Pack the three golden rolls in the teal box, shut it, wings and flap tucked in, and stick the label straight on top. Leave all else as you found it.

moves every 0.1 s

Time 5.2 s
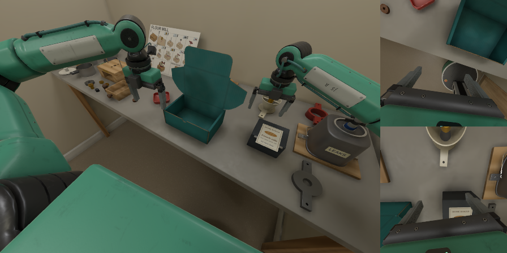C547 R578593361500600500591500459110e626557283 L461577352500600501591500459110e374537327 E525547

R501499499 L500499499500500500460
R503497500 L502494500500503500460
R506494501 L505487502500508500460
R509491502 L507480505500513500477
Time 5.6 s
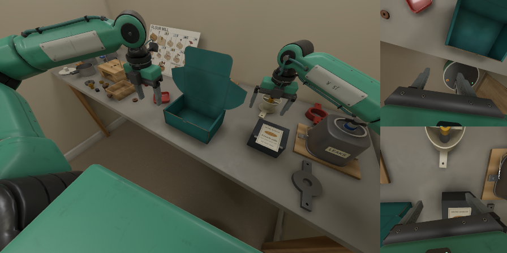C547 R579592361500600500591500459110e626557283 L462574353500600501588500452061e375536328 E525547

R511489502 L509477506500516500500
R512488503e501484498 L509476507500517500500
R512488504e500481499 L509475507501518500500
R512487503 L508475507501518500500
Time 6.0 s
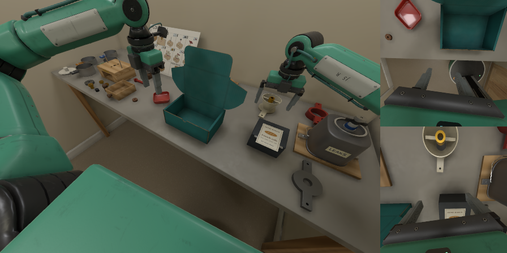C547 R584587363500600500591500459110e626551282 L466563357500600501573500431060e379532331 E525547

R511488503 L509475507500518500500
R512488504 L509475507500517500500
R512488504 L509475507500517500500e513487506
R510490502 L508479505501515500500
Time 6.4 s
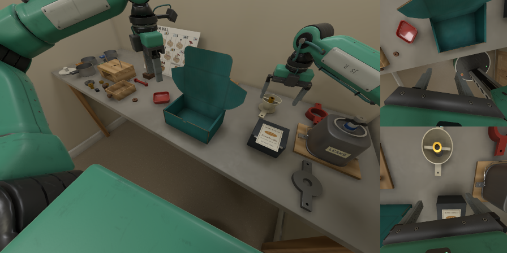C547 R589582365500600500591500459110e626548282 L469553360500600501553500415060e384527333 E525547

R507493501 L505485502500510500500
R504496500 L503492501500505500500
hold
R501499499
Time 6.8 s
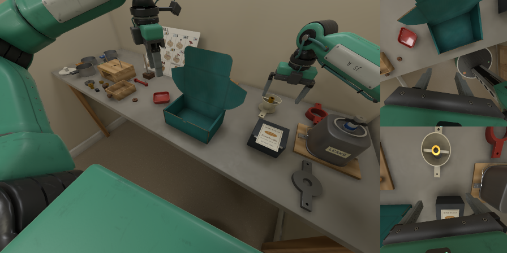C547 R590581366500600500591500459110e626547282 L470551361500600501547500412060e386525334 E525547

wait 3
R500499498 L501498498
R500499497 L501498497
R501498497
hold
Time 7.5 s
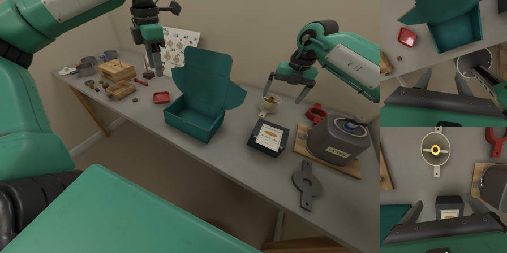C547 R590581365500600500591500459110e626547282 L470550361500600501547500412060e386525334 E525547

hold
hold
B500501499
B502507495
B504517488
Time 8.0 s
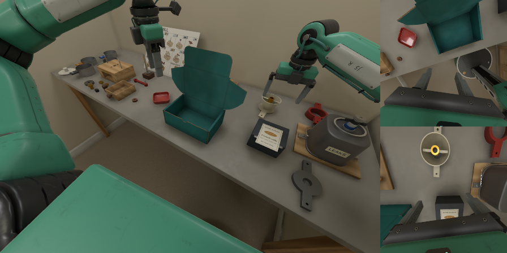C547 R590581366500600500591500459110e626547282 L470550361500600501547501412060e386525335 E525547

R499500500 B508529481
B511539474
B514548467
B516555461
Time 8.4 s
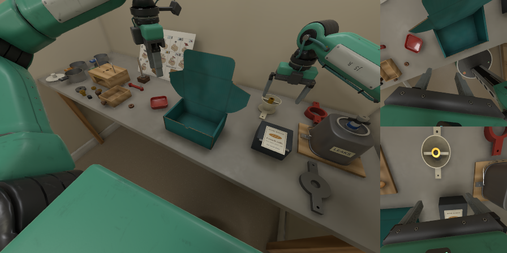C547 R590581366500600500591500459110e626547282 L470550361500600501547500412060e386525335 E525547

B517560458
B518563456
B519564455
B519562456
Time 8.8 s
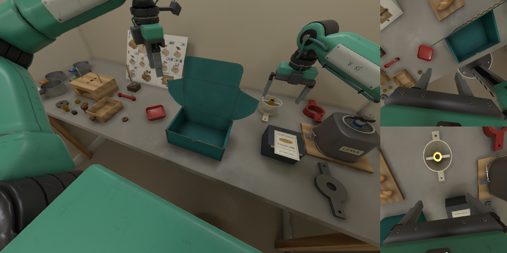C547 R590581366500600500591500459110e627547282 L470550361500600501547500412060e387525335 E525547

B517559459
B515554463
B512546468
B510536475
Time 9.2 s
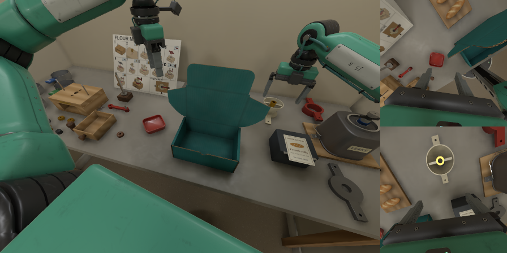C547 R591581365500600500591500459110e627547281 L471551361501600500547500412060e387525334 E525547

B507526482
B504514490
hold
hold
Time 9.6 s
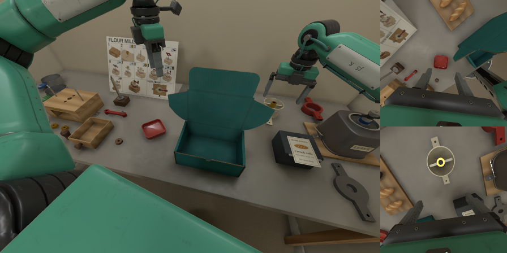C547 R591581365500600500591500459110e627547281 L471550360500600500547500412060e387524334 E525547

hold
hold
hold
R500499499 L511508508
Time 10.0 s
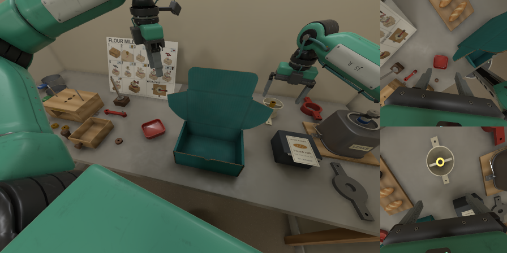C547 R590581365500600500591500459110e626547282 L470550361500600501547500412060e387525334 E525547

L524516516
L534524522500502500500
L539528524500505499500
L541532521500511497500e532505520
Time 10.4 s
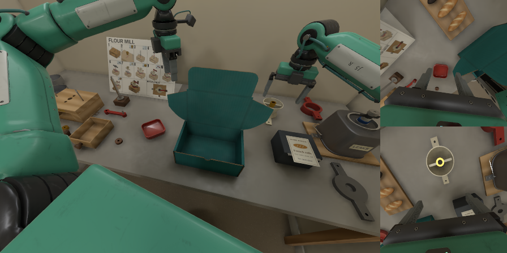C547 R590581365500600500591500459110e626547282 L483560370501600500544500410060e397526342 E525547

L542534516500516496500e529508518
L542535511501519495500e530512518
L543537508501519495500e531515518
L543538507501519495500e532516517
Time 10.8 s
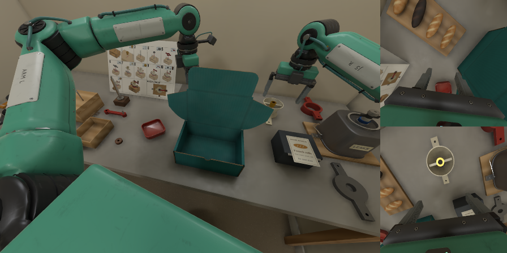C547 R590580365500600500591500459110e626547282 L500575377506600499520498402060e409530349 E525547

L543538506501519495500e533518516
L543537506502518495500e534520515
L541535506502517495500e534519513
L531527504502512496500
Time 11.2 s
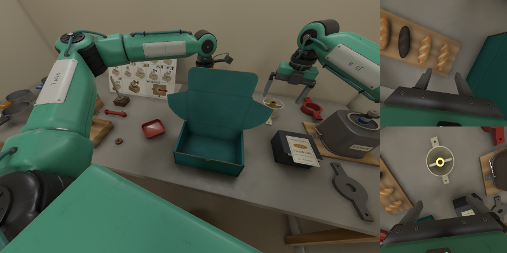C547 R590581365500600500591500459110e626547282 L518591380512599498494499400060e423537355 E525547

L520517502501507497500
L509506500
L503501499
L500499499
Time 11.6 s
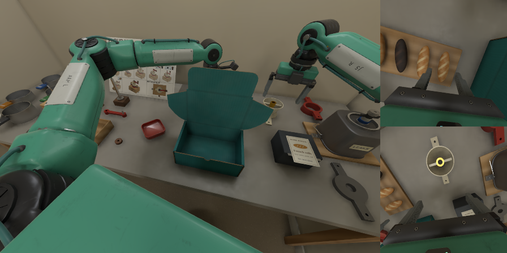C547 R590581365500600500591500459110e626547282 L524596381514599498488500401060e427540357 E525547

hold
L500502499
L500516498
L501532498
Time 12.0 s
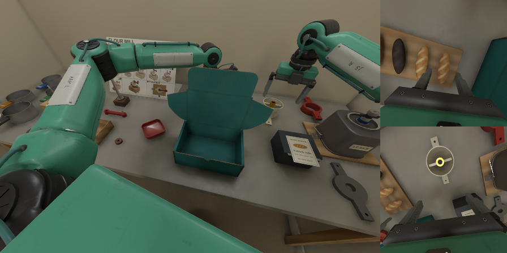C547 R590581365500600500591500459110e626547282 L524601381514599498488500401060e427541357 E525547

L503539498e506516503
L504535498500501500500
L503523498
L502512498
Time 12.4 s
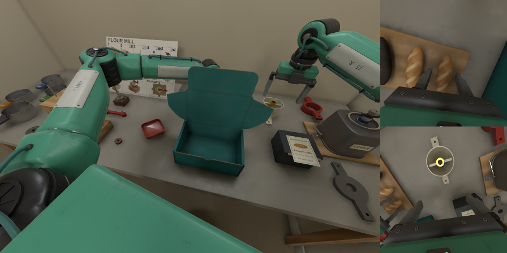C547 R590580365500600500591500459110e626547282 L525614381514599498487500401060e428547358 E525547

L501504498
L500501499
hold
L500501499500500500474
hold
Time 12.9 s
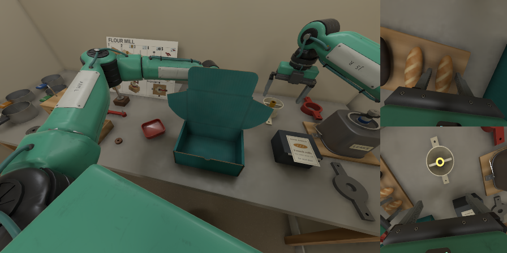C547 R590580365500600500591500459110e626547282 L525614381514599499487500401057e429547358 E525547

hold
hold
hold
hold
hold
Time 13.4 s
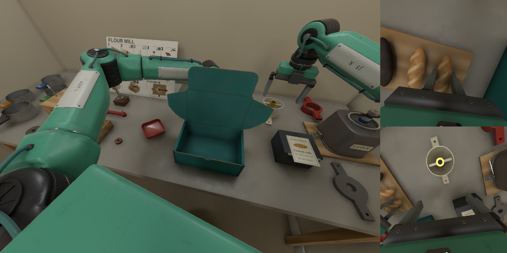C547 R590580365500600500591500459110e626547282 L525614381514599499487501401034e429547358 E525547

L499489498
L497476498
L497459498
L498449496e500477497
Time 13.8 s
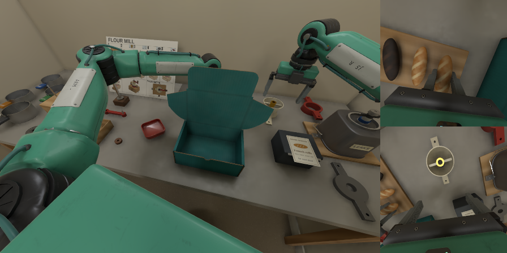C547 R590580365500600500591500459110e626547282 L524605380514599498487500401034e427544357 E525547

L499443494e501473496
L498443491e500474495
L497444490e501477495
L497444489e502478495
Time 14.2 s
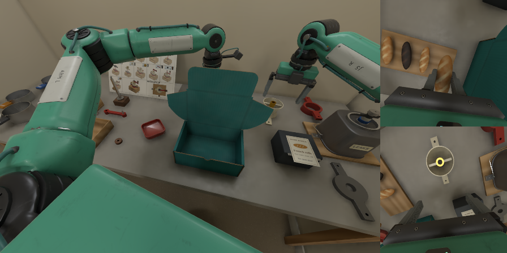C547 R590581365500600500591500459110e626547282 L524582377514599498487500401034e426533355 E525547

L497445488500498501500e503477494
L497446486500495501500e503476493
L497447484499489500500e502475492
L497447482499485500500e502474491
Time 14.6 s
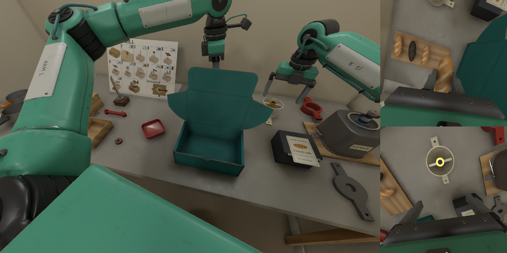C547 R590581365500600500591500459110e626547282 L522559372514599499496500400034e426522352 E525547

L496448479499483500500e502473489
L495449476499482500500
L493453470499481500500
L492459464499481500500
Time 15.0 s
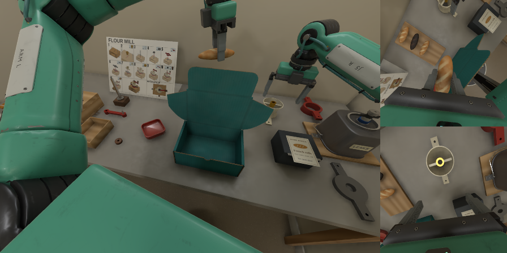C547 R590581365500600500591500459110e626547282 L520538362515599502522498402034e425511346 E525547

L490471456499481500500e492478486
L490483451499481500500e489480485
L491500449499481500500e488487488
L492515449499481499500e489492491
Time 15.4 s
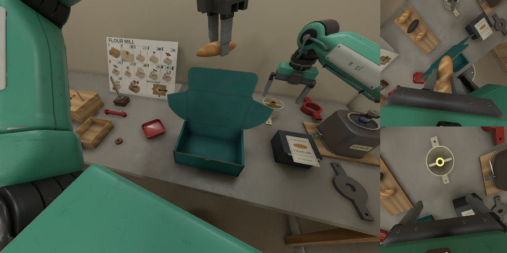C547 R590581365500600500591500459110e626547282 L517530342514599505548497412034e420502340 E525547

L495528454498481499500e491496495
L498536460498481499500e497498498
L503543467498481499500e503500501
L507548473499481499500e509500503
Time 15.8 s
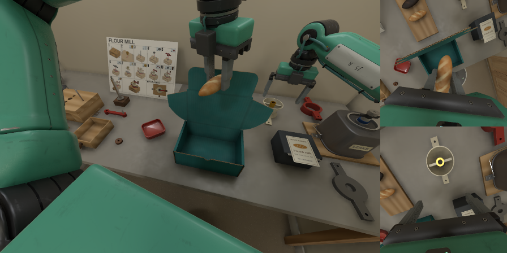C547 R590581365500600500591500459110e626547282 L516545326515599507571495429034e418501338 E525547

L510551481499481498500e515502506
L513551487499481498500e520503508
L515551493498481498500e525505509
L516551496498481498500e528507510
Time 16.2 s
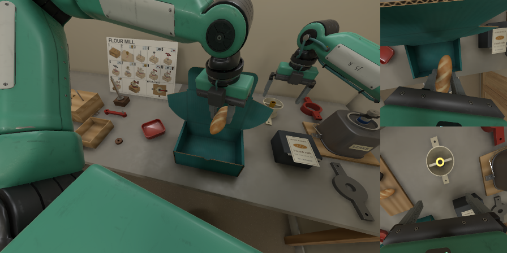C547 R590581365500600500591500459110e626547282 L522567320515598510587492452034e426501341 E525547

L517551499499482498500e531508511
L517549500499483498500e532510511
L513537500500487498500
L507523500500491498500
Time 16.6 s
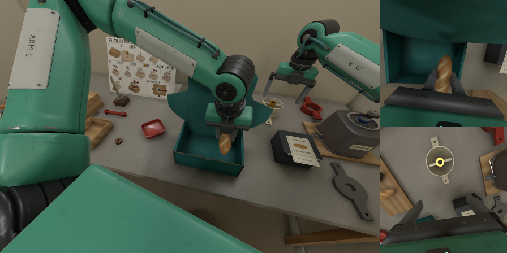C547 R590581365500600500591500459110e626547282 L529587320515598512596489474034e439504345 E525547

L503510500
hold
hold
hold
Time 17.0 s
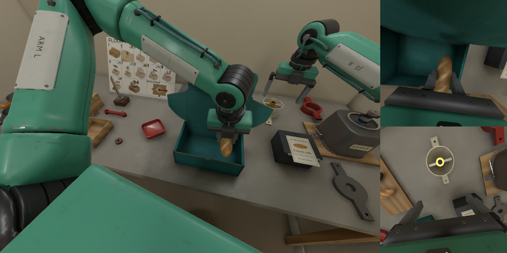C547 R590581365500600500591500459110e626547282 L530590320515598512597488478034e441505345 E525547

hold
L502515503
L504531507500499500500
L505539507e517519511
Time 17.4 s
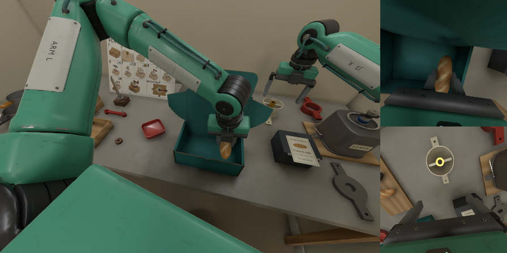C547 R590581365500600500591500459110e626547282 L531599323515598512597488479034e443508347 E525547

L505537505e517517509
L505536503
L504534502
L503524502
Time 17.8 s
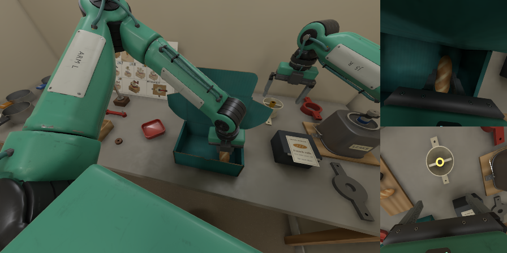C547 R590581365500600500591500459110e626547282 L533614324515598512597488479034e450516351 E525547

L502513501500500500516
hold
L499501499
hold
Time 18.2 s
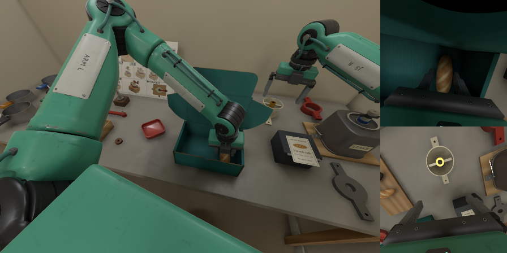C547 R590581365500600500591500459110e626547282 L533616325515598512597488479050e452519352 E525547

hold
hold
hold
L497483497
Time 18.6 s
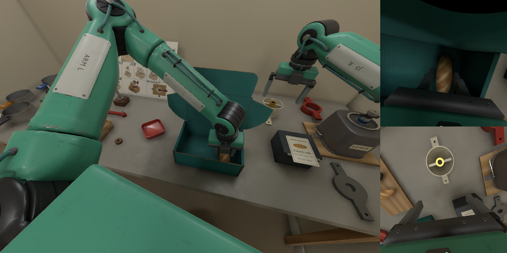C547 R590581365500600500591500459110e626547282 L533616325515598512597488479050e451519352 E525547

L495466495e486480492
L493453494e481474488
L493447494501501500500e477475488
L493444496501505501500e476479489
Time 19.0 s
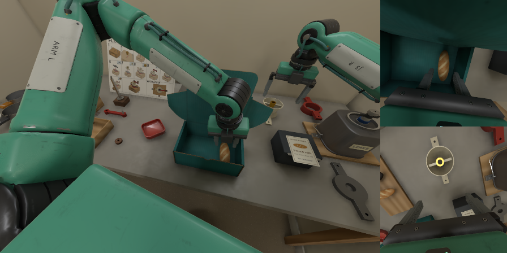C547 R590580365500600500591500459110e626547282 L531595322515598513597488477050e444509348 E525547

L494443498500510501510e476482489
L496443499500514502500e478486490
L496443501501516502500e481489491
R500499499 L496444503501516502500e483491492
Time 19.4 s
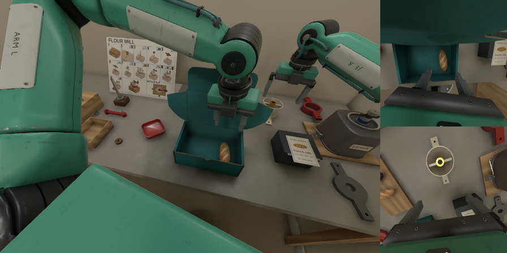C547 R590581365500600500591500459110e626547282 L528571323515598511590491458060e434502343 E525547

L496444505501516501500e485493493
L496444508501516502500e488494494
L496445512501515502500e492495495
L497448518501516501500e495498497
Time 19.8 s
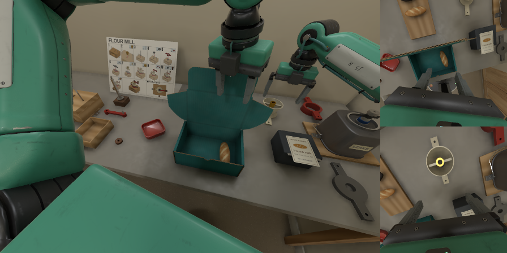C547 R590581365500600500591500459110e626547282 L527548327515599508578493438060e428498339 E525547

L498452526501516501500e498501500
L499462537501516501500e502505504
L500474545501516501500e504509508
L500491550501516501500e506515512
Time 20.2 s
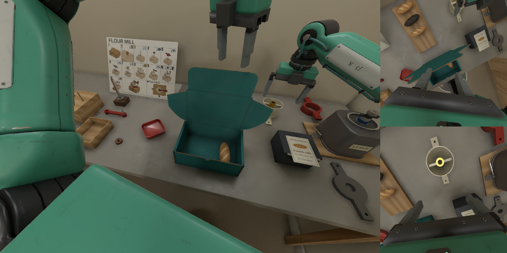C547 R590581365500600500591500459110e626547282 L526534344515599505561495421060e428500340 E525547

L501505553501516501500e507519514
L501519551501515501500e507522515
L501527547502515501500e507524515
L501534542502516500500e506526515
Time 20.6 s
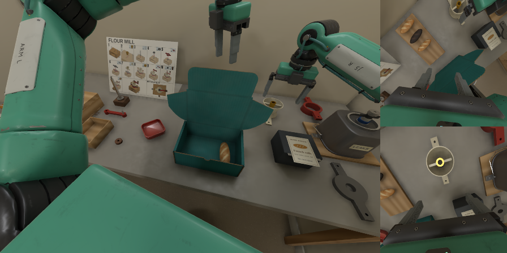C547 R590581365500600500591500459110e626547282 L526542365514599503542497409060e430508346 E525547

L501539538502516500500e505528515
L501543535502516500500e506528514
L501545532501516500500e506528513
L501546529501516500500e506528512
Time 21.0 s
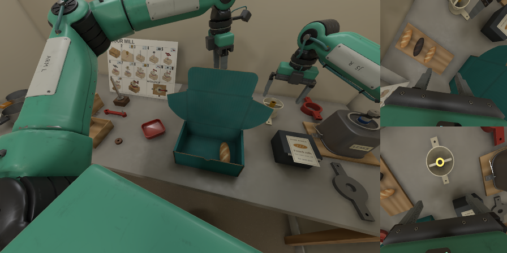C547 R590581365500600500591500459110e626547282 L526561380514599500519498402060e431520352 E525547

L500547528501515500500e507528511
L500548526502515500500e507528510
L501548525502516500500e509528509
L501548524501515500500e510528508
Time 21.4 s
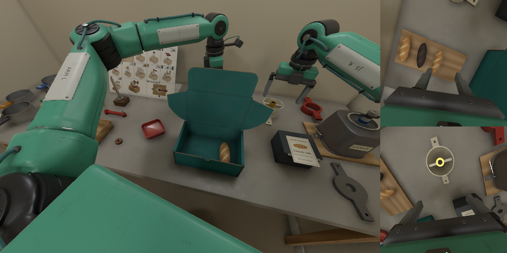C547 R590581365500600500591500459110e626547282 L526582392514599499495499400060e433531356 E525547

L501547523501514499500e510528507
L500536517501510499500e509520505
L500522510501506500500e507514503
L500509504e506508502
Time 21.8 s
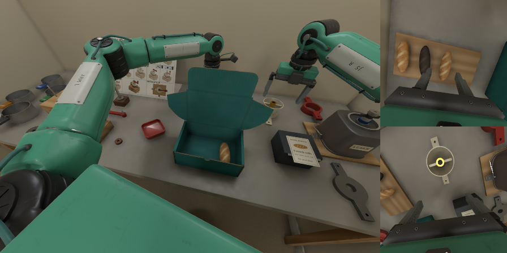C547 R590581365500600500591500459110e626547281 L526596399514599497482500402060e436540358 E525547

hold
hold
hold
L499514496500503500500
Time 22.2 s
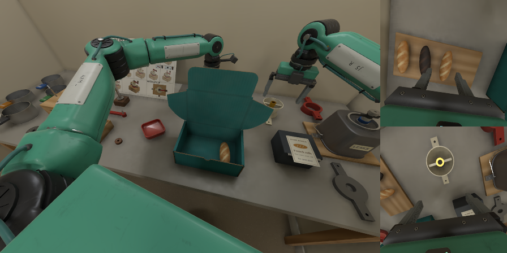C547 R590581365500600500591500459110e626547282 L526596399514599498482500402060e436540358 E525547

L498529493500505500500
L499536494500504500500
L501530496e504514502
L502521497e504509501
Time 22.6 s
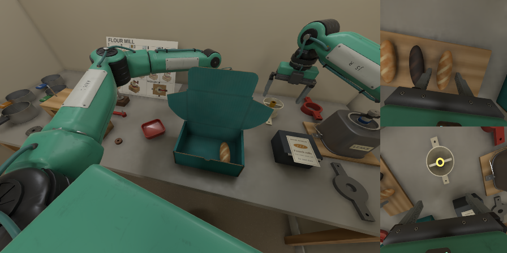C547 R590581365500600500591500459110e626547281 L526611397513599497477500403060e436547359 E525547

L502512497e505506501
hold
L500500499
L500499500500500500474
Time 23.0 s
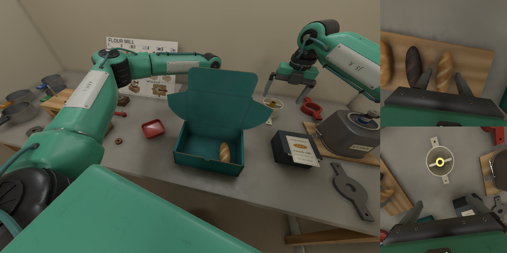C547 R590581365500600500591500459110e626547282 L527613397513599497477500403058e436548359 E525547

hold
hold
L499499499500500500497
hold
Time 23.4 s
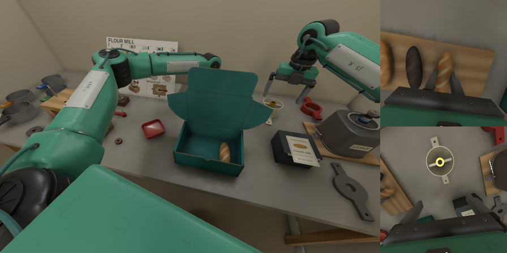C547 R590581365500600500591500459110e626547282 L527613397513599497477500403031e436548359 E525547

hold
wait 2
L499488499
L496475498500500500503
L490462493
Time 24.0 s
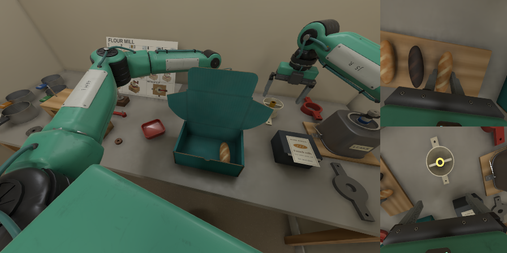C547 R590581365500600500591500459110e626547281 L526608397513599497477500403034e435546358 E525547

L483455487e482479495
L479452484500500500497e478476493
L477454482500499500500
L475456481500496500490
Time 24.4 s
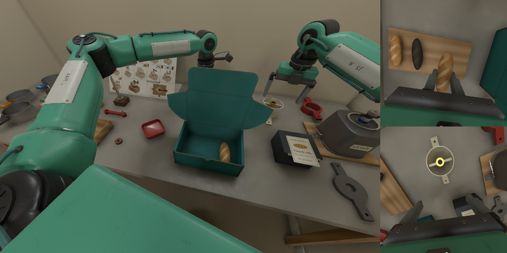C547 R590581365500600500591500459110e626547282 L518589391514599497478500402032e425537356 E525547

L473457480500492501500
L472458478499488502509
L471460477499484502500e475481487
L470462476499482502500
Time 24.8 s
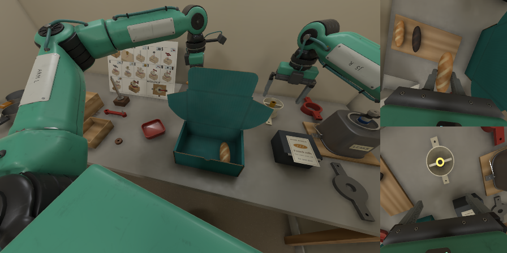C547 R590581365500600500591500459110e626547282 L506572382513599499495500400034e413529350 E525547

L469464474500481502500
L467467471500482501500
L466471469500482501500
L465476467499482501500e470492481
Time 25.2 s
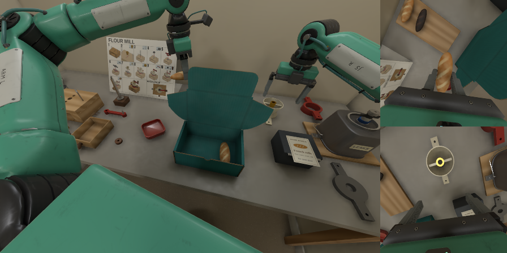C547 R590581365500600500591500459110e626547282 L493558370511599503521500402034e400525343 E525547

L465480464499482502500
L465486461500481501500
L468493459500481501500
L473502456500482501500
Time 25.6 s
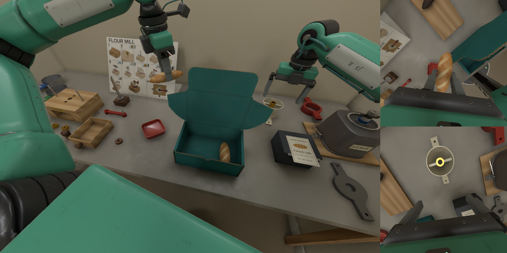C547 R590581365500600500591500459110e626547282 L478553354510599506547501412034e386525334 E525547

L483511454500482501500e481504486
L500520456500482501500e495498495
L516527461500482500500e510493505
L529531470500482500500e524487514
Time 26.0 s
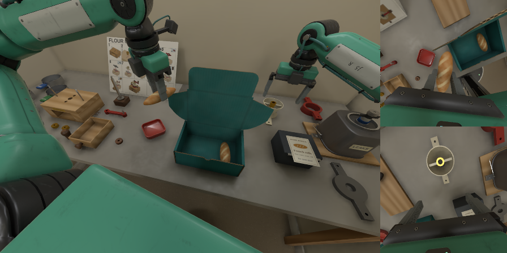C547 R590581366500600500591500459110e627547282 L477561337507599509569502427034e383524331 E525547

L536531477500481500500e535483519
L541530482500481499500e544482522
L542529484500482499500
L543529486501482499500
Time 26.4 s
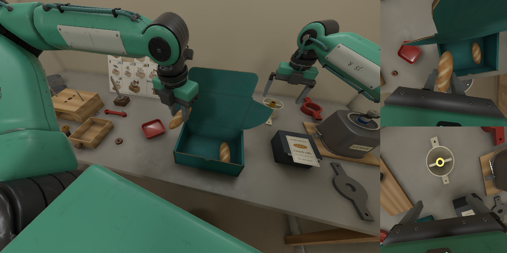C547 R590581365500600500591500459110e626547282 L493574329505599511586502449034e400517340 E525547

L544528488501482499500
L545528489501483498500e562490516
L544526491502484498500
L533520493502488498500
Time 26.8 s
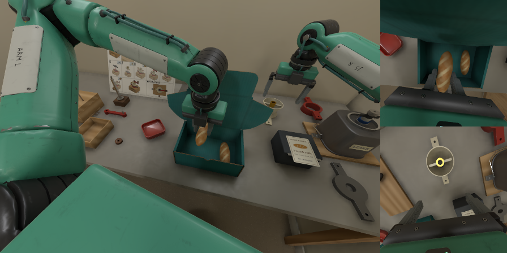C547 R590581365500600500591500459110e626547282 L512586325503599514596501472034e425512347 E525547

L521512495501493499500
L510505497500497499500
hold
hold
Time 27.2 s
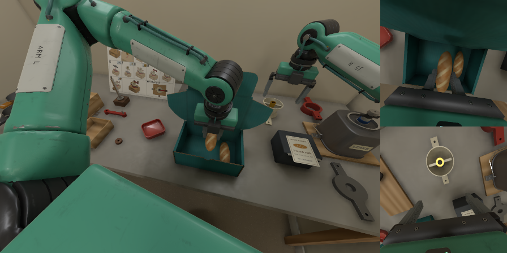C547 R590581365500600500591500459110e626547282 L517589324503599515598500478034e433512348 E525547

hold
L501516502
L501533505
L501540506
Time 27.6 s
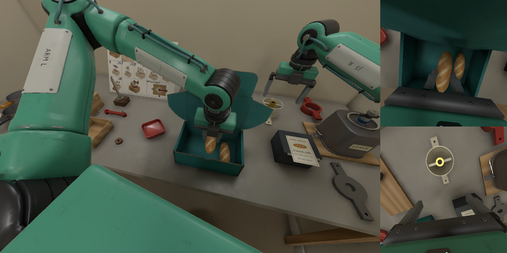C547 R590581365500600500591500459110e626547282 L518596326503599515598500478034e434516351 E525547

L501538505e510519509
L501536504e510518508
L501533504e509519508
L500524503e506516506
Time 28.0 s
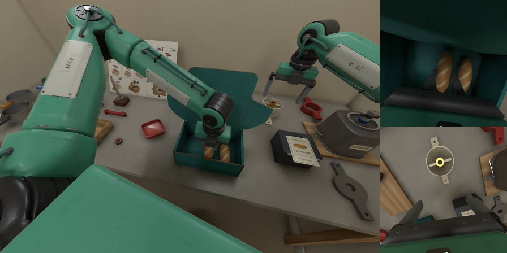C547 R590581365500600500591500459110e626547282 L518612328503599515598500478034e438524354 E525547

L500513501500500500516e504509503
L500505500
L500501499
hold
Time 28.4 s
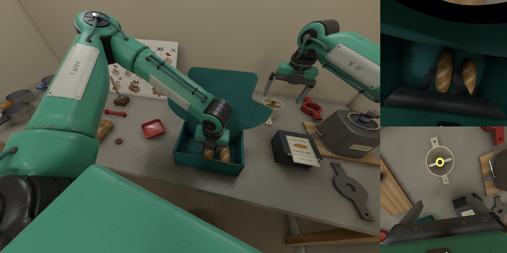C547 R590581365500600500591500459110e626547282 L519616328503599515598500478050e439526355 E525547

hold
hold
L499484497
L498467494
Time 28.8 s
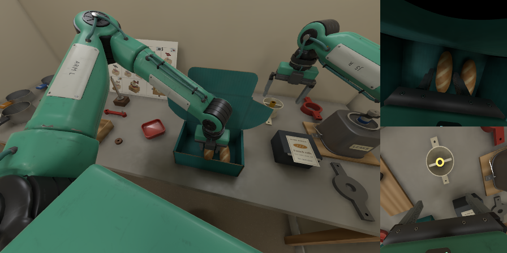C547 R590581365500600500591500459110e626547282 L518614328503599515598500478050e439525354 E525547

L497454493
L496449494e484474488
L492446498e478474486
L488447502500500500510e473479486
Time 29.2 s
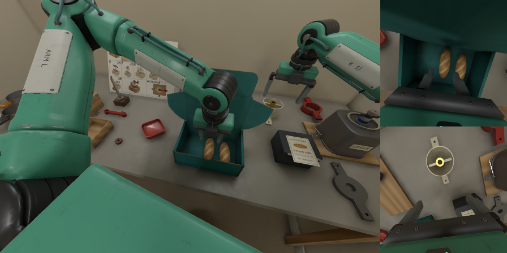C547 R590581365500600500591500459110e626547282 L516593326503599515598500478050e431514349 E525547

L484448506e469484486
L483449508e470487486
L483449510e471489486
L483450511e474492487
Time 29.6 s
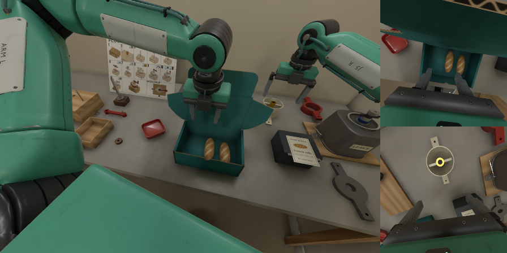C547 R590581365500600500591500459110e626547282 L509571330504599515598500478060e418507343 E525547

L483450513e476494488
L483451516500501500500e479495489
L484452519500505500500e482497491
L486454522501510500500e486499493
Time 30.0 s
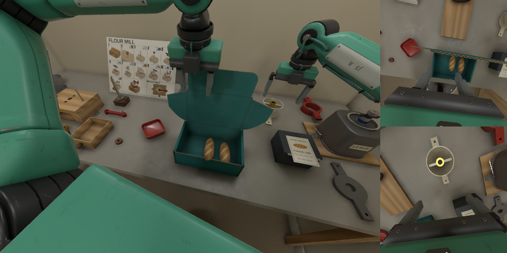C547 R590581365500600500591500459110e626547282 L502550336504599515597499475060e408505337 E525547

L490458529501515500500e491502497
L494464536501517500500
L502478543501518500500
L510493547501519500500
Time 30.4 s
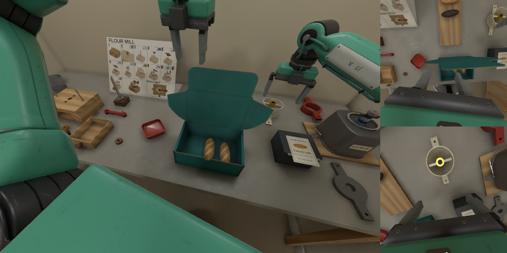C547 R590581366500600500591500459110e626547282 L499536352508599514588499453060e406507338 E525547

L516508548501519500500e516513515
L519518546502519499500e517514515
L520525543503519499500e518517516
L520529541503518499500e519519517
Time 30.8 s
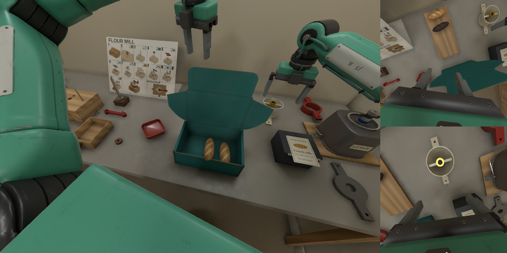C547 R590581365500600500591500459110e626547282 L506542372512598512572500430060e413513344 E525547

L520531539503518499500e519519516
L520532538503519499500e519520515
L519534538503519498500e519521514
L518535538503518498500
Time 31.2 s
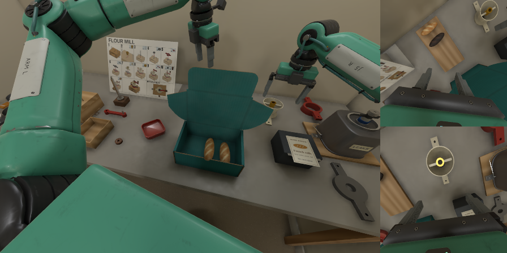C547 R590581365500600500591500459110e626547282 L513555389517598511550501414060e420521350 E525547

L518535537504518499500
L518535537504519499500
L517535537504519498500
L517536536504518498500e526522510
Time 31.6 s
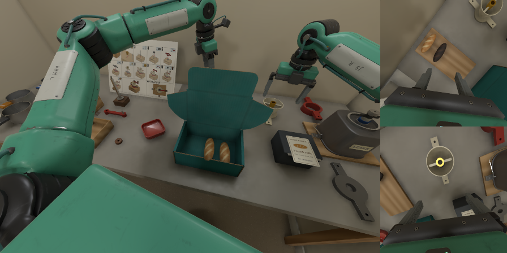C547 R590581365500600500591500459110e626547282 L520570405521597510525505403060e428531355 E525547

L517536536505518498500e528522509
L517536536505519498500e531524508
L516537536505518498500e533527507
L516535535505517498500e537525505
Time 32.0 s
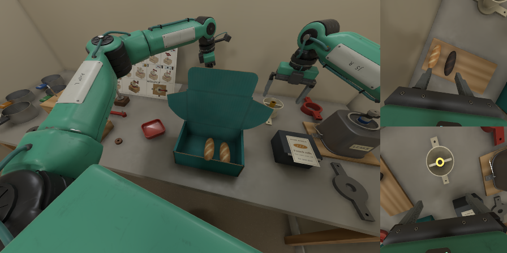C547 R590581365500600500591500459110e626547282 L526586421525596509498510400060e440540358 E525547

L513527526504513499500
L508517515503509499500
L504507506
hold
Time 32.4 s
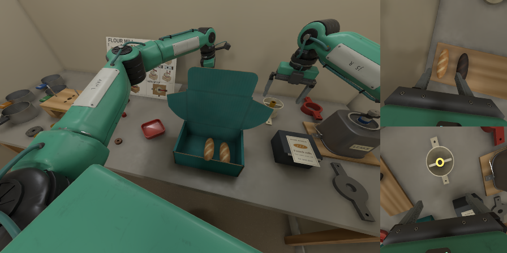C547 R590581365500600500591500459110e626547281 L529594430528596508484513402060e448546359 E525547

L501499499501500500500
hold
L501502499
L504516502500502500500
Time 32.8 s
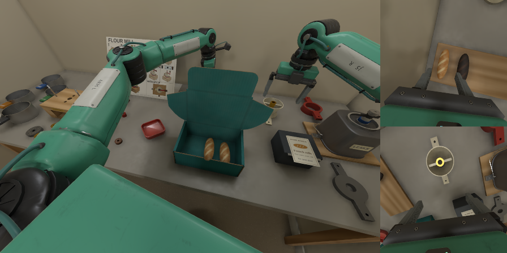C547 R590581365500600500591500459110e626547282 L530594430528596509484514402060e449546359 E525547

L508531504500505500500
L511537504
L510533503501502500500
L507522501
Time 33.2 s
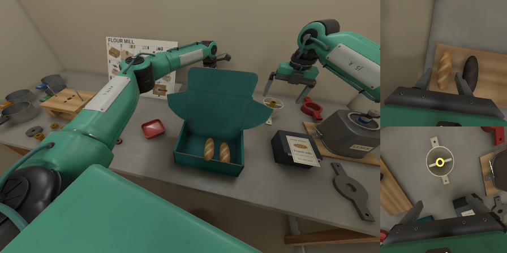C547 R590581365500600500591500459110e626547281 L534609432528596507479514403060e455554359 E525547

L503512499
hold
L500501498
hold
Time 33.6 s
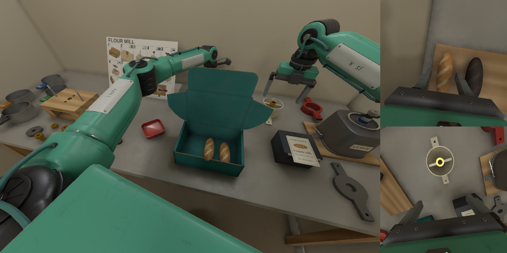C547 R590580365500600500591500459110e626547281 L535612433528596508479514403060e457556359 E525547

L500499499500500500474
hold
hold
hold
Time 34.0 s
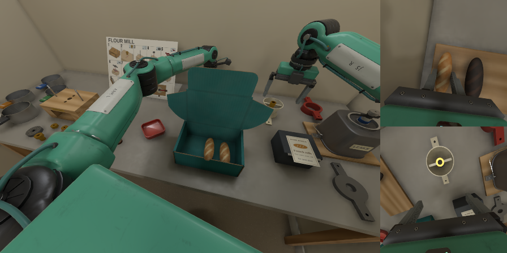C547 R590581365500600500591500459110e626547281 L535612433528596508479514403034e457556359 E525547

hold
hold
L497488497
L494476496e498488501
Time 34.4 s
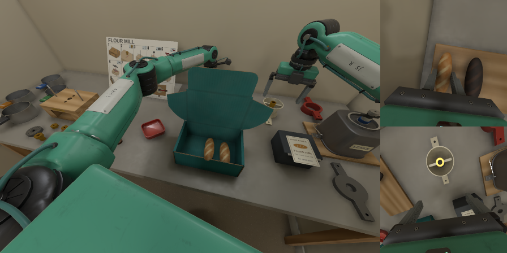C547 R590581365500600500591500459110e626547281 L535611432528596508479514403034e456555359 E525547

L494460496e497478499
L497449495
L498445491
L498446488
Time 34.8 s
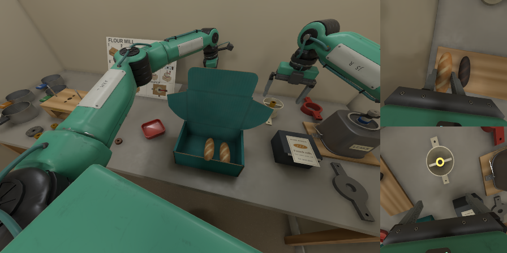C547 R590581365500600500591500459110e626547282 L533592430528596508479514403034e453545359 E525547

L496447484e495475497
L494448480e492474497
L493451475e487476496
L493453471499499500500e486478495
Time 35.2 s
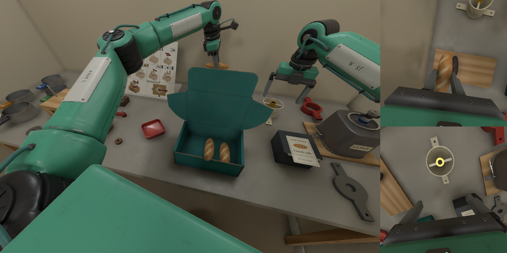C547 R590581365500600500591500459110e626547282 L531570423528596508479514403034e447534357 E525547

L492456467498494501500e486479495
L491459464497489502500e485478493
L490463460497486503500e484478492
L489466457497485503500e484479492
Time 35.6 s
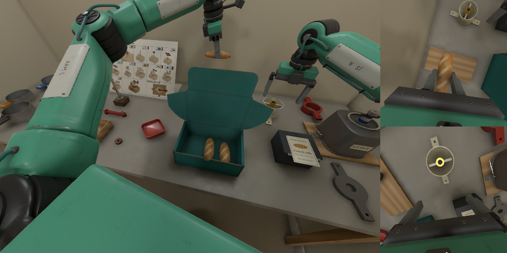C547 R590581365500600500591500459110e626547282 L528553408525596509493511401034e438524354 E525547

L489469455497484503500e484480491
L488472454497484502500e485482491
L488475452497484502500e486483491
L488477451497484502500e487482490
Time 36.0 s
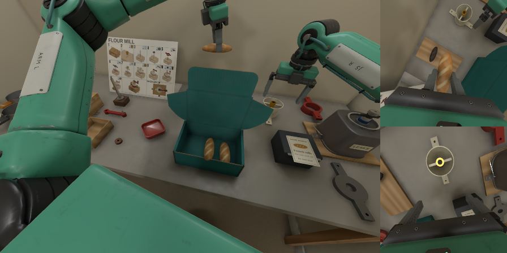C547 R590581365500600500591500459110e626547282 L523541389520597511516508402034e430515350 E525547

L488479450497484503500e490482490
L488481449498484503500e490483489
L489483448498484502500e491483489
L489485448498484502500e492483488
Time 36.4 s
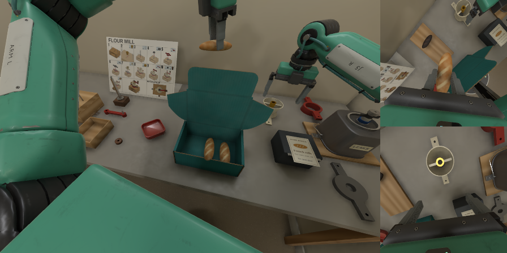C547 R590581365500600500591500459110e626547282 L518533368514598513538506408034e424508344 E525547

L489488447498484502500e493484488
L489493446498484502500e494485488
L488500446499484502500e493486489
L488508448499483502500e494488490
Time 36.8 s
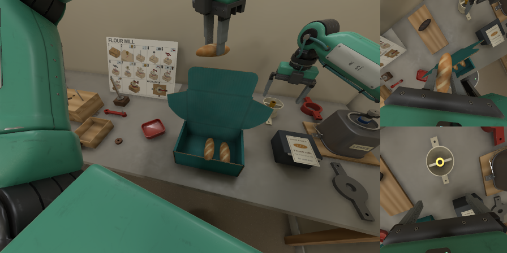C547 R590581365500600500591500459110e626547282 L514530346509599514559506419034e420500339 E525547

L489521453499483502500e495492493
L490532460499484502500e497497496
L492542470499484502500e499501501
L493548480500484501500e502505504
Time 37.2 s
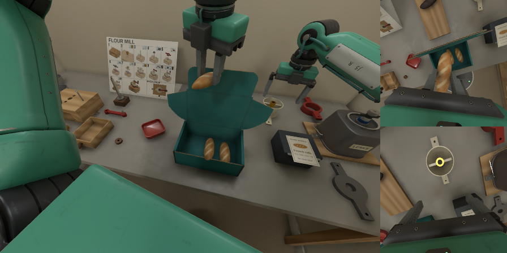C547 R590581365500600500591500459110e626547282 L510543329503599515577508436034e418498336 E525547

L493552488501484501500e504507507
L493553493501484501500e507509509
L495552497501484501500e510510510
L496553499501484501500e513512511
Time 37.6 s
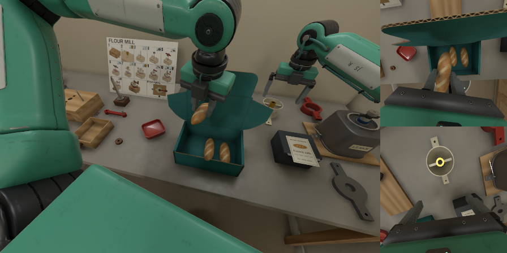C547 R590581365500600500591500459110e626547282 L507566326497598517589510456034e420501339 E525547

L496553500501484501500e515513512
L496550501501485501500e516514513
L497537501501489501500e513512511
L497524500501494500500e509508506
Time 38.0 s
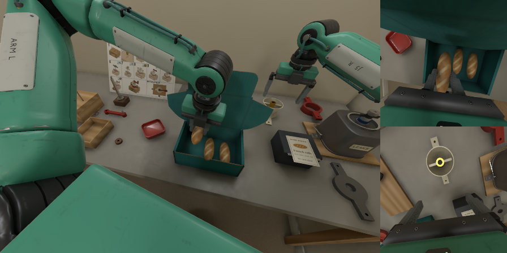C547 R590581365500600500591500459110e626547282 L506587327492598517596512476034e426506344 E525547

L499510500501497500500e504504503
hold
L500499499
hold
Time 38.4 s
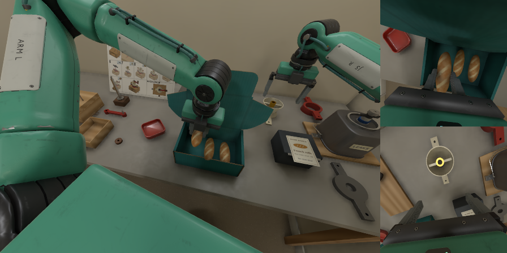C547 R590580365500600500591500459110e626547282 L506589327492598518597512479034e427506345 E525547

hold
L499509501
L498526504
L496537506
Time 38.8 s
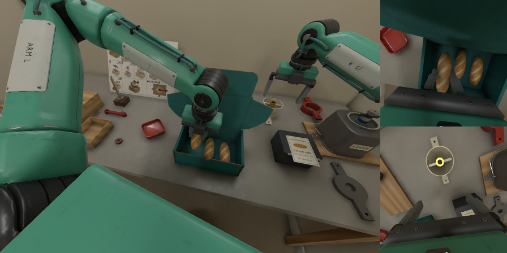C547 R590580365500600500591500459110e626547282 L505597328491598518597512478034e428509346 E525547

L496538506
L496536506e507518510
L497535505
L497528504
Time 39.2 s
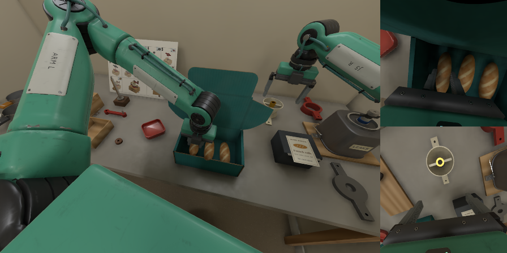C547 R590581365500600500591500459110e626547282 L504613331491598518597512478034e431518351 E525547

L498517502500500499516
L499507501
L500502499
hold
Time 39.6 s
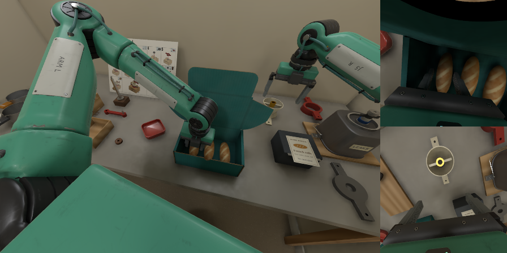C547 R590581365500600500591500459110e626547282 L504616332492598518597512478050e431521352 E525547

hold
hold
hold
R511492498500500500460 L500490498
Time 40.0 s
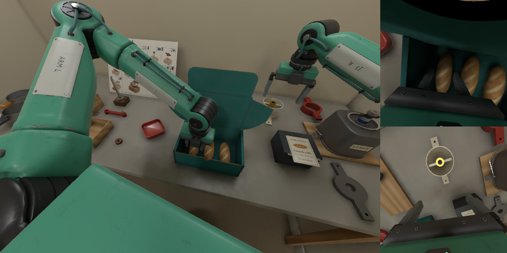C547 R591581365500600500591500459109e626547282 L504616332492598517597512479050e431521352 E525547

R523485496500501500460e505489494 L501480496
R533480494500504501460e508481489 L503472494
R537477494499506502460e507482488 L503468493
R539476494499506502472 L503467493
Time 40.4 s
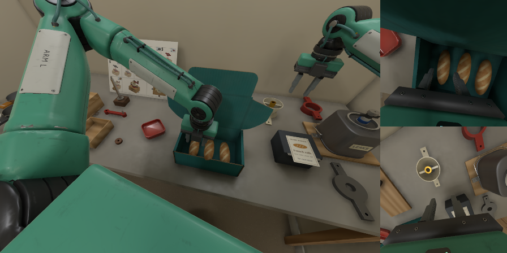C547 R605572364498600499589501453032e629540278 L505604330492598518597511478050e429515350 E525547

R538477494499506502500 L502467494
R539477494499507502500e502483493 L502467494500500501500e497483491
R537478495499507501500e499481495 L502468493e498483490
R529482495499505500500 L502476494e499488493
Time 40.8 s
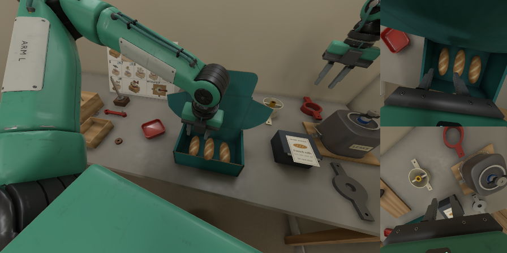C547 R621563362496600498584503445032e631534274 L506590327492598518597512478050e427508345 E525547

R518489496 L501485497
R507495499500501500500 L500493499
hold
R499499499
hold
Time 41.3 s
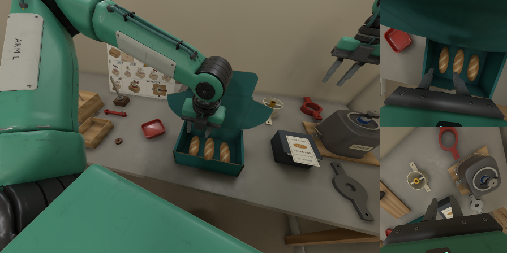C547 R624561362495600498583503444032e631532273 L506588327492598518597512478050e427506344 E525547

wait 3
R499499499
hold
hold
B498502499
B494508496
B488518491
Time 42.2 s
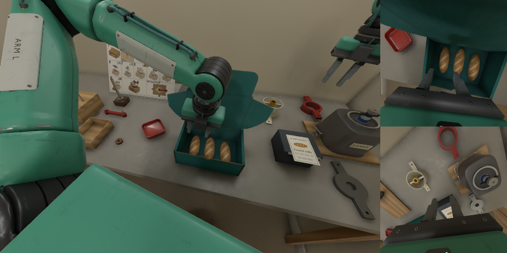C547 R624562362495600497583503444032e631532274 L505588327491598518597513478050e426506344 E525547

L497499499 B482528487
B476537483
B471544480
B468549477
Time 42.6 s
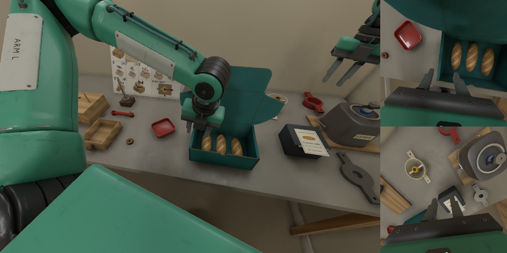C547 R624561362495600498583503444032e633532275 L505588327491598518597512478050e428506344 E525547

B465554475
B464556473
B463557473
B464555474
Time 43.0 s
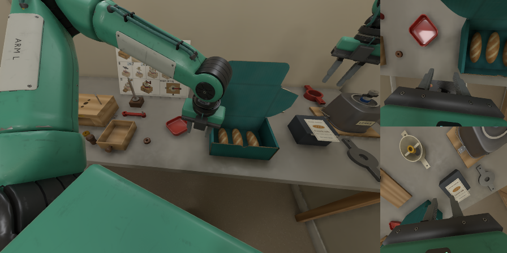C547 R624561362495600498583503444032e634532275 L506588327492598518597512478050e429506344 E525547

B466552476
B469548478
B473541481
B478534484
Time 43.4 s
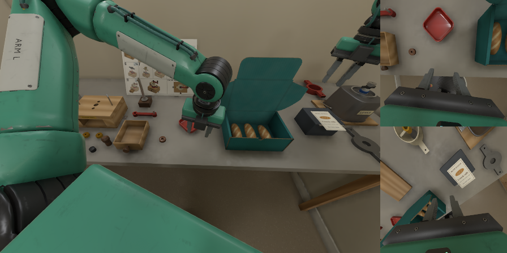C547 R624561362496600498583502444032e633532275 L506588327492598518597512478050e429506344 E525547

B484525488
R502500499 B490515492
hold
hold
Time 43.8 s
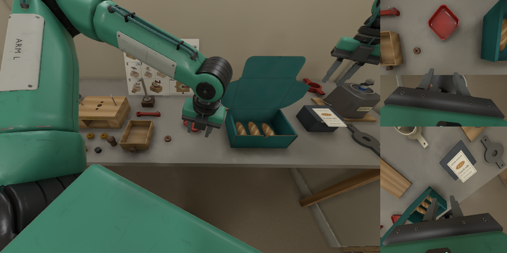C547 R624561362496600498583502444032e631532274 L506588327492598518597512478050e428506344 E525547

hold
hold
hold
E497499
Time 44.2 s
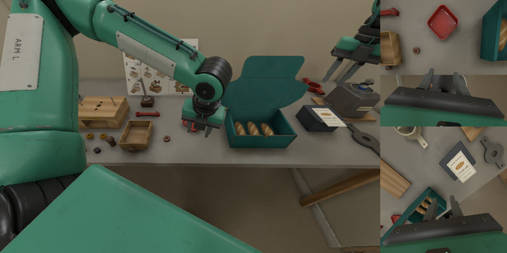C547 R624561362495600498583502444032e631532273 L506588327492598518597512478050e427506344 E525547

R500500499 E479490
E449476
E416461
E393450
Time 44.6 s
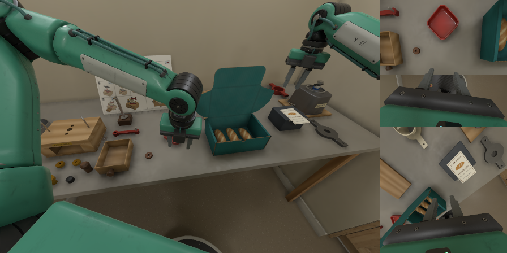C541 R592564385496600497593503464032e618534300 L484590324488598515599512501050e403508324 E512541

E388448
E403455
E435470
hold
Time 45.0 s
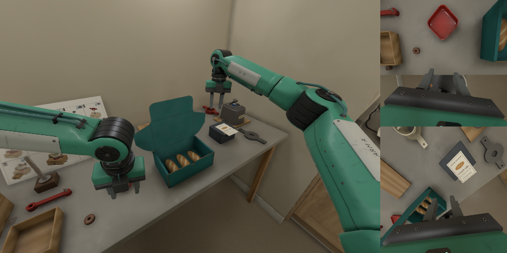C531 R527567406498600495600503502032e583538338 L450594310483598510592512538050e375512278 E490531

hold
hold
hold
hold
hold
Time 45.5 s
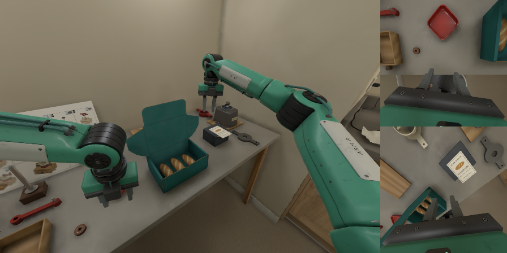C530 R522568407498600495600503504032e580538340 L448594308483598509591512540050e374512275 E488530

R497498499499503501500 L497497505501505498482
R494497499499507501500 L493494512502510495500
R493497499498509502500 L490492515503514493500
R493497498498511502500 L489492516503516493500
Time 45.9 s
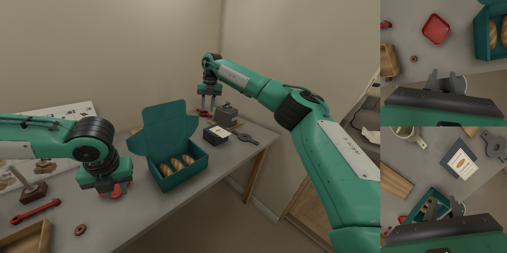C530 R520567407495600493600505494032e578538340 L444592313492599514596505526032e368516271 E488530

R495497498498512502500 L490491517504517493500
R495498499497512502500 L491491517505517493500
R495498499497512502500 L492491517505517493500
R495499499497512502500 L492491517506517494500e485514486
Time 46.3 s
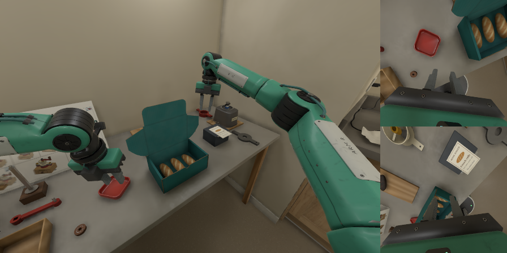C530 R517566407491599491597507476032e577539341 L440588321506598521600494501032e359524264 E488530

R496499499497512502500 L492490518507516494500
R496499499497512502500 L493490518507516494500
R495498499497512502500 L493491518507516494500
R495499499497512502500 L493490519508516495500
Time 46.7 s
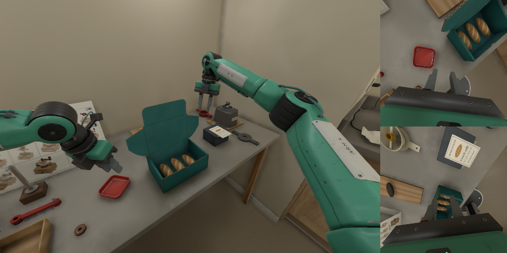C530 R515566407486598488591508459032e575539341 L437584329520594528596487476032e353530258 E488530

R495499499496511502500 L494490519509516495500
R496499499496511502500 L495489519509516495500
R495499499496512502500 L495489519509516495500e494511495
R495499499496512502500 L496489519510515495500
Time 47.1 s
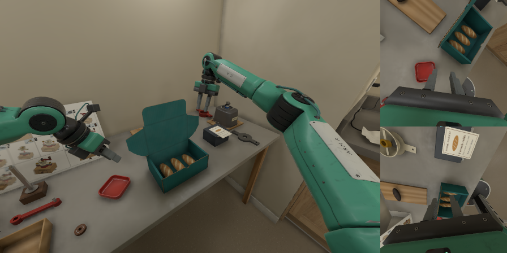C530 R513566407481597485582507443032e574540341 L434580337533588533587485452032e350535255 E488530

R496499499496512501500 L497490519511515496500
R496500499496512501500 L498489520512515496500
R495500499496511501500 L500489520512514496500
R496500499495511501500 L502489520512514496500
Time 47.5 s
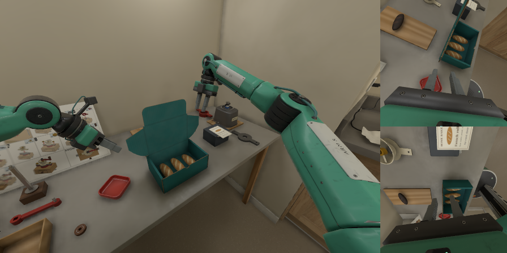C530 R511566407477596482571504430032e572541342 L433576346546580539574490433032e348541255 E488530

R496500499495511501500 L504489520513513496500
R496500499495511501500 L505489519512512496500e502507508
R496500499497508501500 L505491514510510498500
R497500499498505501500 L504494509507506499500
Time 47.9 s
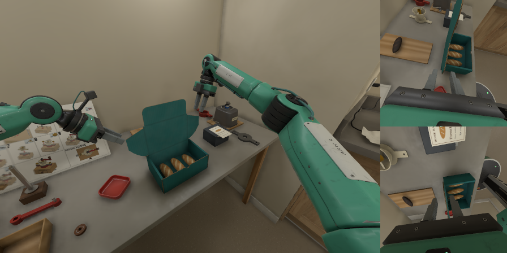C530 R509567407473594480561500421032e570541342 L435572353556572542561499421032e349544257 E488530

R498500499
L502498500
hold
L501499499500501500500
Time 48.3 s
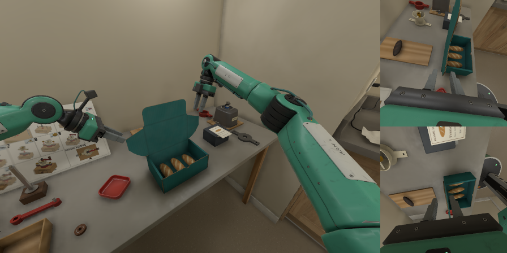C530 R508567408473594479560500420032e570541342 L435572354556571543560500420032e349544257 E488530

hold
L501499499500500500500
L501499499
hold
hold
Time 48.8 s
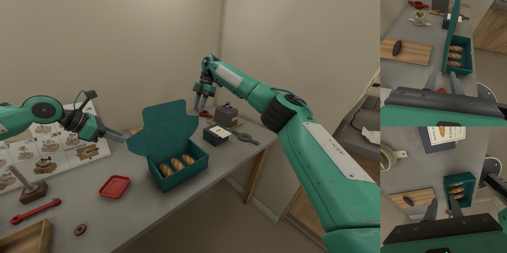C530 R508567408473594479560500420032e570541342 L435572354557571542560500420032e349545258 E488530

hold
R499506496500501500500 L506504501
R496514494 L512510505
R494524493 L518518510500501500500
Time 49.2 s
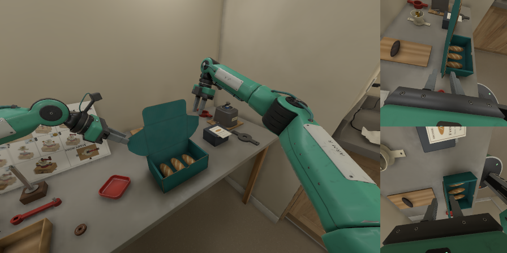C530 R507571406473594480559500419032e572543342 L438575356557571542560500420032e349545260 E488530

R493529493 L520522512
R494524494 L515518509
R496512495 L509509505
R499503496
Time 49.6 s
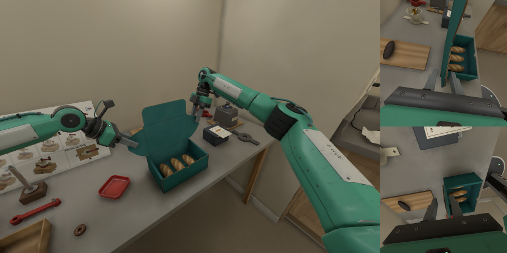C530 R504580404472594480559500419032e574549343 L443582360557571542559500419032e352547266 E488530

hold
L501499499
R500499499500500500497 L501499499500500500497
hold
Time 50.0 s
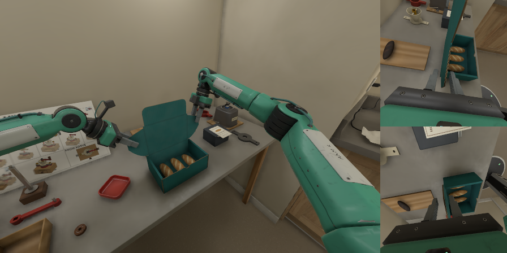C530 R504580404472594480559500419029e575549343 L443582360557571542559500419029e352547266 E488530

R501499499500500500497 L500499499500500500497
R501499499
R501499499500500500497 L501499499500500500497
hold
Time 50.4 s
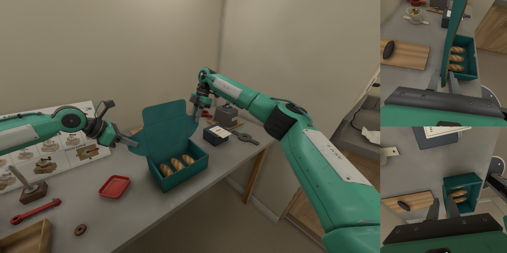C530 R504580404473594479559500419023e574549343 L443582360557571542559500419023e352547266 E488530

R501499499500500500497 L501499499500500500497
hold
R500499498501500500497 L501499499500500500497
hold
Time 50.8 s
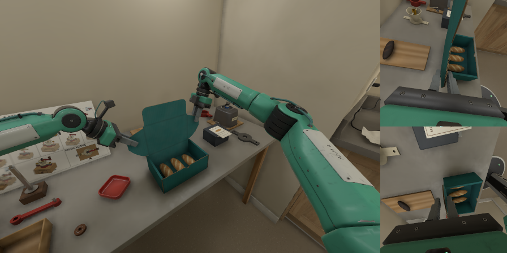C530 R504580404473594480559500419017e575549343 L443582360557571542559500419017e352547266 E488530

R501499499500500500497 L501499499501500500497
hold
R501499499500500500497 L500499499500500500497
hold
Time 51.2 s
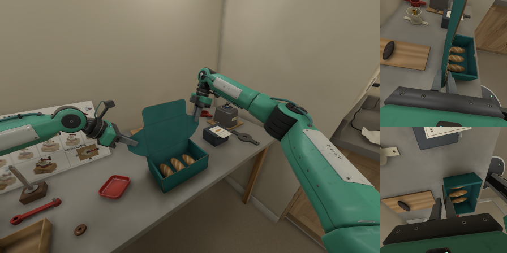C530 R504580404473594480559500419011e574549343 L443582360557571542559500419011e352547266 E488530

R501499498500500500497 L500499499500500500497
hold
R500499499500500500497 L501499499500500500497
L501499499
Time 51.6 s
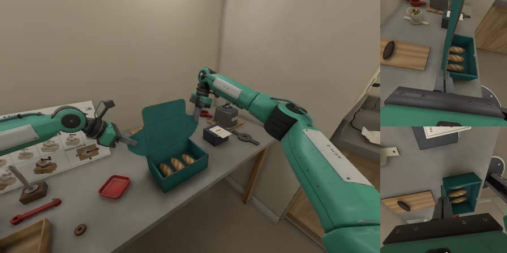C530 R504580404473594479559500420002e574549343 L443582360557571542559500419002e352547266 E488530

R501499499500502500500 L501499499500498500500
R502499496500508501500 L503499496500492500500e501489498
R504499493501515501500 L505499494500485501500e502483497
R505499492501519500500 L507500492500482501507e503482498
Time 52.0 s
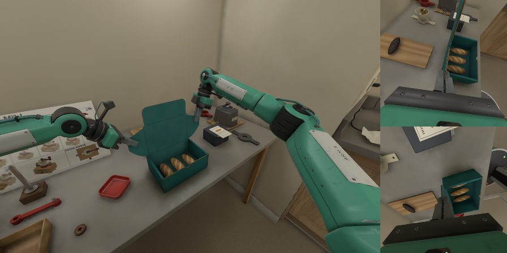C530 R505579403470594484547500412002e579549342 L444581359550570551571501429002e352543265 E488530

R504500492500519500500 L508500493499481500500
R503500492500519500500 L507500494499481500500
R502500492500520500500 L507500494499481500500
R502500492500520500500 L508500495499480500500
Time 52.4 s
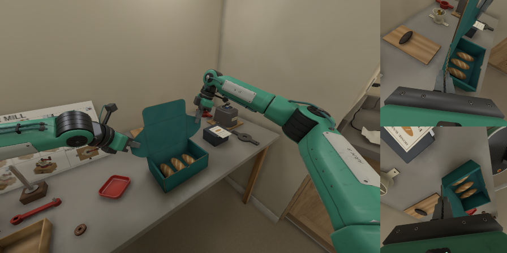C530 R506580400466594493520500402002e588550340 L447581356535570562587500451003e354537266 E488530

R501500492500519500500e514496495 L508501496499480501500
R501500492500519500500 L509501496499480501500
R500500492500519500500 L509501497499481500500
R500500492500520500500 L509501498499481500500
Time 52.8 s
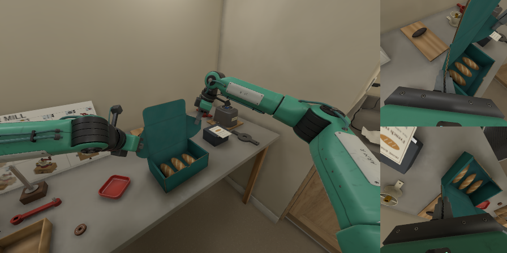C530 R506580397465594503492500400002e595548338 L450581355515570570598500479003e360532273 E488530

R499500492499520500500 L509501498499481500500
R499500492499519499500 L510501499499481500500e526488525
R498500492500519500500 L510502499499481500500e529487525
R498500490501519501500 L510502499501481501500
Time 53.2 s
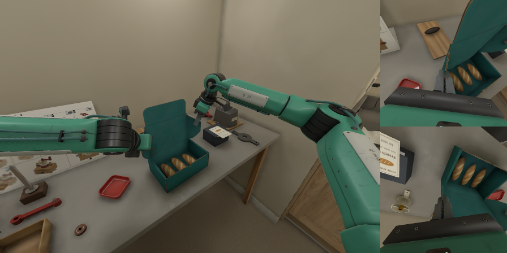C530 R506580394468594513463501407002e599546336 L454581355495570572600500507003e371526282 E488530

R499501490502519502500 L511503499502481502500
R498501490503519503500 L511503499502481502500
R498501490502519503500 L511504499503482502500
R497501489502519503500 L511504500503482501500
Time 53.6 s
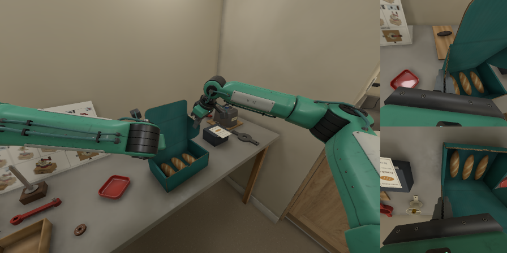C530 R505581390469591526438502421002e603545334 L458582354472565570594502535003e385523293 E488530

R497501490502519503500 L510504500503482501500e538499522
R496501490502518503500 L510504501504482501500e537499520
R496501491502518504500 L510504501504482500500e535502518
R495501491501518504500 L510504502504482500500e536501516
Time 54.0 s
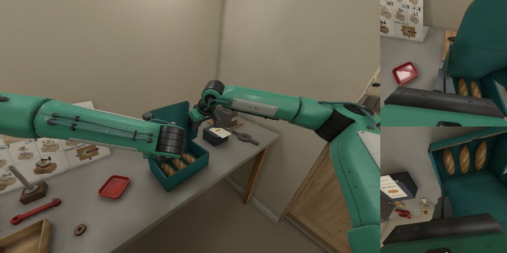C530 R504581387472588538419500441002e605544332 L462583355452560564580500560003e400521301 E488530

R495501491502517504500 L509505501505483500500e539491510
R499504490506511506500 L508507497508490503500e540483504
R504508489511504508500 L508511493512497508500e540483502
R507511488514499509500 L507513490513501510500e538493505
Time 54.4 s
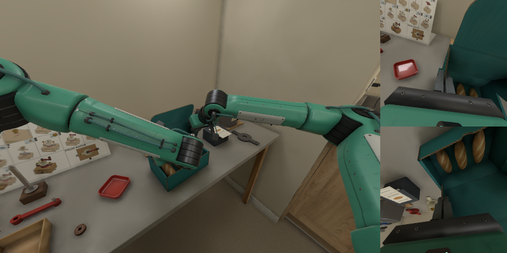C530 R504584383469579552412496453003e609545331 L465585354439546565571496570003e417515304 E488530

R507512488515497509507 L506515490513502511500e534503508
R506513490515496508500 L504515490513504511500e532508509
R505512491514495507500 L503515491512504511500
R503507494509496504500 L501510494507503507500
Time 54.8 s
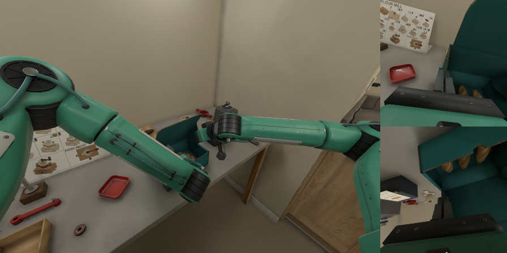C530 R507589380456562565415495448003e621554324 L467591350437522574575495566003e432517307 E488530

R500503496
L499502499
L499502499
R499499499500500500500
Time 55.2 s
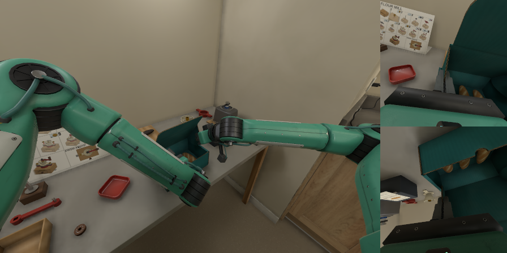C530 R508589379456561565415495447003e622556323 L467591350437521575576495565003e433518307 E488530

hold
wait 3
R499499499500500500500
hold
hold
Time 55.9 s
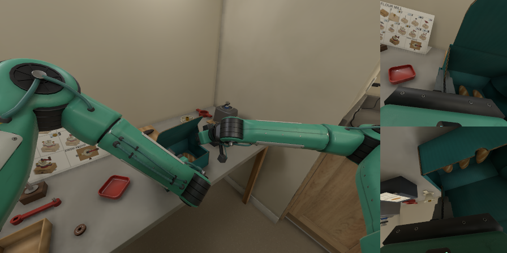C530 R508590379455561565415493448003e623556323 L467591350437521575576495565003e434518307 E488530

hold
R499499499500500499513
hold
R499499499
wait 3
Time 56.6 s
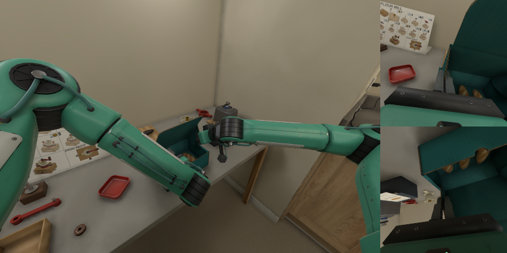C530 R508590379455561565415494448016e623556323 L467591350437521575576495565003e433518307 E488530

hold
R505490490500499499500
R512479479500500499500
R514473475497503502500
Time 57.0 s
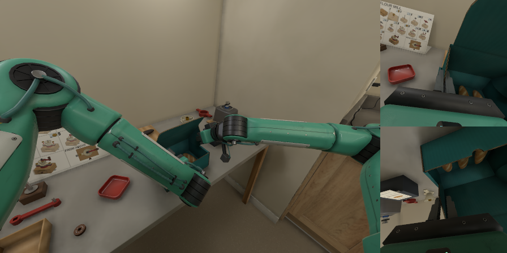C530 R510586375456562565415495448016e625554320 L467591350437521575576495565003e433517307 E488530

R512473478492508506500
R508474484488511508500e505488494
R505474488488511509524e502487496
R503473491488511509500e499487498
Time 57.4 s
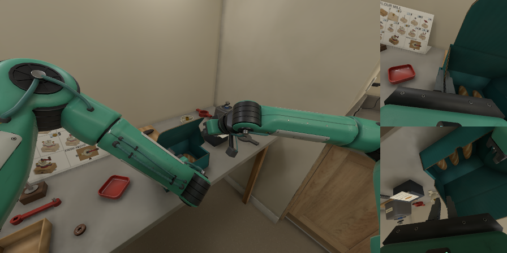C530 R515575368457566562410479461021e628550317 L467591350437522575576495565003e433518307 E488530

R502473492488512508500
R499472494488512508500
R495472495489512508500
R492473498489513508500
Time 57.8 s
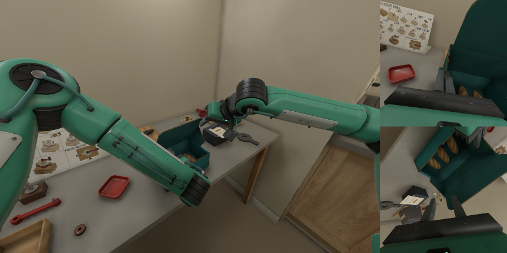C530 R515563366459571557409462483040e626544318 L467591350437522575576495565003e433518307 E488530

R489473500489513507500
R486475503489513507500
R483478505489513507500
R480482507489513507500
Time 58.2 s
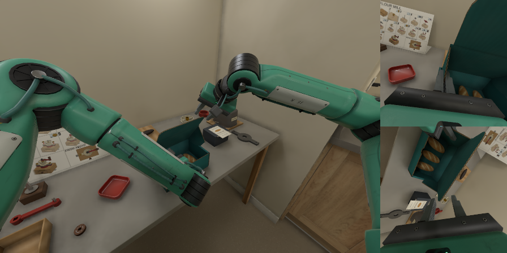C530 R509553367462576552413452507040e617538323 L467591350437522575576495565003e433518307 E488530

R478485508490513507500e473485513
R477489509490514506500
R475494509490514506500
R475502509490514506500
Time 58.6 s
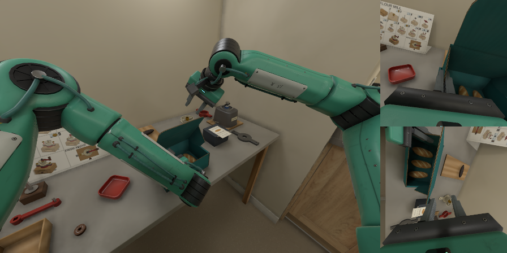C530 R500549371464581547422447532040e606532329 L467591350437522575576495565003e433518307 E488530

R476508509490515506500
R478514507490515506500
R481519505490514505500
R488523501491513505500
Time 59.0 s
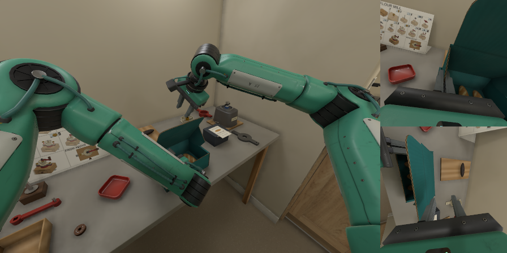C530 R491554375467585541436448556040e596533333 L468591350437522575576495565003e434518307 E488530

R495524496493512504500
R503520490498508504500
R508514486503503505500
R510512486507500507500
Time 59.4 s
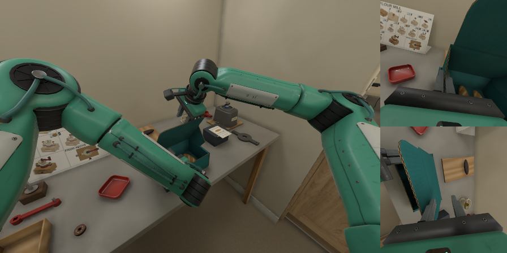C530 R491563372466584542447446566039e599537333 L468591350437522575576496565003e434518307 E488530

R509514487509500507500
R506518490510500507500e523515492
R503523494510500507500e518518494
R500520498507499505500e512517497
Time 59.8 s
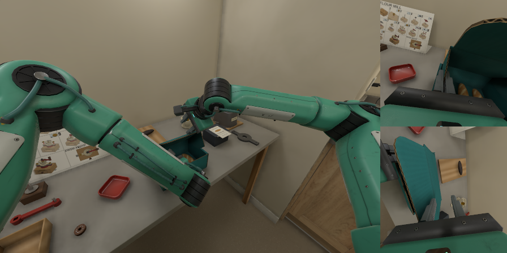C530 R495568368457573553454432557038e609543330 L467592350437522574576496565003e433518308 E488530

R498513499503499502500e504511500
Re500504501
hold
hold
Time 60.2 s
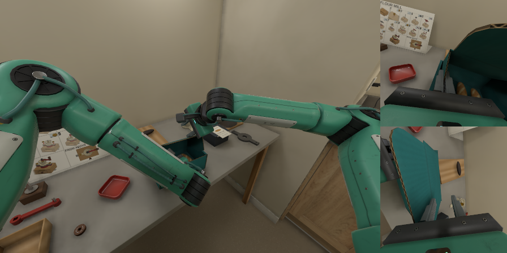C530 R495571368455571555456429555039e611545330 L467592350437522574575496565003e433518307 E488530

hold
hold
R494498500497501498500
R491494501494503495500
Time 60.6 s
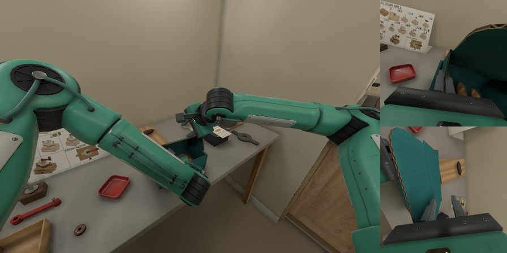C530 R494571368456572554455431556039e609545330 L467592350437522574575496566003e433518307 E488530

R488490502493503494500
R489488502493502494500
R492485503493501495500
R495483504493501495500
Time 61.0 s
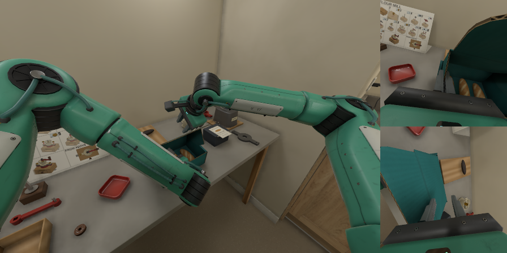C530 R490567369464581547452441565040e600539333 L467592350437523575576495565003e433518307 E488530

R496482504494501495500
R495481504494500495500
R495481504493500494500
R496483504493500495500
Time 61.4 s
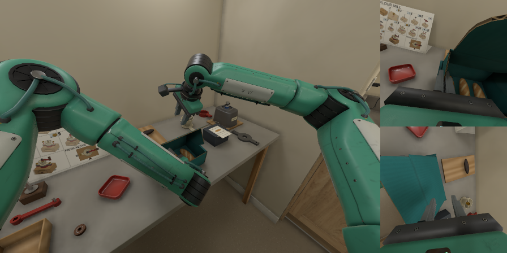C530 R489559372471588539448452570040e593534335 L467592350437523575576496565003e433518307 E488530

R497489502496500497500
hold
hold
hold
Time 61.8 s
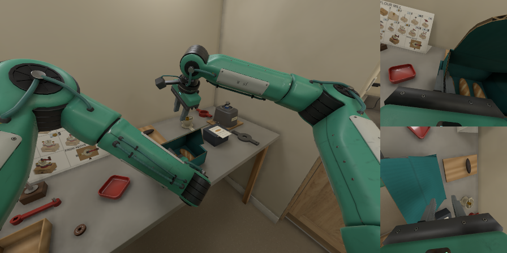C530 R488557373474590535447456572040e590532335 L467592350437523574576496565003e433518307 E488530

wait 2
R498500499
hold
R498499499
hold
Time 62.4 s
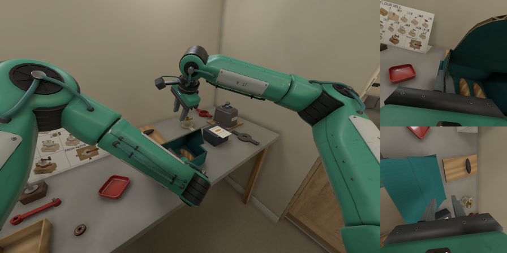C530 R488557373474590535447456572040e590532335 L467592350437522574576496565003e433518307 E488530

hold
L499500499498500498508
L499501499495501496500
L499501499494501495500
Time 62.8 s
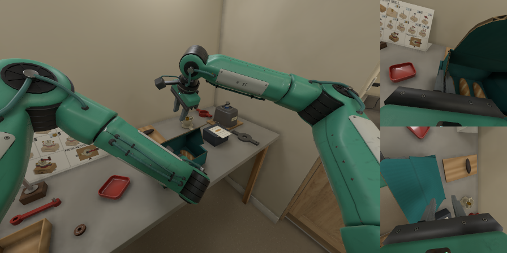C530 R488557373473590535447456572040e590532335 L467592350439529574576496565003e431518307 E488530

L499501499494501494500
L499501498493501494500
L498501498494501495500
L498499499499501498500
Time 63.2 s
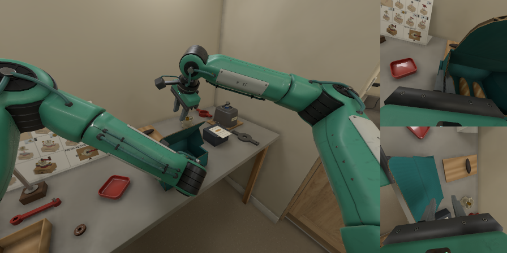C530 R488557373473590535447456572040e590532335 L467593350442540571577497564003e425517306 E488530

L498497500503500502500
L498494501507500505500
L498493502508500506500e514497500
L498493502508500505500e513496500
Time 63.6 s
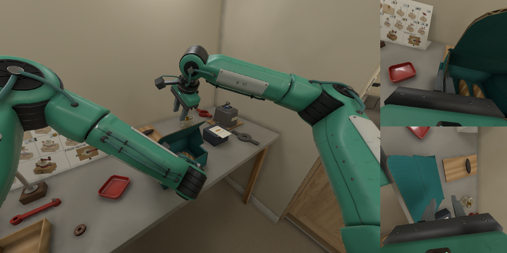C530 R488557373473590535447456572040e590532335 L466591351440530574577497564003e427516306 E488530

L497492502507499505500
L497493501505499504500
L497495501504500503500
hold
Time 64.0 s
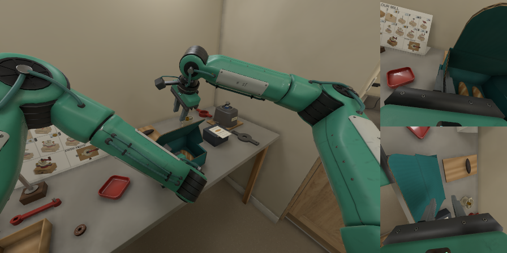C530 R488557373473590535447456572040e590532335 L466589352439522576577496563003e431516306 E488530

L499498499
hold
hold
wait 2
L499499499
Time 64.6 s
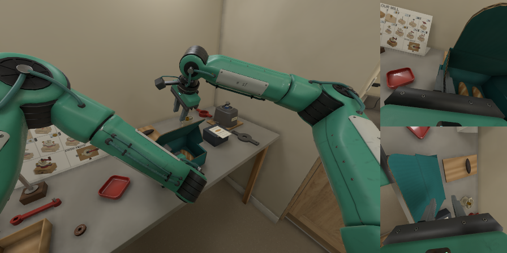C530 R488557373473590535447456572040e590532335 L466589352439522576577496563003e431515306 E488530

hold
hold
R494498496 L497499500501499500509
R488497494 L496499502
R483496492501500500500 L495499503
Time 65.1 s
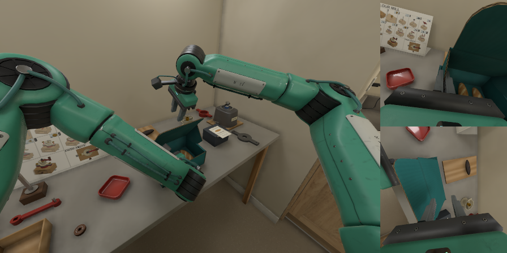C530 R485556371473590535447456572040e588531336 L465589353438522575577496564003e430516306 E488530

R481497491502499501500e487495502 L495499504500501500500
R481498490e488494501 L495499504
R482498491501500501500e486496502 L496499504
R486499493501500501500 L496500504
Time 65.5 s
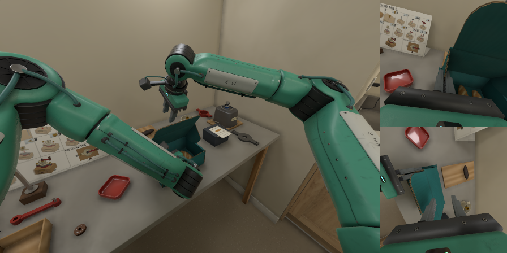C530 R477556368472589537447454571040e583529336 L463589355439522576577496563003e429515306 E488530

R490500495 L497500503
R494500496 L498499502
hold
hold
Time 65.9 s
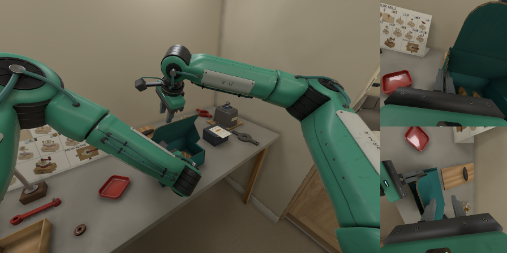C530 R475556367472588537447453571040e581528337 L462589356439522576577496563003e428515306 E488530

hold
R500499499
L500499498501499500504
R501501497
R503502495
R503503494
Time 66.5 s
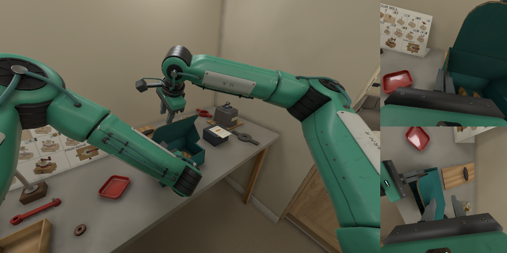C530 R476557366472588537447453571040e582529336 L462589356438521575577496564002e428516306 E488530

R503503493
R505505491501500501500
R506506490503500501500
R507508490503500502500
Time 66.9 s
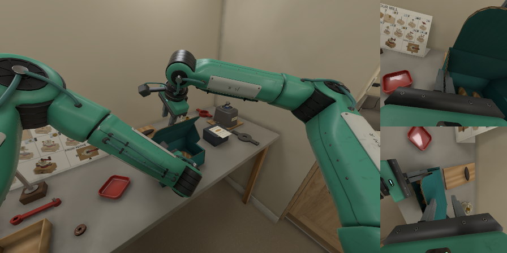C530 R478559364470587539448451570039e585530336 L462589356438521576577496564002e429516306 E488530

R506510490504500502500 L499499499500500499500
R505512492504500503500
R503513494504500503500
R502514496504500503500
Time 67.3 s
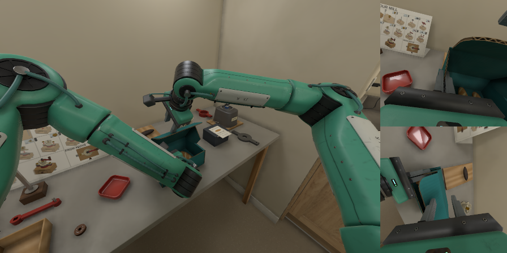C530 R480563361466583544450444567039e590533336 L462589356438521576577496564002e429516306 E488530

R501514498504500503500
R500510500
hold
R498502500
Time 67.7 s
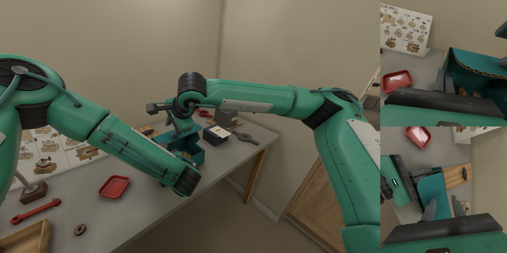C530 R481566360464581547452441565039e592535336 L462589356438521576577496564002e428516306 E488530

R498502500501500500500
hold
R499501500
R499501500
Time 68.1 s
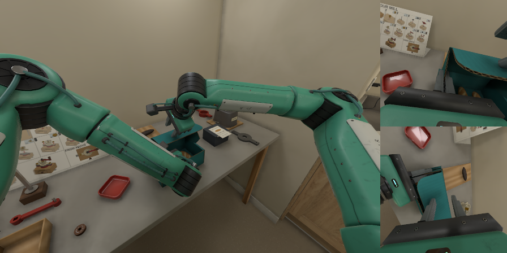C530 R481567360464580548452440564040e592535336 L462589356438521575577496564002e428516306 E488530

R498506501501500501500
R496510503502500502500
R495512504503500502500
R494511505504500502500
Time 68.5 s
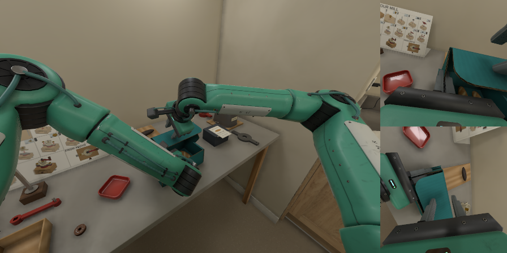C530 R480570361463579549453438563040e592537336 L462589356437521575576497565003e428516306 E488530

R495509504504500502500
R496508504503500503500
R497505503502500502500
hold
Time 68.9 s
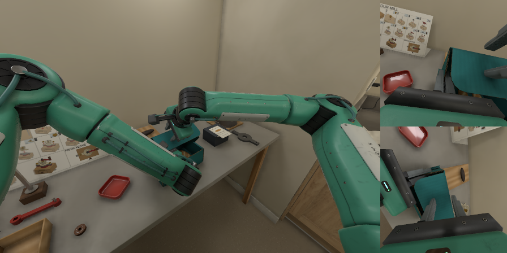C530 R479573363461576552454435561040e593540337 L462589356437522575576497565003e428516306 E488530

hold
hold
L499499499500500500500
hold
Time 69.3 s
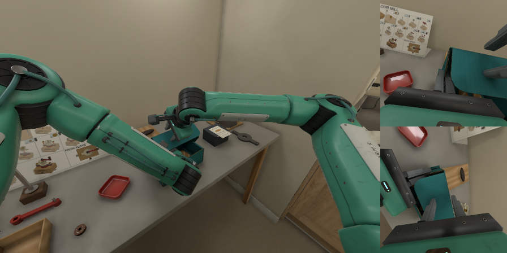C530 R479573363460576552454435560040e593540337 L462589356437522575576498565003e428516306 E488530

R498500500
hold
L500499498501500499513
hold
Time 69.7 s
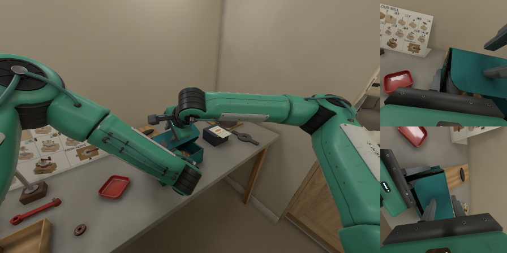C530 R479573363460576552454435560040e593540337 L462589356437522575576497565016e428516306 E488530

hold
hold
L503498496500501500500
L511496486501502499500
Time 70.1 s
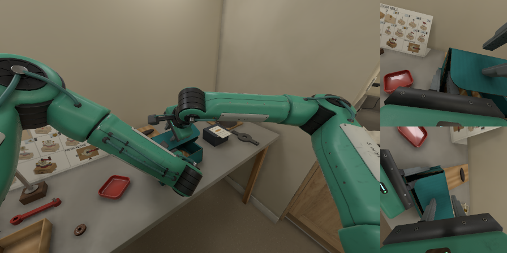C530 R479573363460576552454435560040e593540337 L463589355438522575577497564016e428516306 E488530

L517493474499501498500e513491496
L518492463494500495500e516479489
L511492458490500492500e508469481
L493494457487500490500e483472480
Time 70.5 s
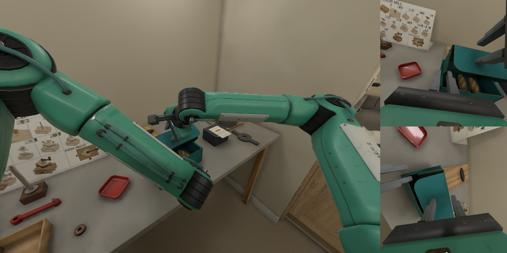C530 R479573363460576552455434560040e592540337 L469586340441534573577496564016e433508302 E488530

L475497462485499489500e454482482
L461499473484499488500e432492481
L455499486484500488540e421499476
L454498499485500488540e419505471
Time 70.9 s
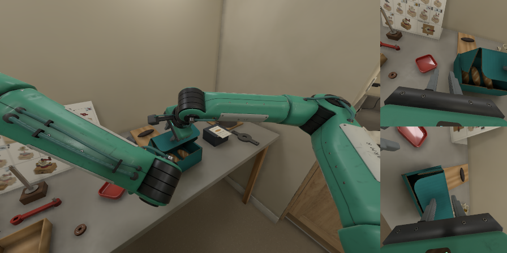C530 R479573363460576552454435560040e592540337 L454586330449559563577497564036e409502292 E488530

L458497511485500488540e426512469
L466495524485500488540e440516473
L476493534485500488533
L485493540485500489500
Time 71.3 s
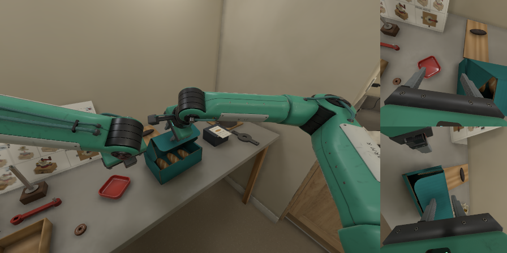C530 R479573363461576552454435560040e593540337 L440584342462579547576498565090e383508281 E488530

L492494543485500489500
L498495544486500488500
L502496545486501488500e507517519
L506497545486501489500e515517524
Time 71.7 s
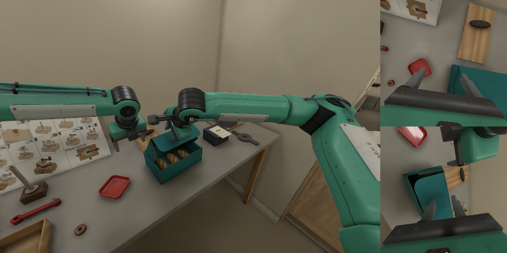C530 R479573363461576552454435560040e593540337 L439582361477593528576499565090e381516285 E488530

L509499544486501489500e521520529
L512502543486501488500e527523532
L514505543486500488500
L518510541486500489500
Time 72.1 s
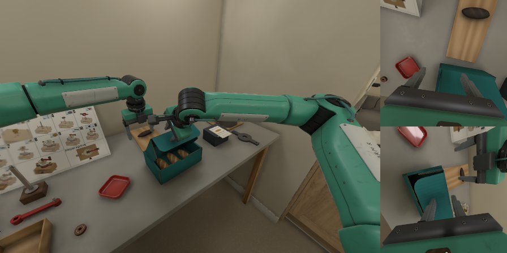C530 R479573363461576552454435560040e593540337 L444584379494600506577500564090e392525298 E488530

L521515537486501489500
L525522532487501488500
L527529524487500488500
L528534514486500489500
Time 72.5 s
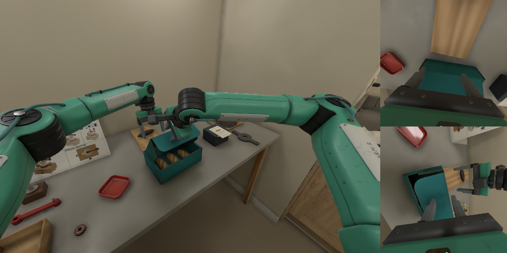C530 R479573363460576552454435560040e593540337 L454594392512598485577500563090e411541312 E488530

L526533506487500490500
L518525499491500493500
L509514496496500496500
L503506496498500498500
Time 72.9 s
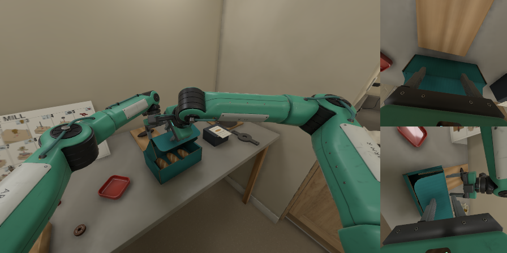C530 R479573363460576552454434560040e593540336 L461604393521594474578500563090e425553317 E488530

L500501497
hold
hold
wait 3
L499499497
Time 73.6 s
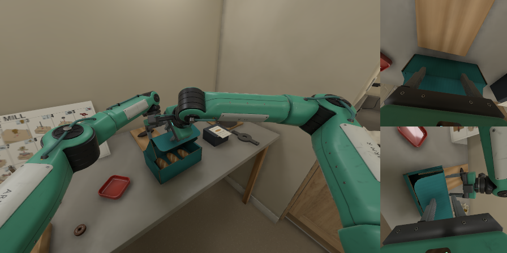C530 R479573363460576552454435560040e593540337 L461604393522594473577500563090e426553317 E488530

hold
hold
hold
L498504501
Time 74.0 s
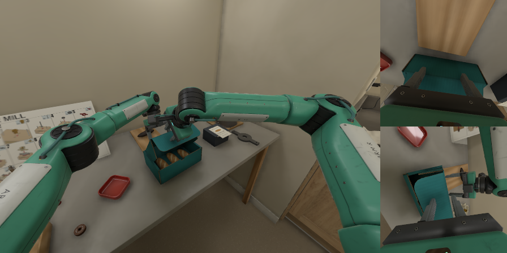C530 R479573363460576552454435560040e593540337 L461604392522594473577500563090e425553317 E488530

R499499499500500500512 L497509502
R498498501 L498513501
R497497503 L499513498
R496500503501498500500 L501509495
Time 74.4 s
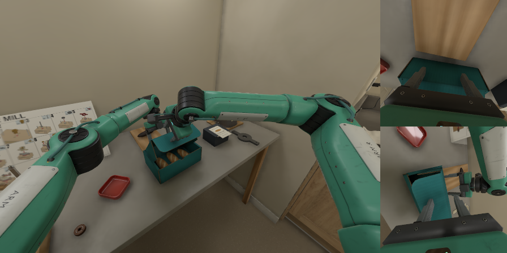C530 R478572363460576552454435560052e592540337 L460609393522594473578500563090e427556317 E488530

R497505502501496500500 L503504492e493499498
R499509499 L505501491
R502510496 L507500490
R503510494 L508499488
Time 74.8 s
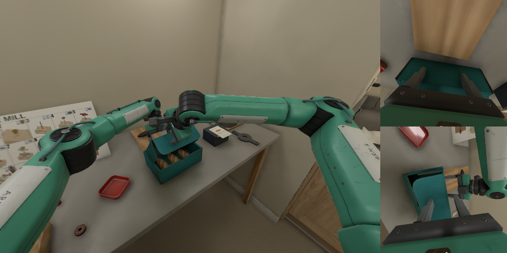C530 R478575363459576551452435559052e593542337 L462611391521594474578500563090e422555316 E488530

R504510494 L509499487
R505510492501500501500 L510499486
R506511491502500502500 L511498486
R506511491 L511498486
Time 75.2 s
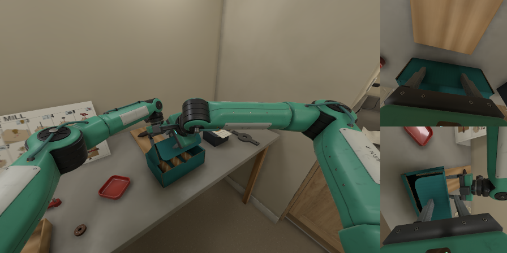C530 R481580360458575552453433558052e596544336 L465611387521594474578500563090e417554315 E488530

R505510492502500502500 L509499488
R502506495 L505499492
L503499495
hold
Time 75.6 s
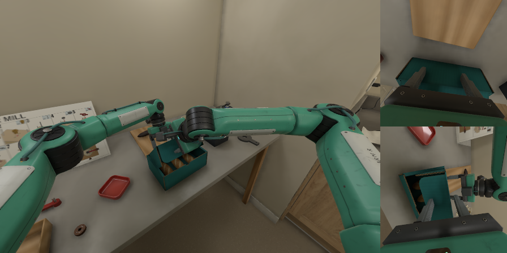C530 R482582358457573553454432557052e598546336 L467610384521594474578500563090e415554315 E488530

R499500499
R500501499500500500494
R502508496501500501500
R504516494502500501494e505509499
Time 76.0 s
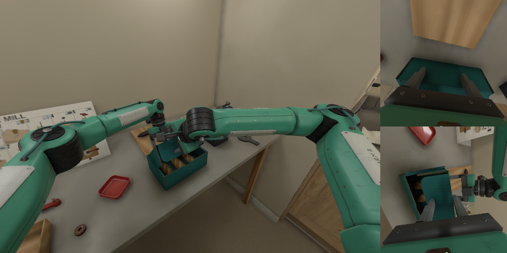C530 R483583358457573553454431556046e599547336 L467610384521594474578500563090e415554315 E488530

R505520493502500501500e506511499
R504521494502500501497e505514500
R503520495501500501500e503513500
R502518496
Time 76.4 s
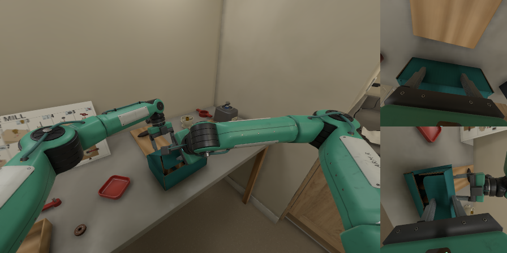C530 R485591356455571555455429555041e601551335 L467610384521594474578500563090e415554315 E488530

R502515496498500498500
R502513495495500496500
R502510495490500492500
R502507496487500489500
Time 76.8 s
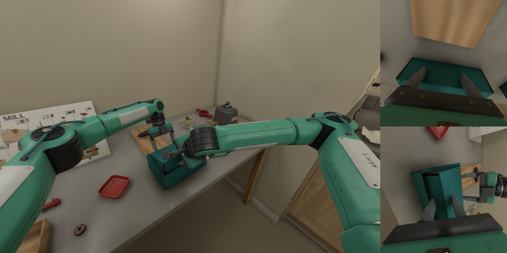C530 R486596354460577550451436560041e600552336 L467610384521594474578500563090e415553315 E488530

R501503497485500488500
R501502496485500488519e484487505
R503504493486500489500 Le504497500
R506506490489500491500
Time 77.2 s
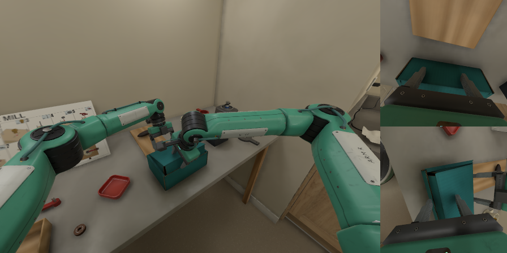C530 R487598352474591532443459571060e594547337 L468610384522594473578500563090e415553315 E488530

R506509491494500495500
R504513494
R502515496
R501515497
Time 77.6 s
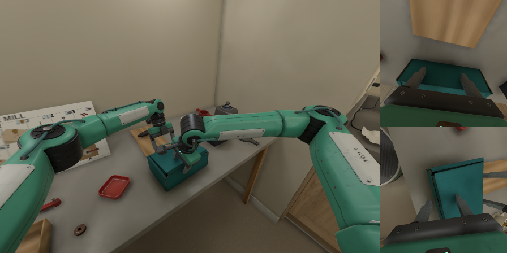C530 R489603350478594527441465573060e594549338 L468610384522594473578500563090e415552315 E488530

R500512498
R500510499
R500507499
R500504499
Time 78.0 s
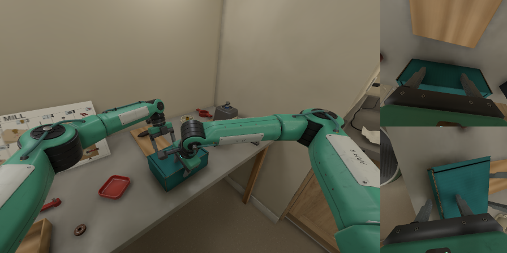C530 R489607350478593528441464573061e594551338 L468610384522594473578500563090e415552315 E488530

R500504499499500499500
hold
hold
R501489497 L497485502501499501500
R504476498 L493470501502499502460
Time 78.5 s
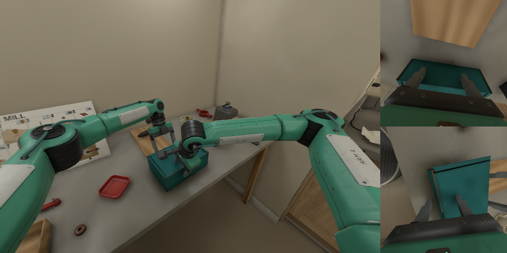C530 R490606350478594527441465573060e594551338 L467608384521594474577500564090e416551315 E488530

R515471507501499502500 L486465487506500504460
R527478518502498506492 L480471469509500507460
R534487526504497509500e549507477 L476477459511500509472
R536494529506496511500 L475483455511500509500
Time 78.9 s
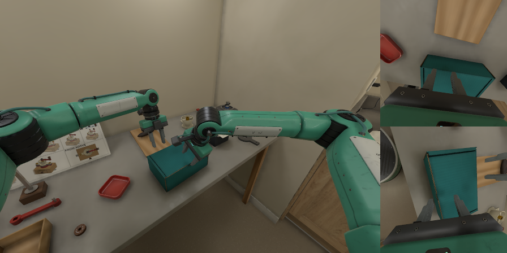C530 R499597357470591529442459570052e608550332 L460596375512598485577500564030e400539307 E488530

R538498530507495513500 L473488454511499509500e456472469
R538500530507495513500 L474491456510499508500e462475469
R538500530507496513500 L480494465506500506500
R537500530508496513500 L487496476503500503500
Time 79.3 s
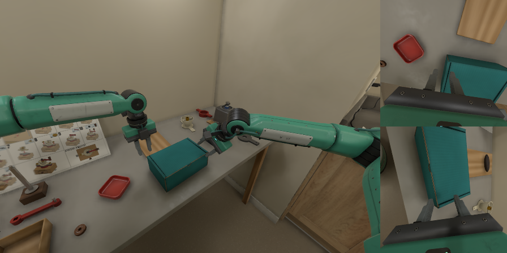C530 R515597370452580535447442561052e629558318 L451592357501600500577499564030e383529294 E488530

R538501531508496513500 L494499489
R538502530507496513500
R538501530507496513500
R538500529508496513500
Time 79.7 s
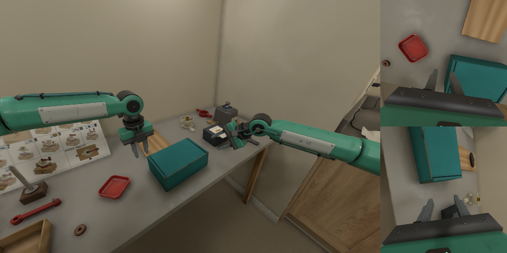C530 R531598383435566539456426551052e640565305 L449592355500600500577500564030e381528292 E488530

R538500529509496513500
R538500529508496512500
R539501529508496512500
R537501528508496512500
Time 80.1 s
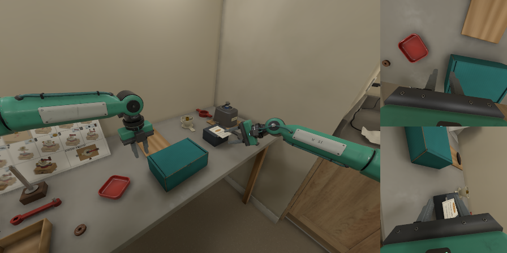C530 R548598396422548541468414540052e645571298 L449592355500600500577500564030e381528292 E488530

R528501520506498509500
R517499512504499505500
R506498505
hold
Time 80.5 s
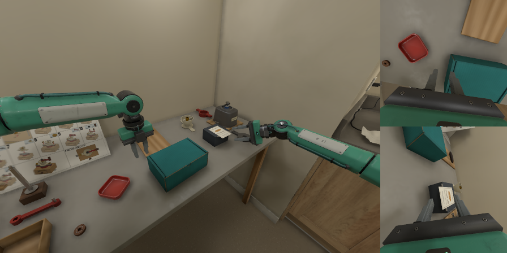C530 R557599403417538541475409534052e645574297 L449592355500600500577500564030e381528292 E488530

R499499499
hold
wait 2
R499498498
hold
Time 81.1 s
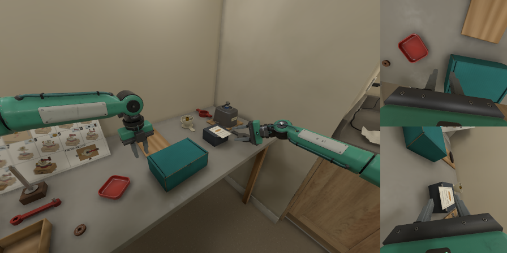C530 R557599403417538542475409534052e645574297 L449592355500600500577500564030e381528292 E488530

hold
hold
R492503507
R485507515e487505519
R483509519e484505523 L499500500
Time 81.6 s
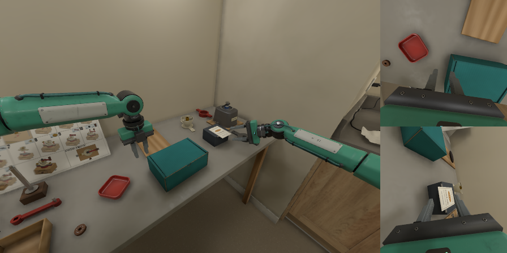C530 R554600406417538541475409534052e642575301 L449592355500600500577500564030e381528293 E488530

R486508517
R490506511
R494503505
R497500502
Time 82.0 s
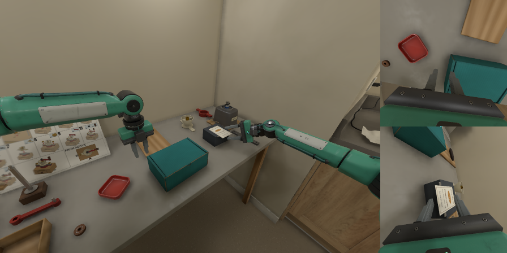C530 R550603412417538541475409534052e638577306 L449592355500600500577500564030e381528292 E488530

hold
L499499499
R500499498500500500460
R500499498500500500460
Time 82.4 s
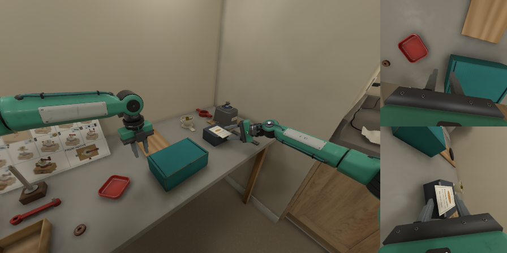C530 R550603412417538541475409534049e638577306 L449592355500600500577500564030e381528292 E488530

R499499499500500500460
R499498500500500500472
R497499502
hold
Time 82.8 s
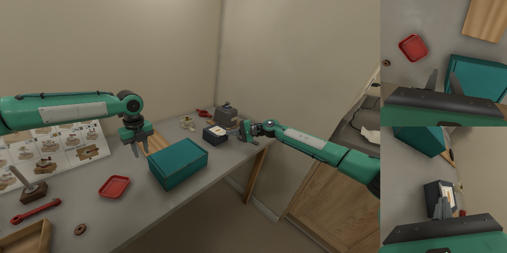C530 R550603412417538541475409534000e638577307 L449592355500600500577500564030e381528293 E488530

hold
hold
R498492501
R498482500
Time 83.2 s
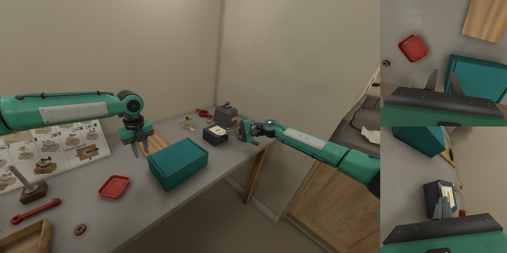C530 R550602412417538541475409534000e638577306 L449592355500600500577500564030e381528293 E488530

R499472499
R499467498
R498463497
R493462493
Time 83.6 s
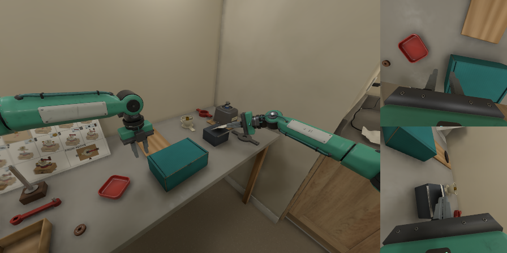C530 R549589412417538541475409534000e638572307 L449592355500600500577500564030e381528292 E488530

R479471482
R465483469501499500500
R458491463502499501500
R457495462502499502500
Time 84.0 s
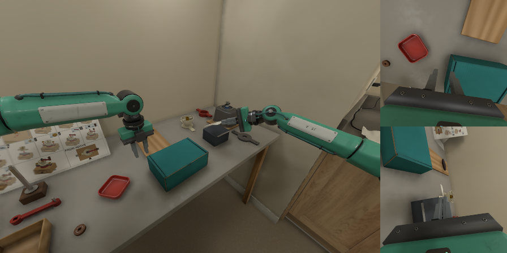C530 R537581401417537541475409533000e640568305 L449592355500600500577500564030e381528292 E488530

R457498462503498502500
R456499462503497503500
R456499462503497503500
R457500462503498502500e493489510
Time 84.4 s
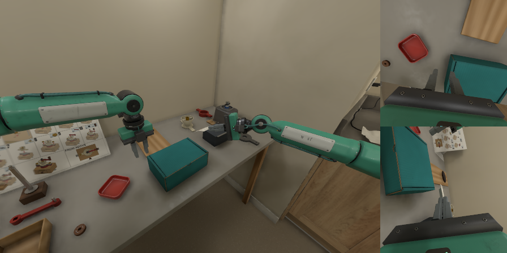C530 R519581385414533540478407529000e640567306 L449592355500600500577500564030e381528292 E488530

R458500463504498502500e491486512
R458501463503498502500e488495515 Le501500501
R459505464502498502500e485512517 Le501500501
R462509467
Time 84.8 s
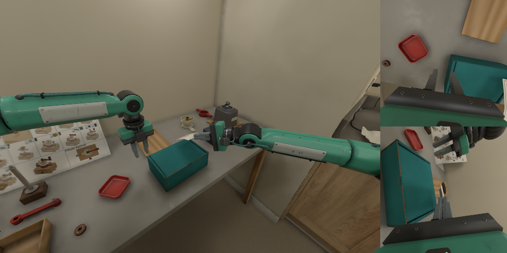C530 R502582370412528539480405524000e635565311 L449592355500600500577500564030e381528293 E488530

R469509474
R477506481
R487503489
R495500495
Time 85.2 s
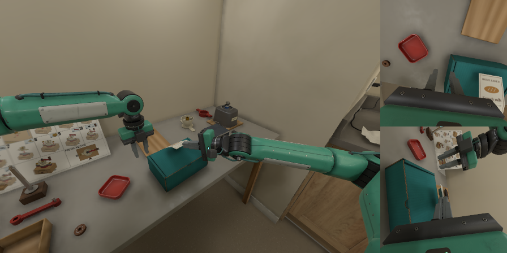C530 R492585362412528539480405524000e630574316 L449592355500600500577500564030e381528292 E488530

hold
hold
hold
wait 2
R500500499
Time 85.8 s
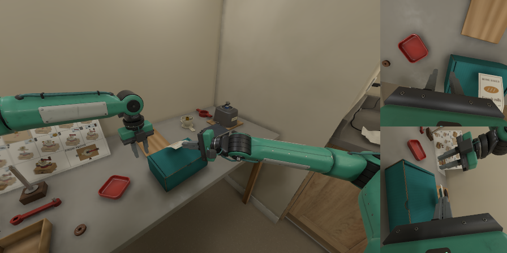C530 R492585362412528539480405524000e630574316 L449592355500600500577500564030e381528292 E488530

hold
hold
R499501498 L502498501
R499507497 L514494510
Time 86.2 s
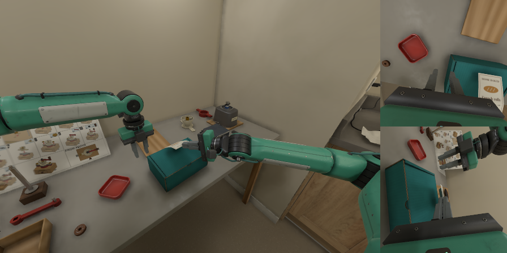C530 R492586362412528539480405524000e630575316 L450592355500600500577500564030e382528293 E488530

R499513496 L527491521
R501517496e499507499 L535491527
R501517496e500509498 L536494528
R502516495e500509497 L535500527
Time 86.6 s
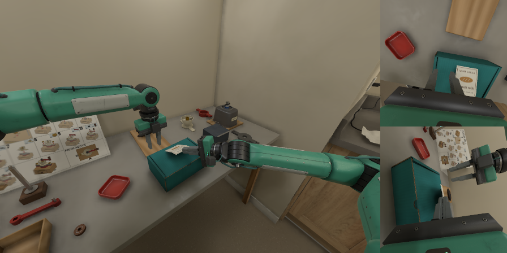C530 R492592361412528539480405524000e630579315 L462589366500600500577500564030e396528302 E488530

R502516494 L534507526
R503516494 L529517523
R502515495 L523525518e530516515
R501509497 L512527510
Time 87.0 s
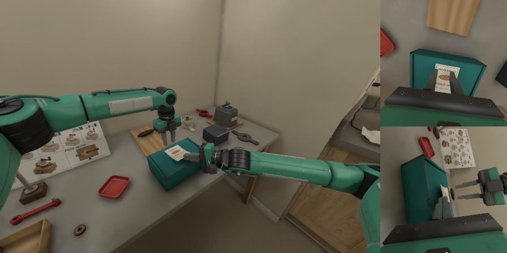C530 R493599359412528539480405524000e631583312 L475595376500600499577500564030e411533310 E488530

L504525502
R499499498 L499518499
L499511498
L499504499
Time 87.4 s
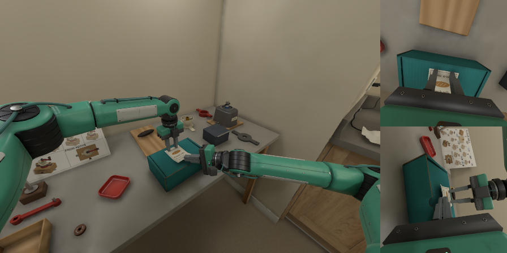C530 R494600359412528539480405524000e631584312 L476603377500600500577500564030e412537311 E488530

hold
hold
L499503499
R499499499500500500510
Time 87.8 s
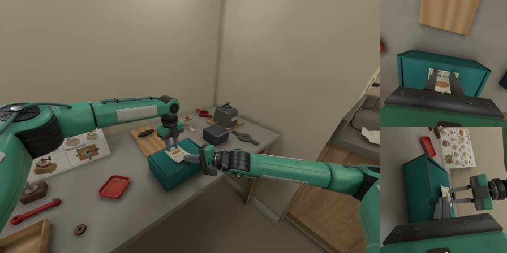C530 R494600359412528539480405524000e631584313 L476603378500600500577500564030e412537312 E488530

R499498499500500500509 L499502499
R501496497
R507493489497500497500
R515490480493500495500
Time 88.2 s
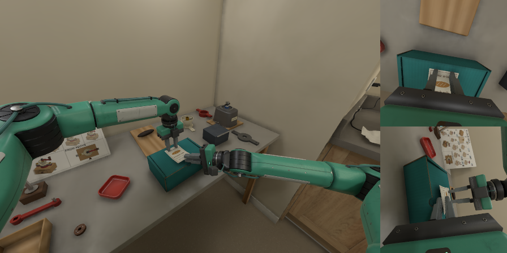C530 R495599357413530539479406525008e632582312 L476603378500600500577500564030e412537311 E488530

R520491475490500492500
R520495474487500489500e513465491
R517504477486500488500e509472494
R513513483486499488500e501485499
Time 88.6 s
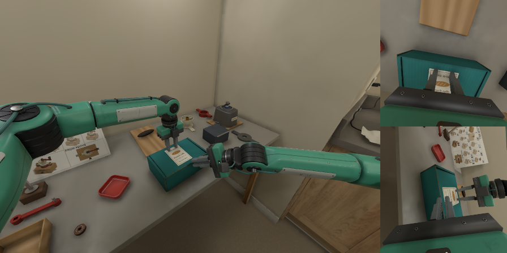C530 R503597347418548533467415541008e638569308 L476603378500600500577500564030e412537312 E488530

R506524492489499491500e497498504
R499529502494500495500e493506508
R491529511497500498500
R486522517 L500502498
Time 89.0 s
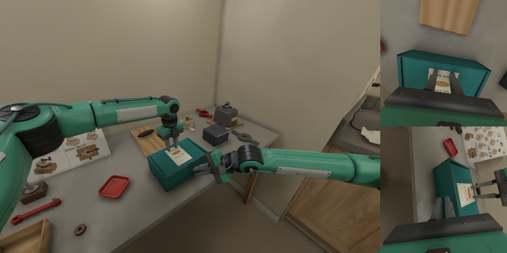C530 R504609348423558526459423550008e636571310 L476603378500600500577500564030e412537312 E488530

R488512512 L505503492
R495503504 L511503484
L515503478
L517503477
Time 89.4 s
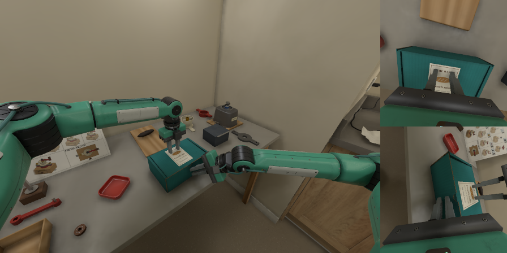C530 R501612351423558526459423550008e633573313 L480603373499600501577500564030e412536311 E488530

L516503479e503498500
L515503479e505497501
L516503479
L516503479
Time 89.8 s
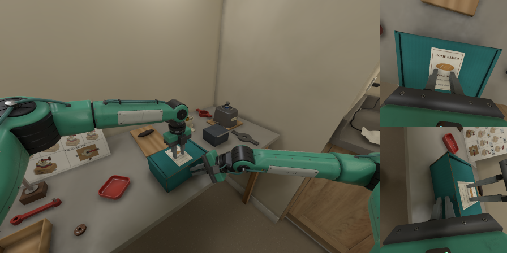C530 R501612351423558526459423550008e633573313 L486604366499600501577500564030e413534311 E488530

L516503479
L514503480
L510503486
L504502493
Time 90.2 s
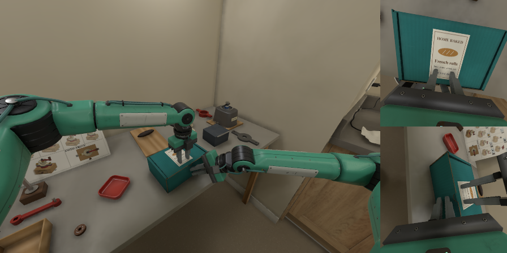C530 R501612351423558526459423550008e633573313 L491604360499600501577500564030e414533311 E488530

hold
hold
R508490496498500498540 L498487497499500499530
R518480495495500495540 L495471497e497488495
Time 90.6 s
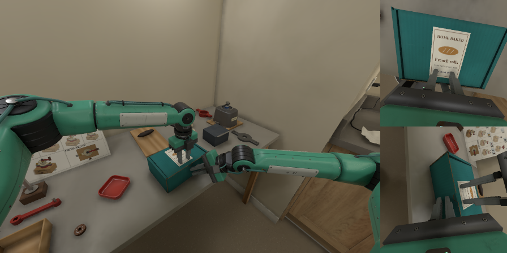C530 R502611350423559525459424551014e634572312 L492602359500600500577500564035e414532310 E488530

R524469504491500492536 L484457495e488479489
R524463515488500489500 L474454493
R524460522486499488500 L468455493
R523461522486499488500 L469458493
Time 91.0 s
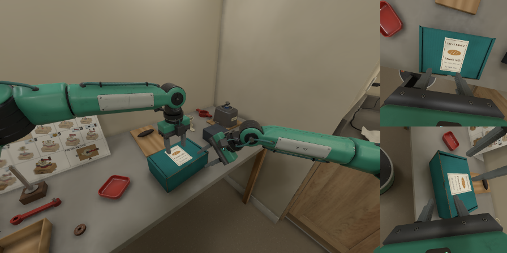C530 R513596356433573515449440561050e635562311 L482584357500600500577499564060e406524304 E488530

R519469516489500491500 L477467494
R512480508493500494500 L485479495
R506490504496500497500 L493490497e498494496
Le502496499
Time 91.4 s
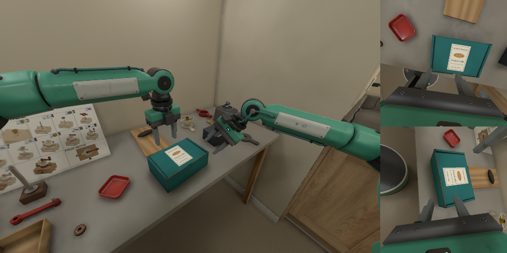C530 R519587361440580505443453568050e633558314 L476574355500600500577500564060e401519300 E488530

hold
hold
hold
hold
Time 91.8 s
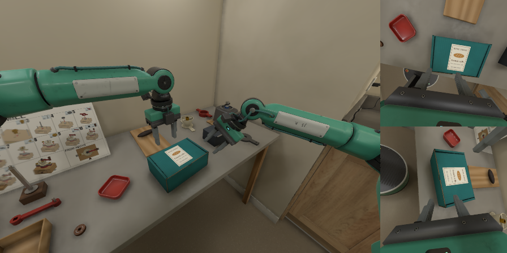C530 R519587361440580505443453568050e632558314 L476574355500600500577500564060e401519300 E488530

hold
hold
hold
hold
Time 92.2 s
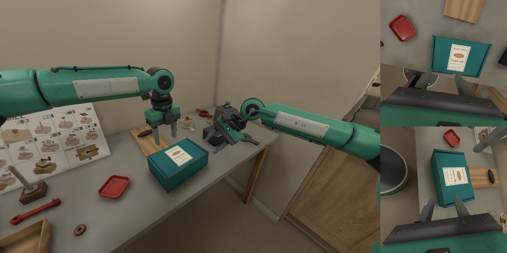C530 R519587361440580505443453568050e632558314 L476574355500600500577500564060e401519300 E488530

done
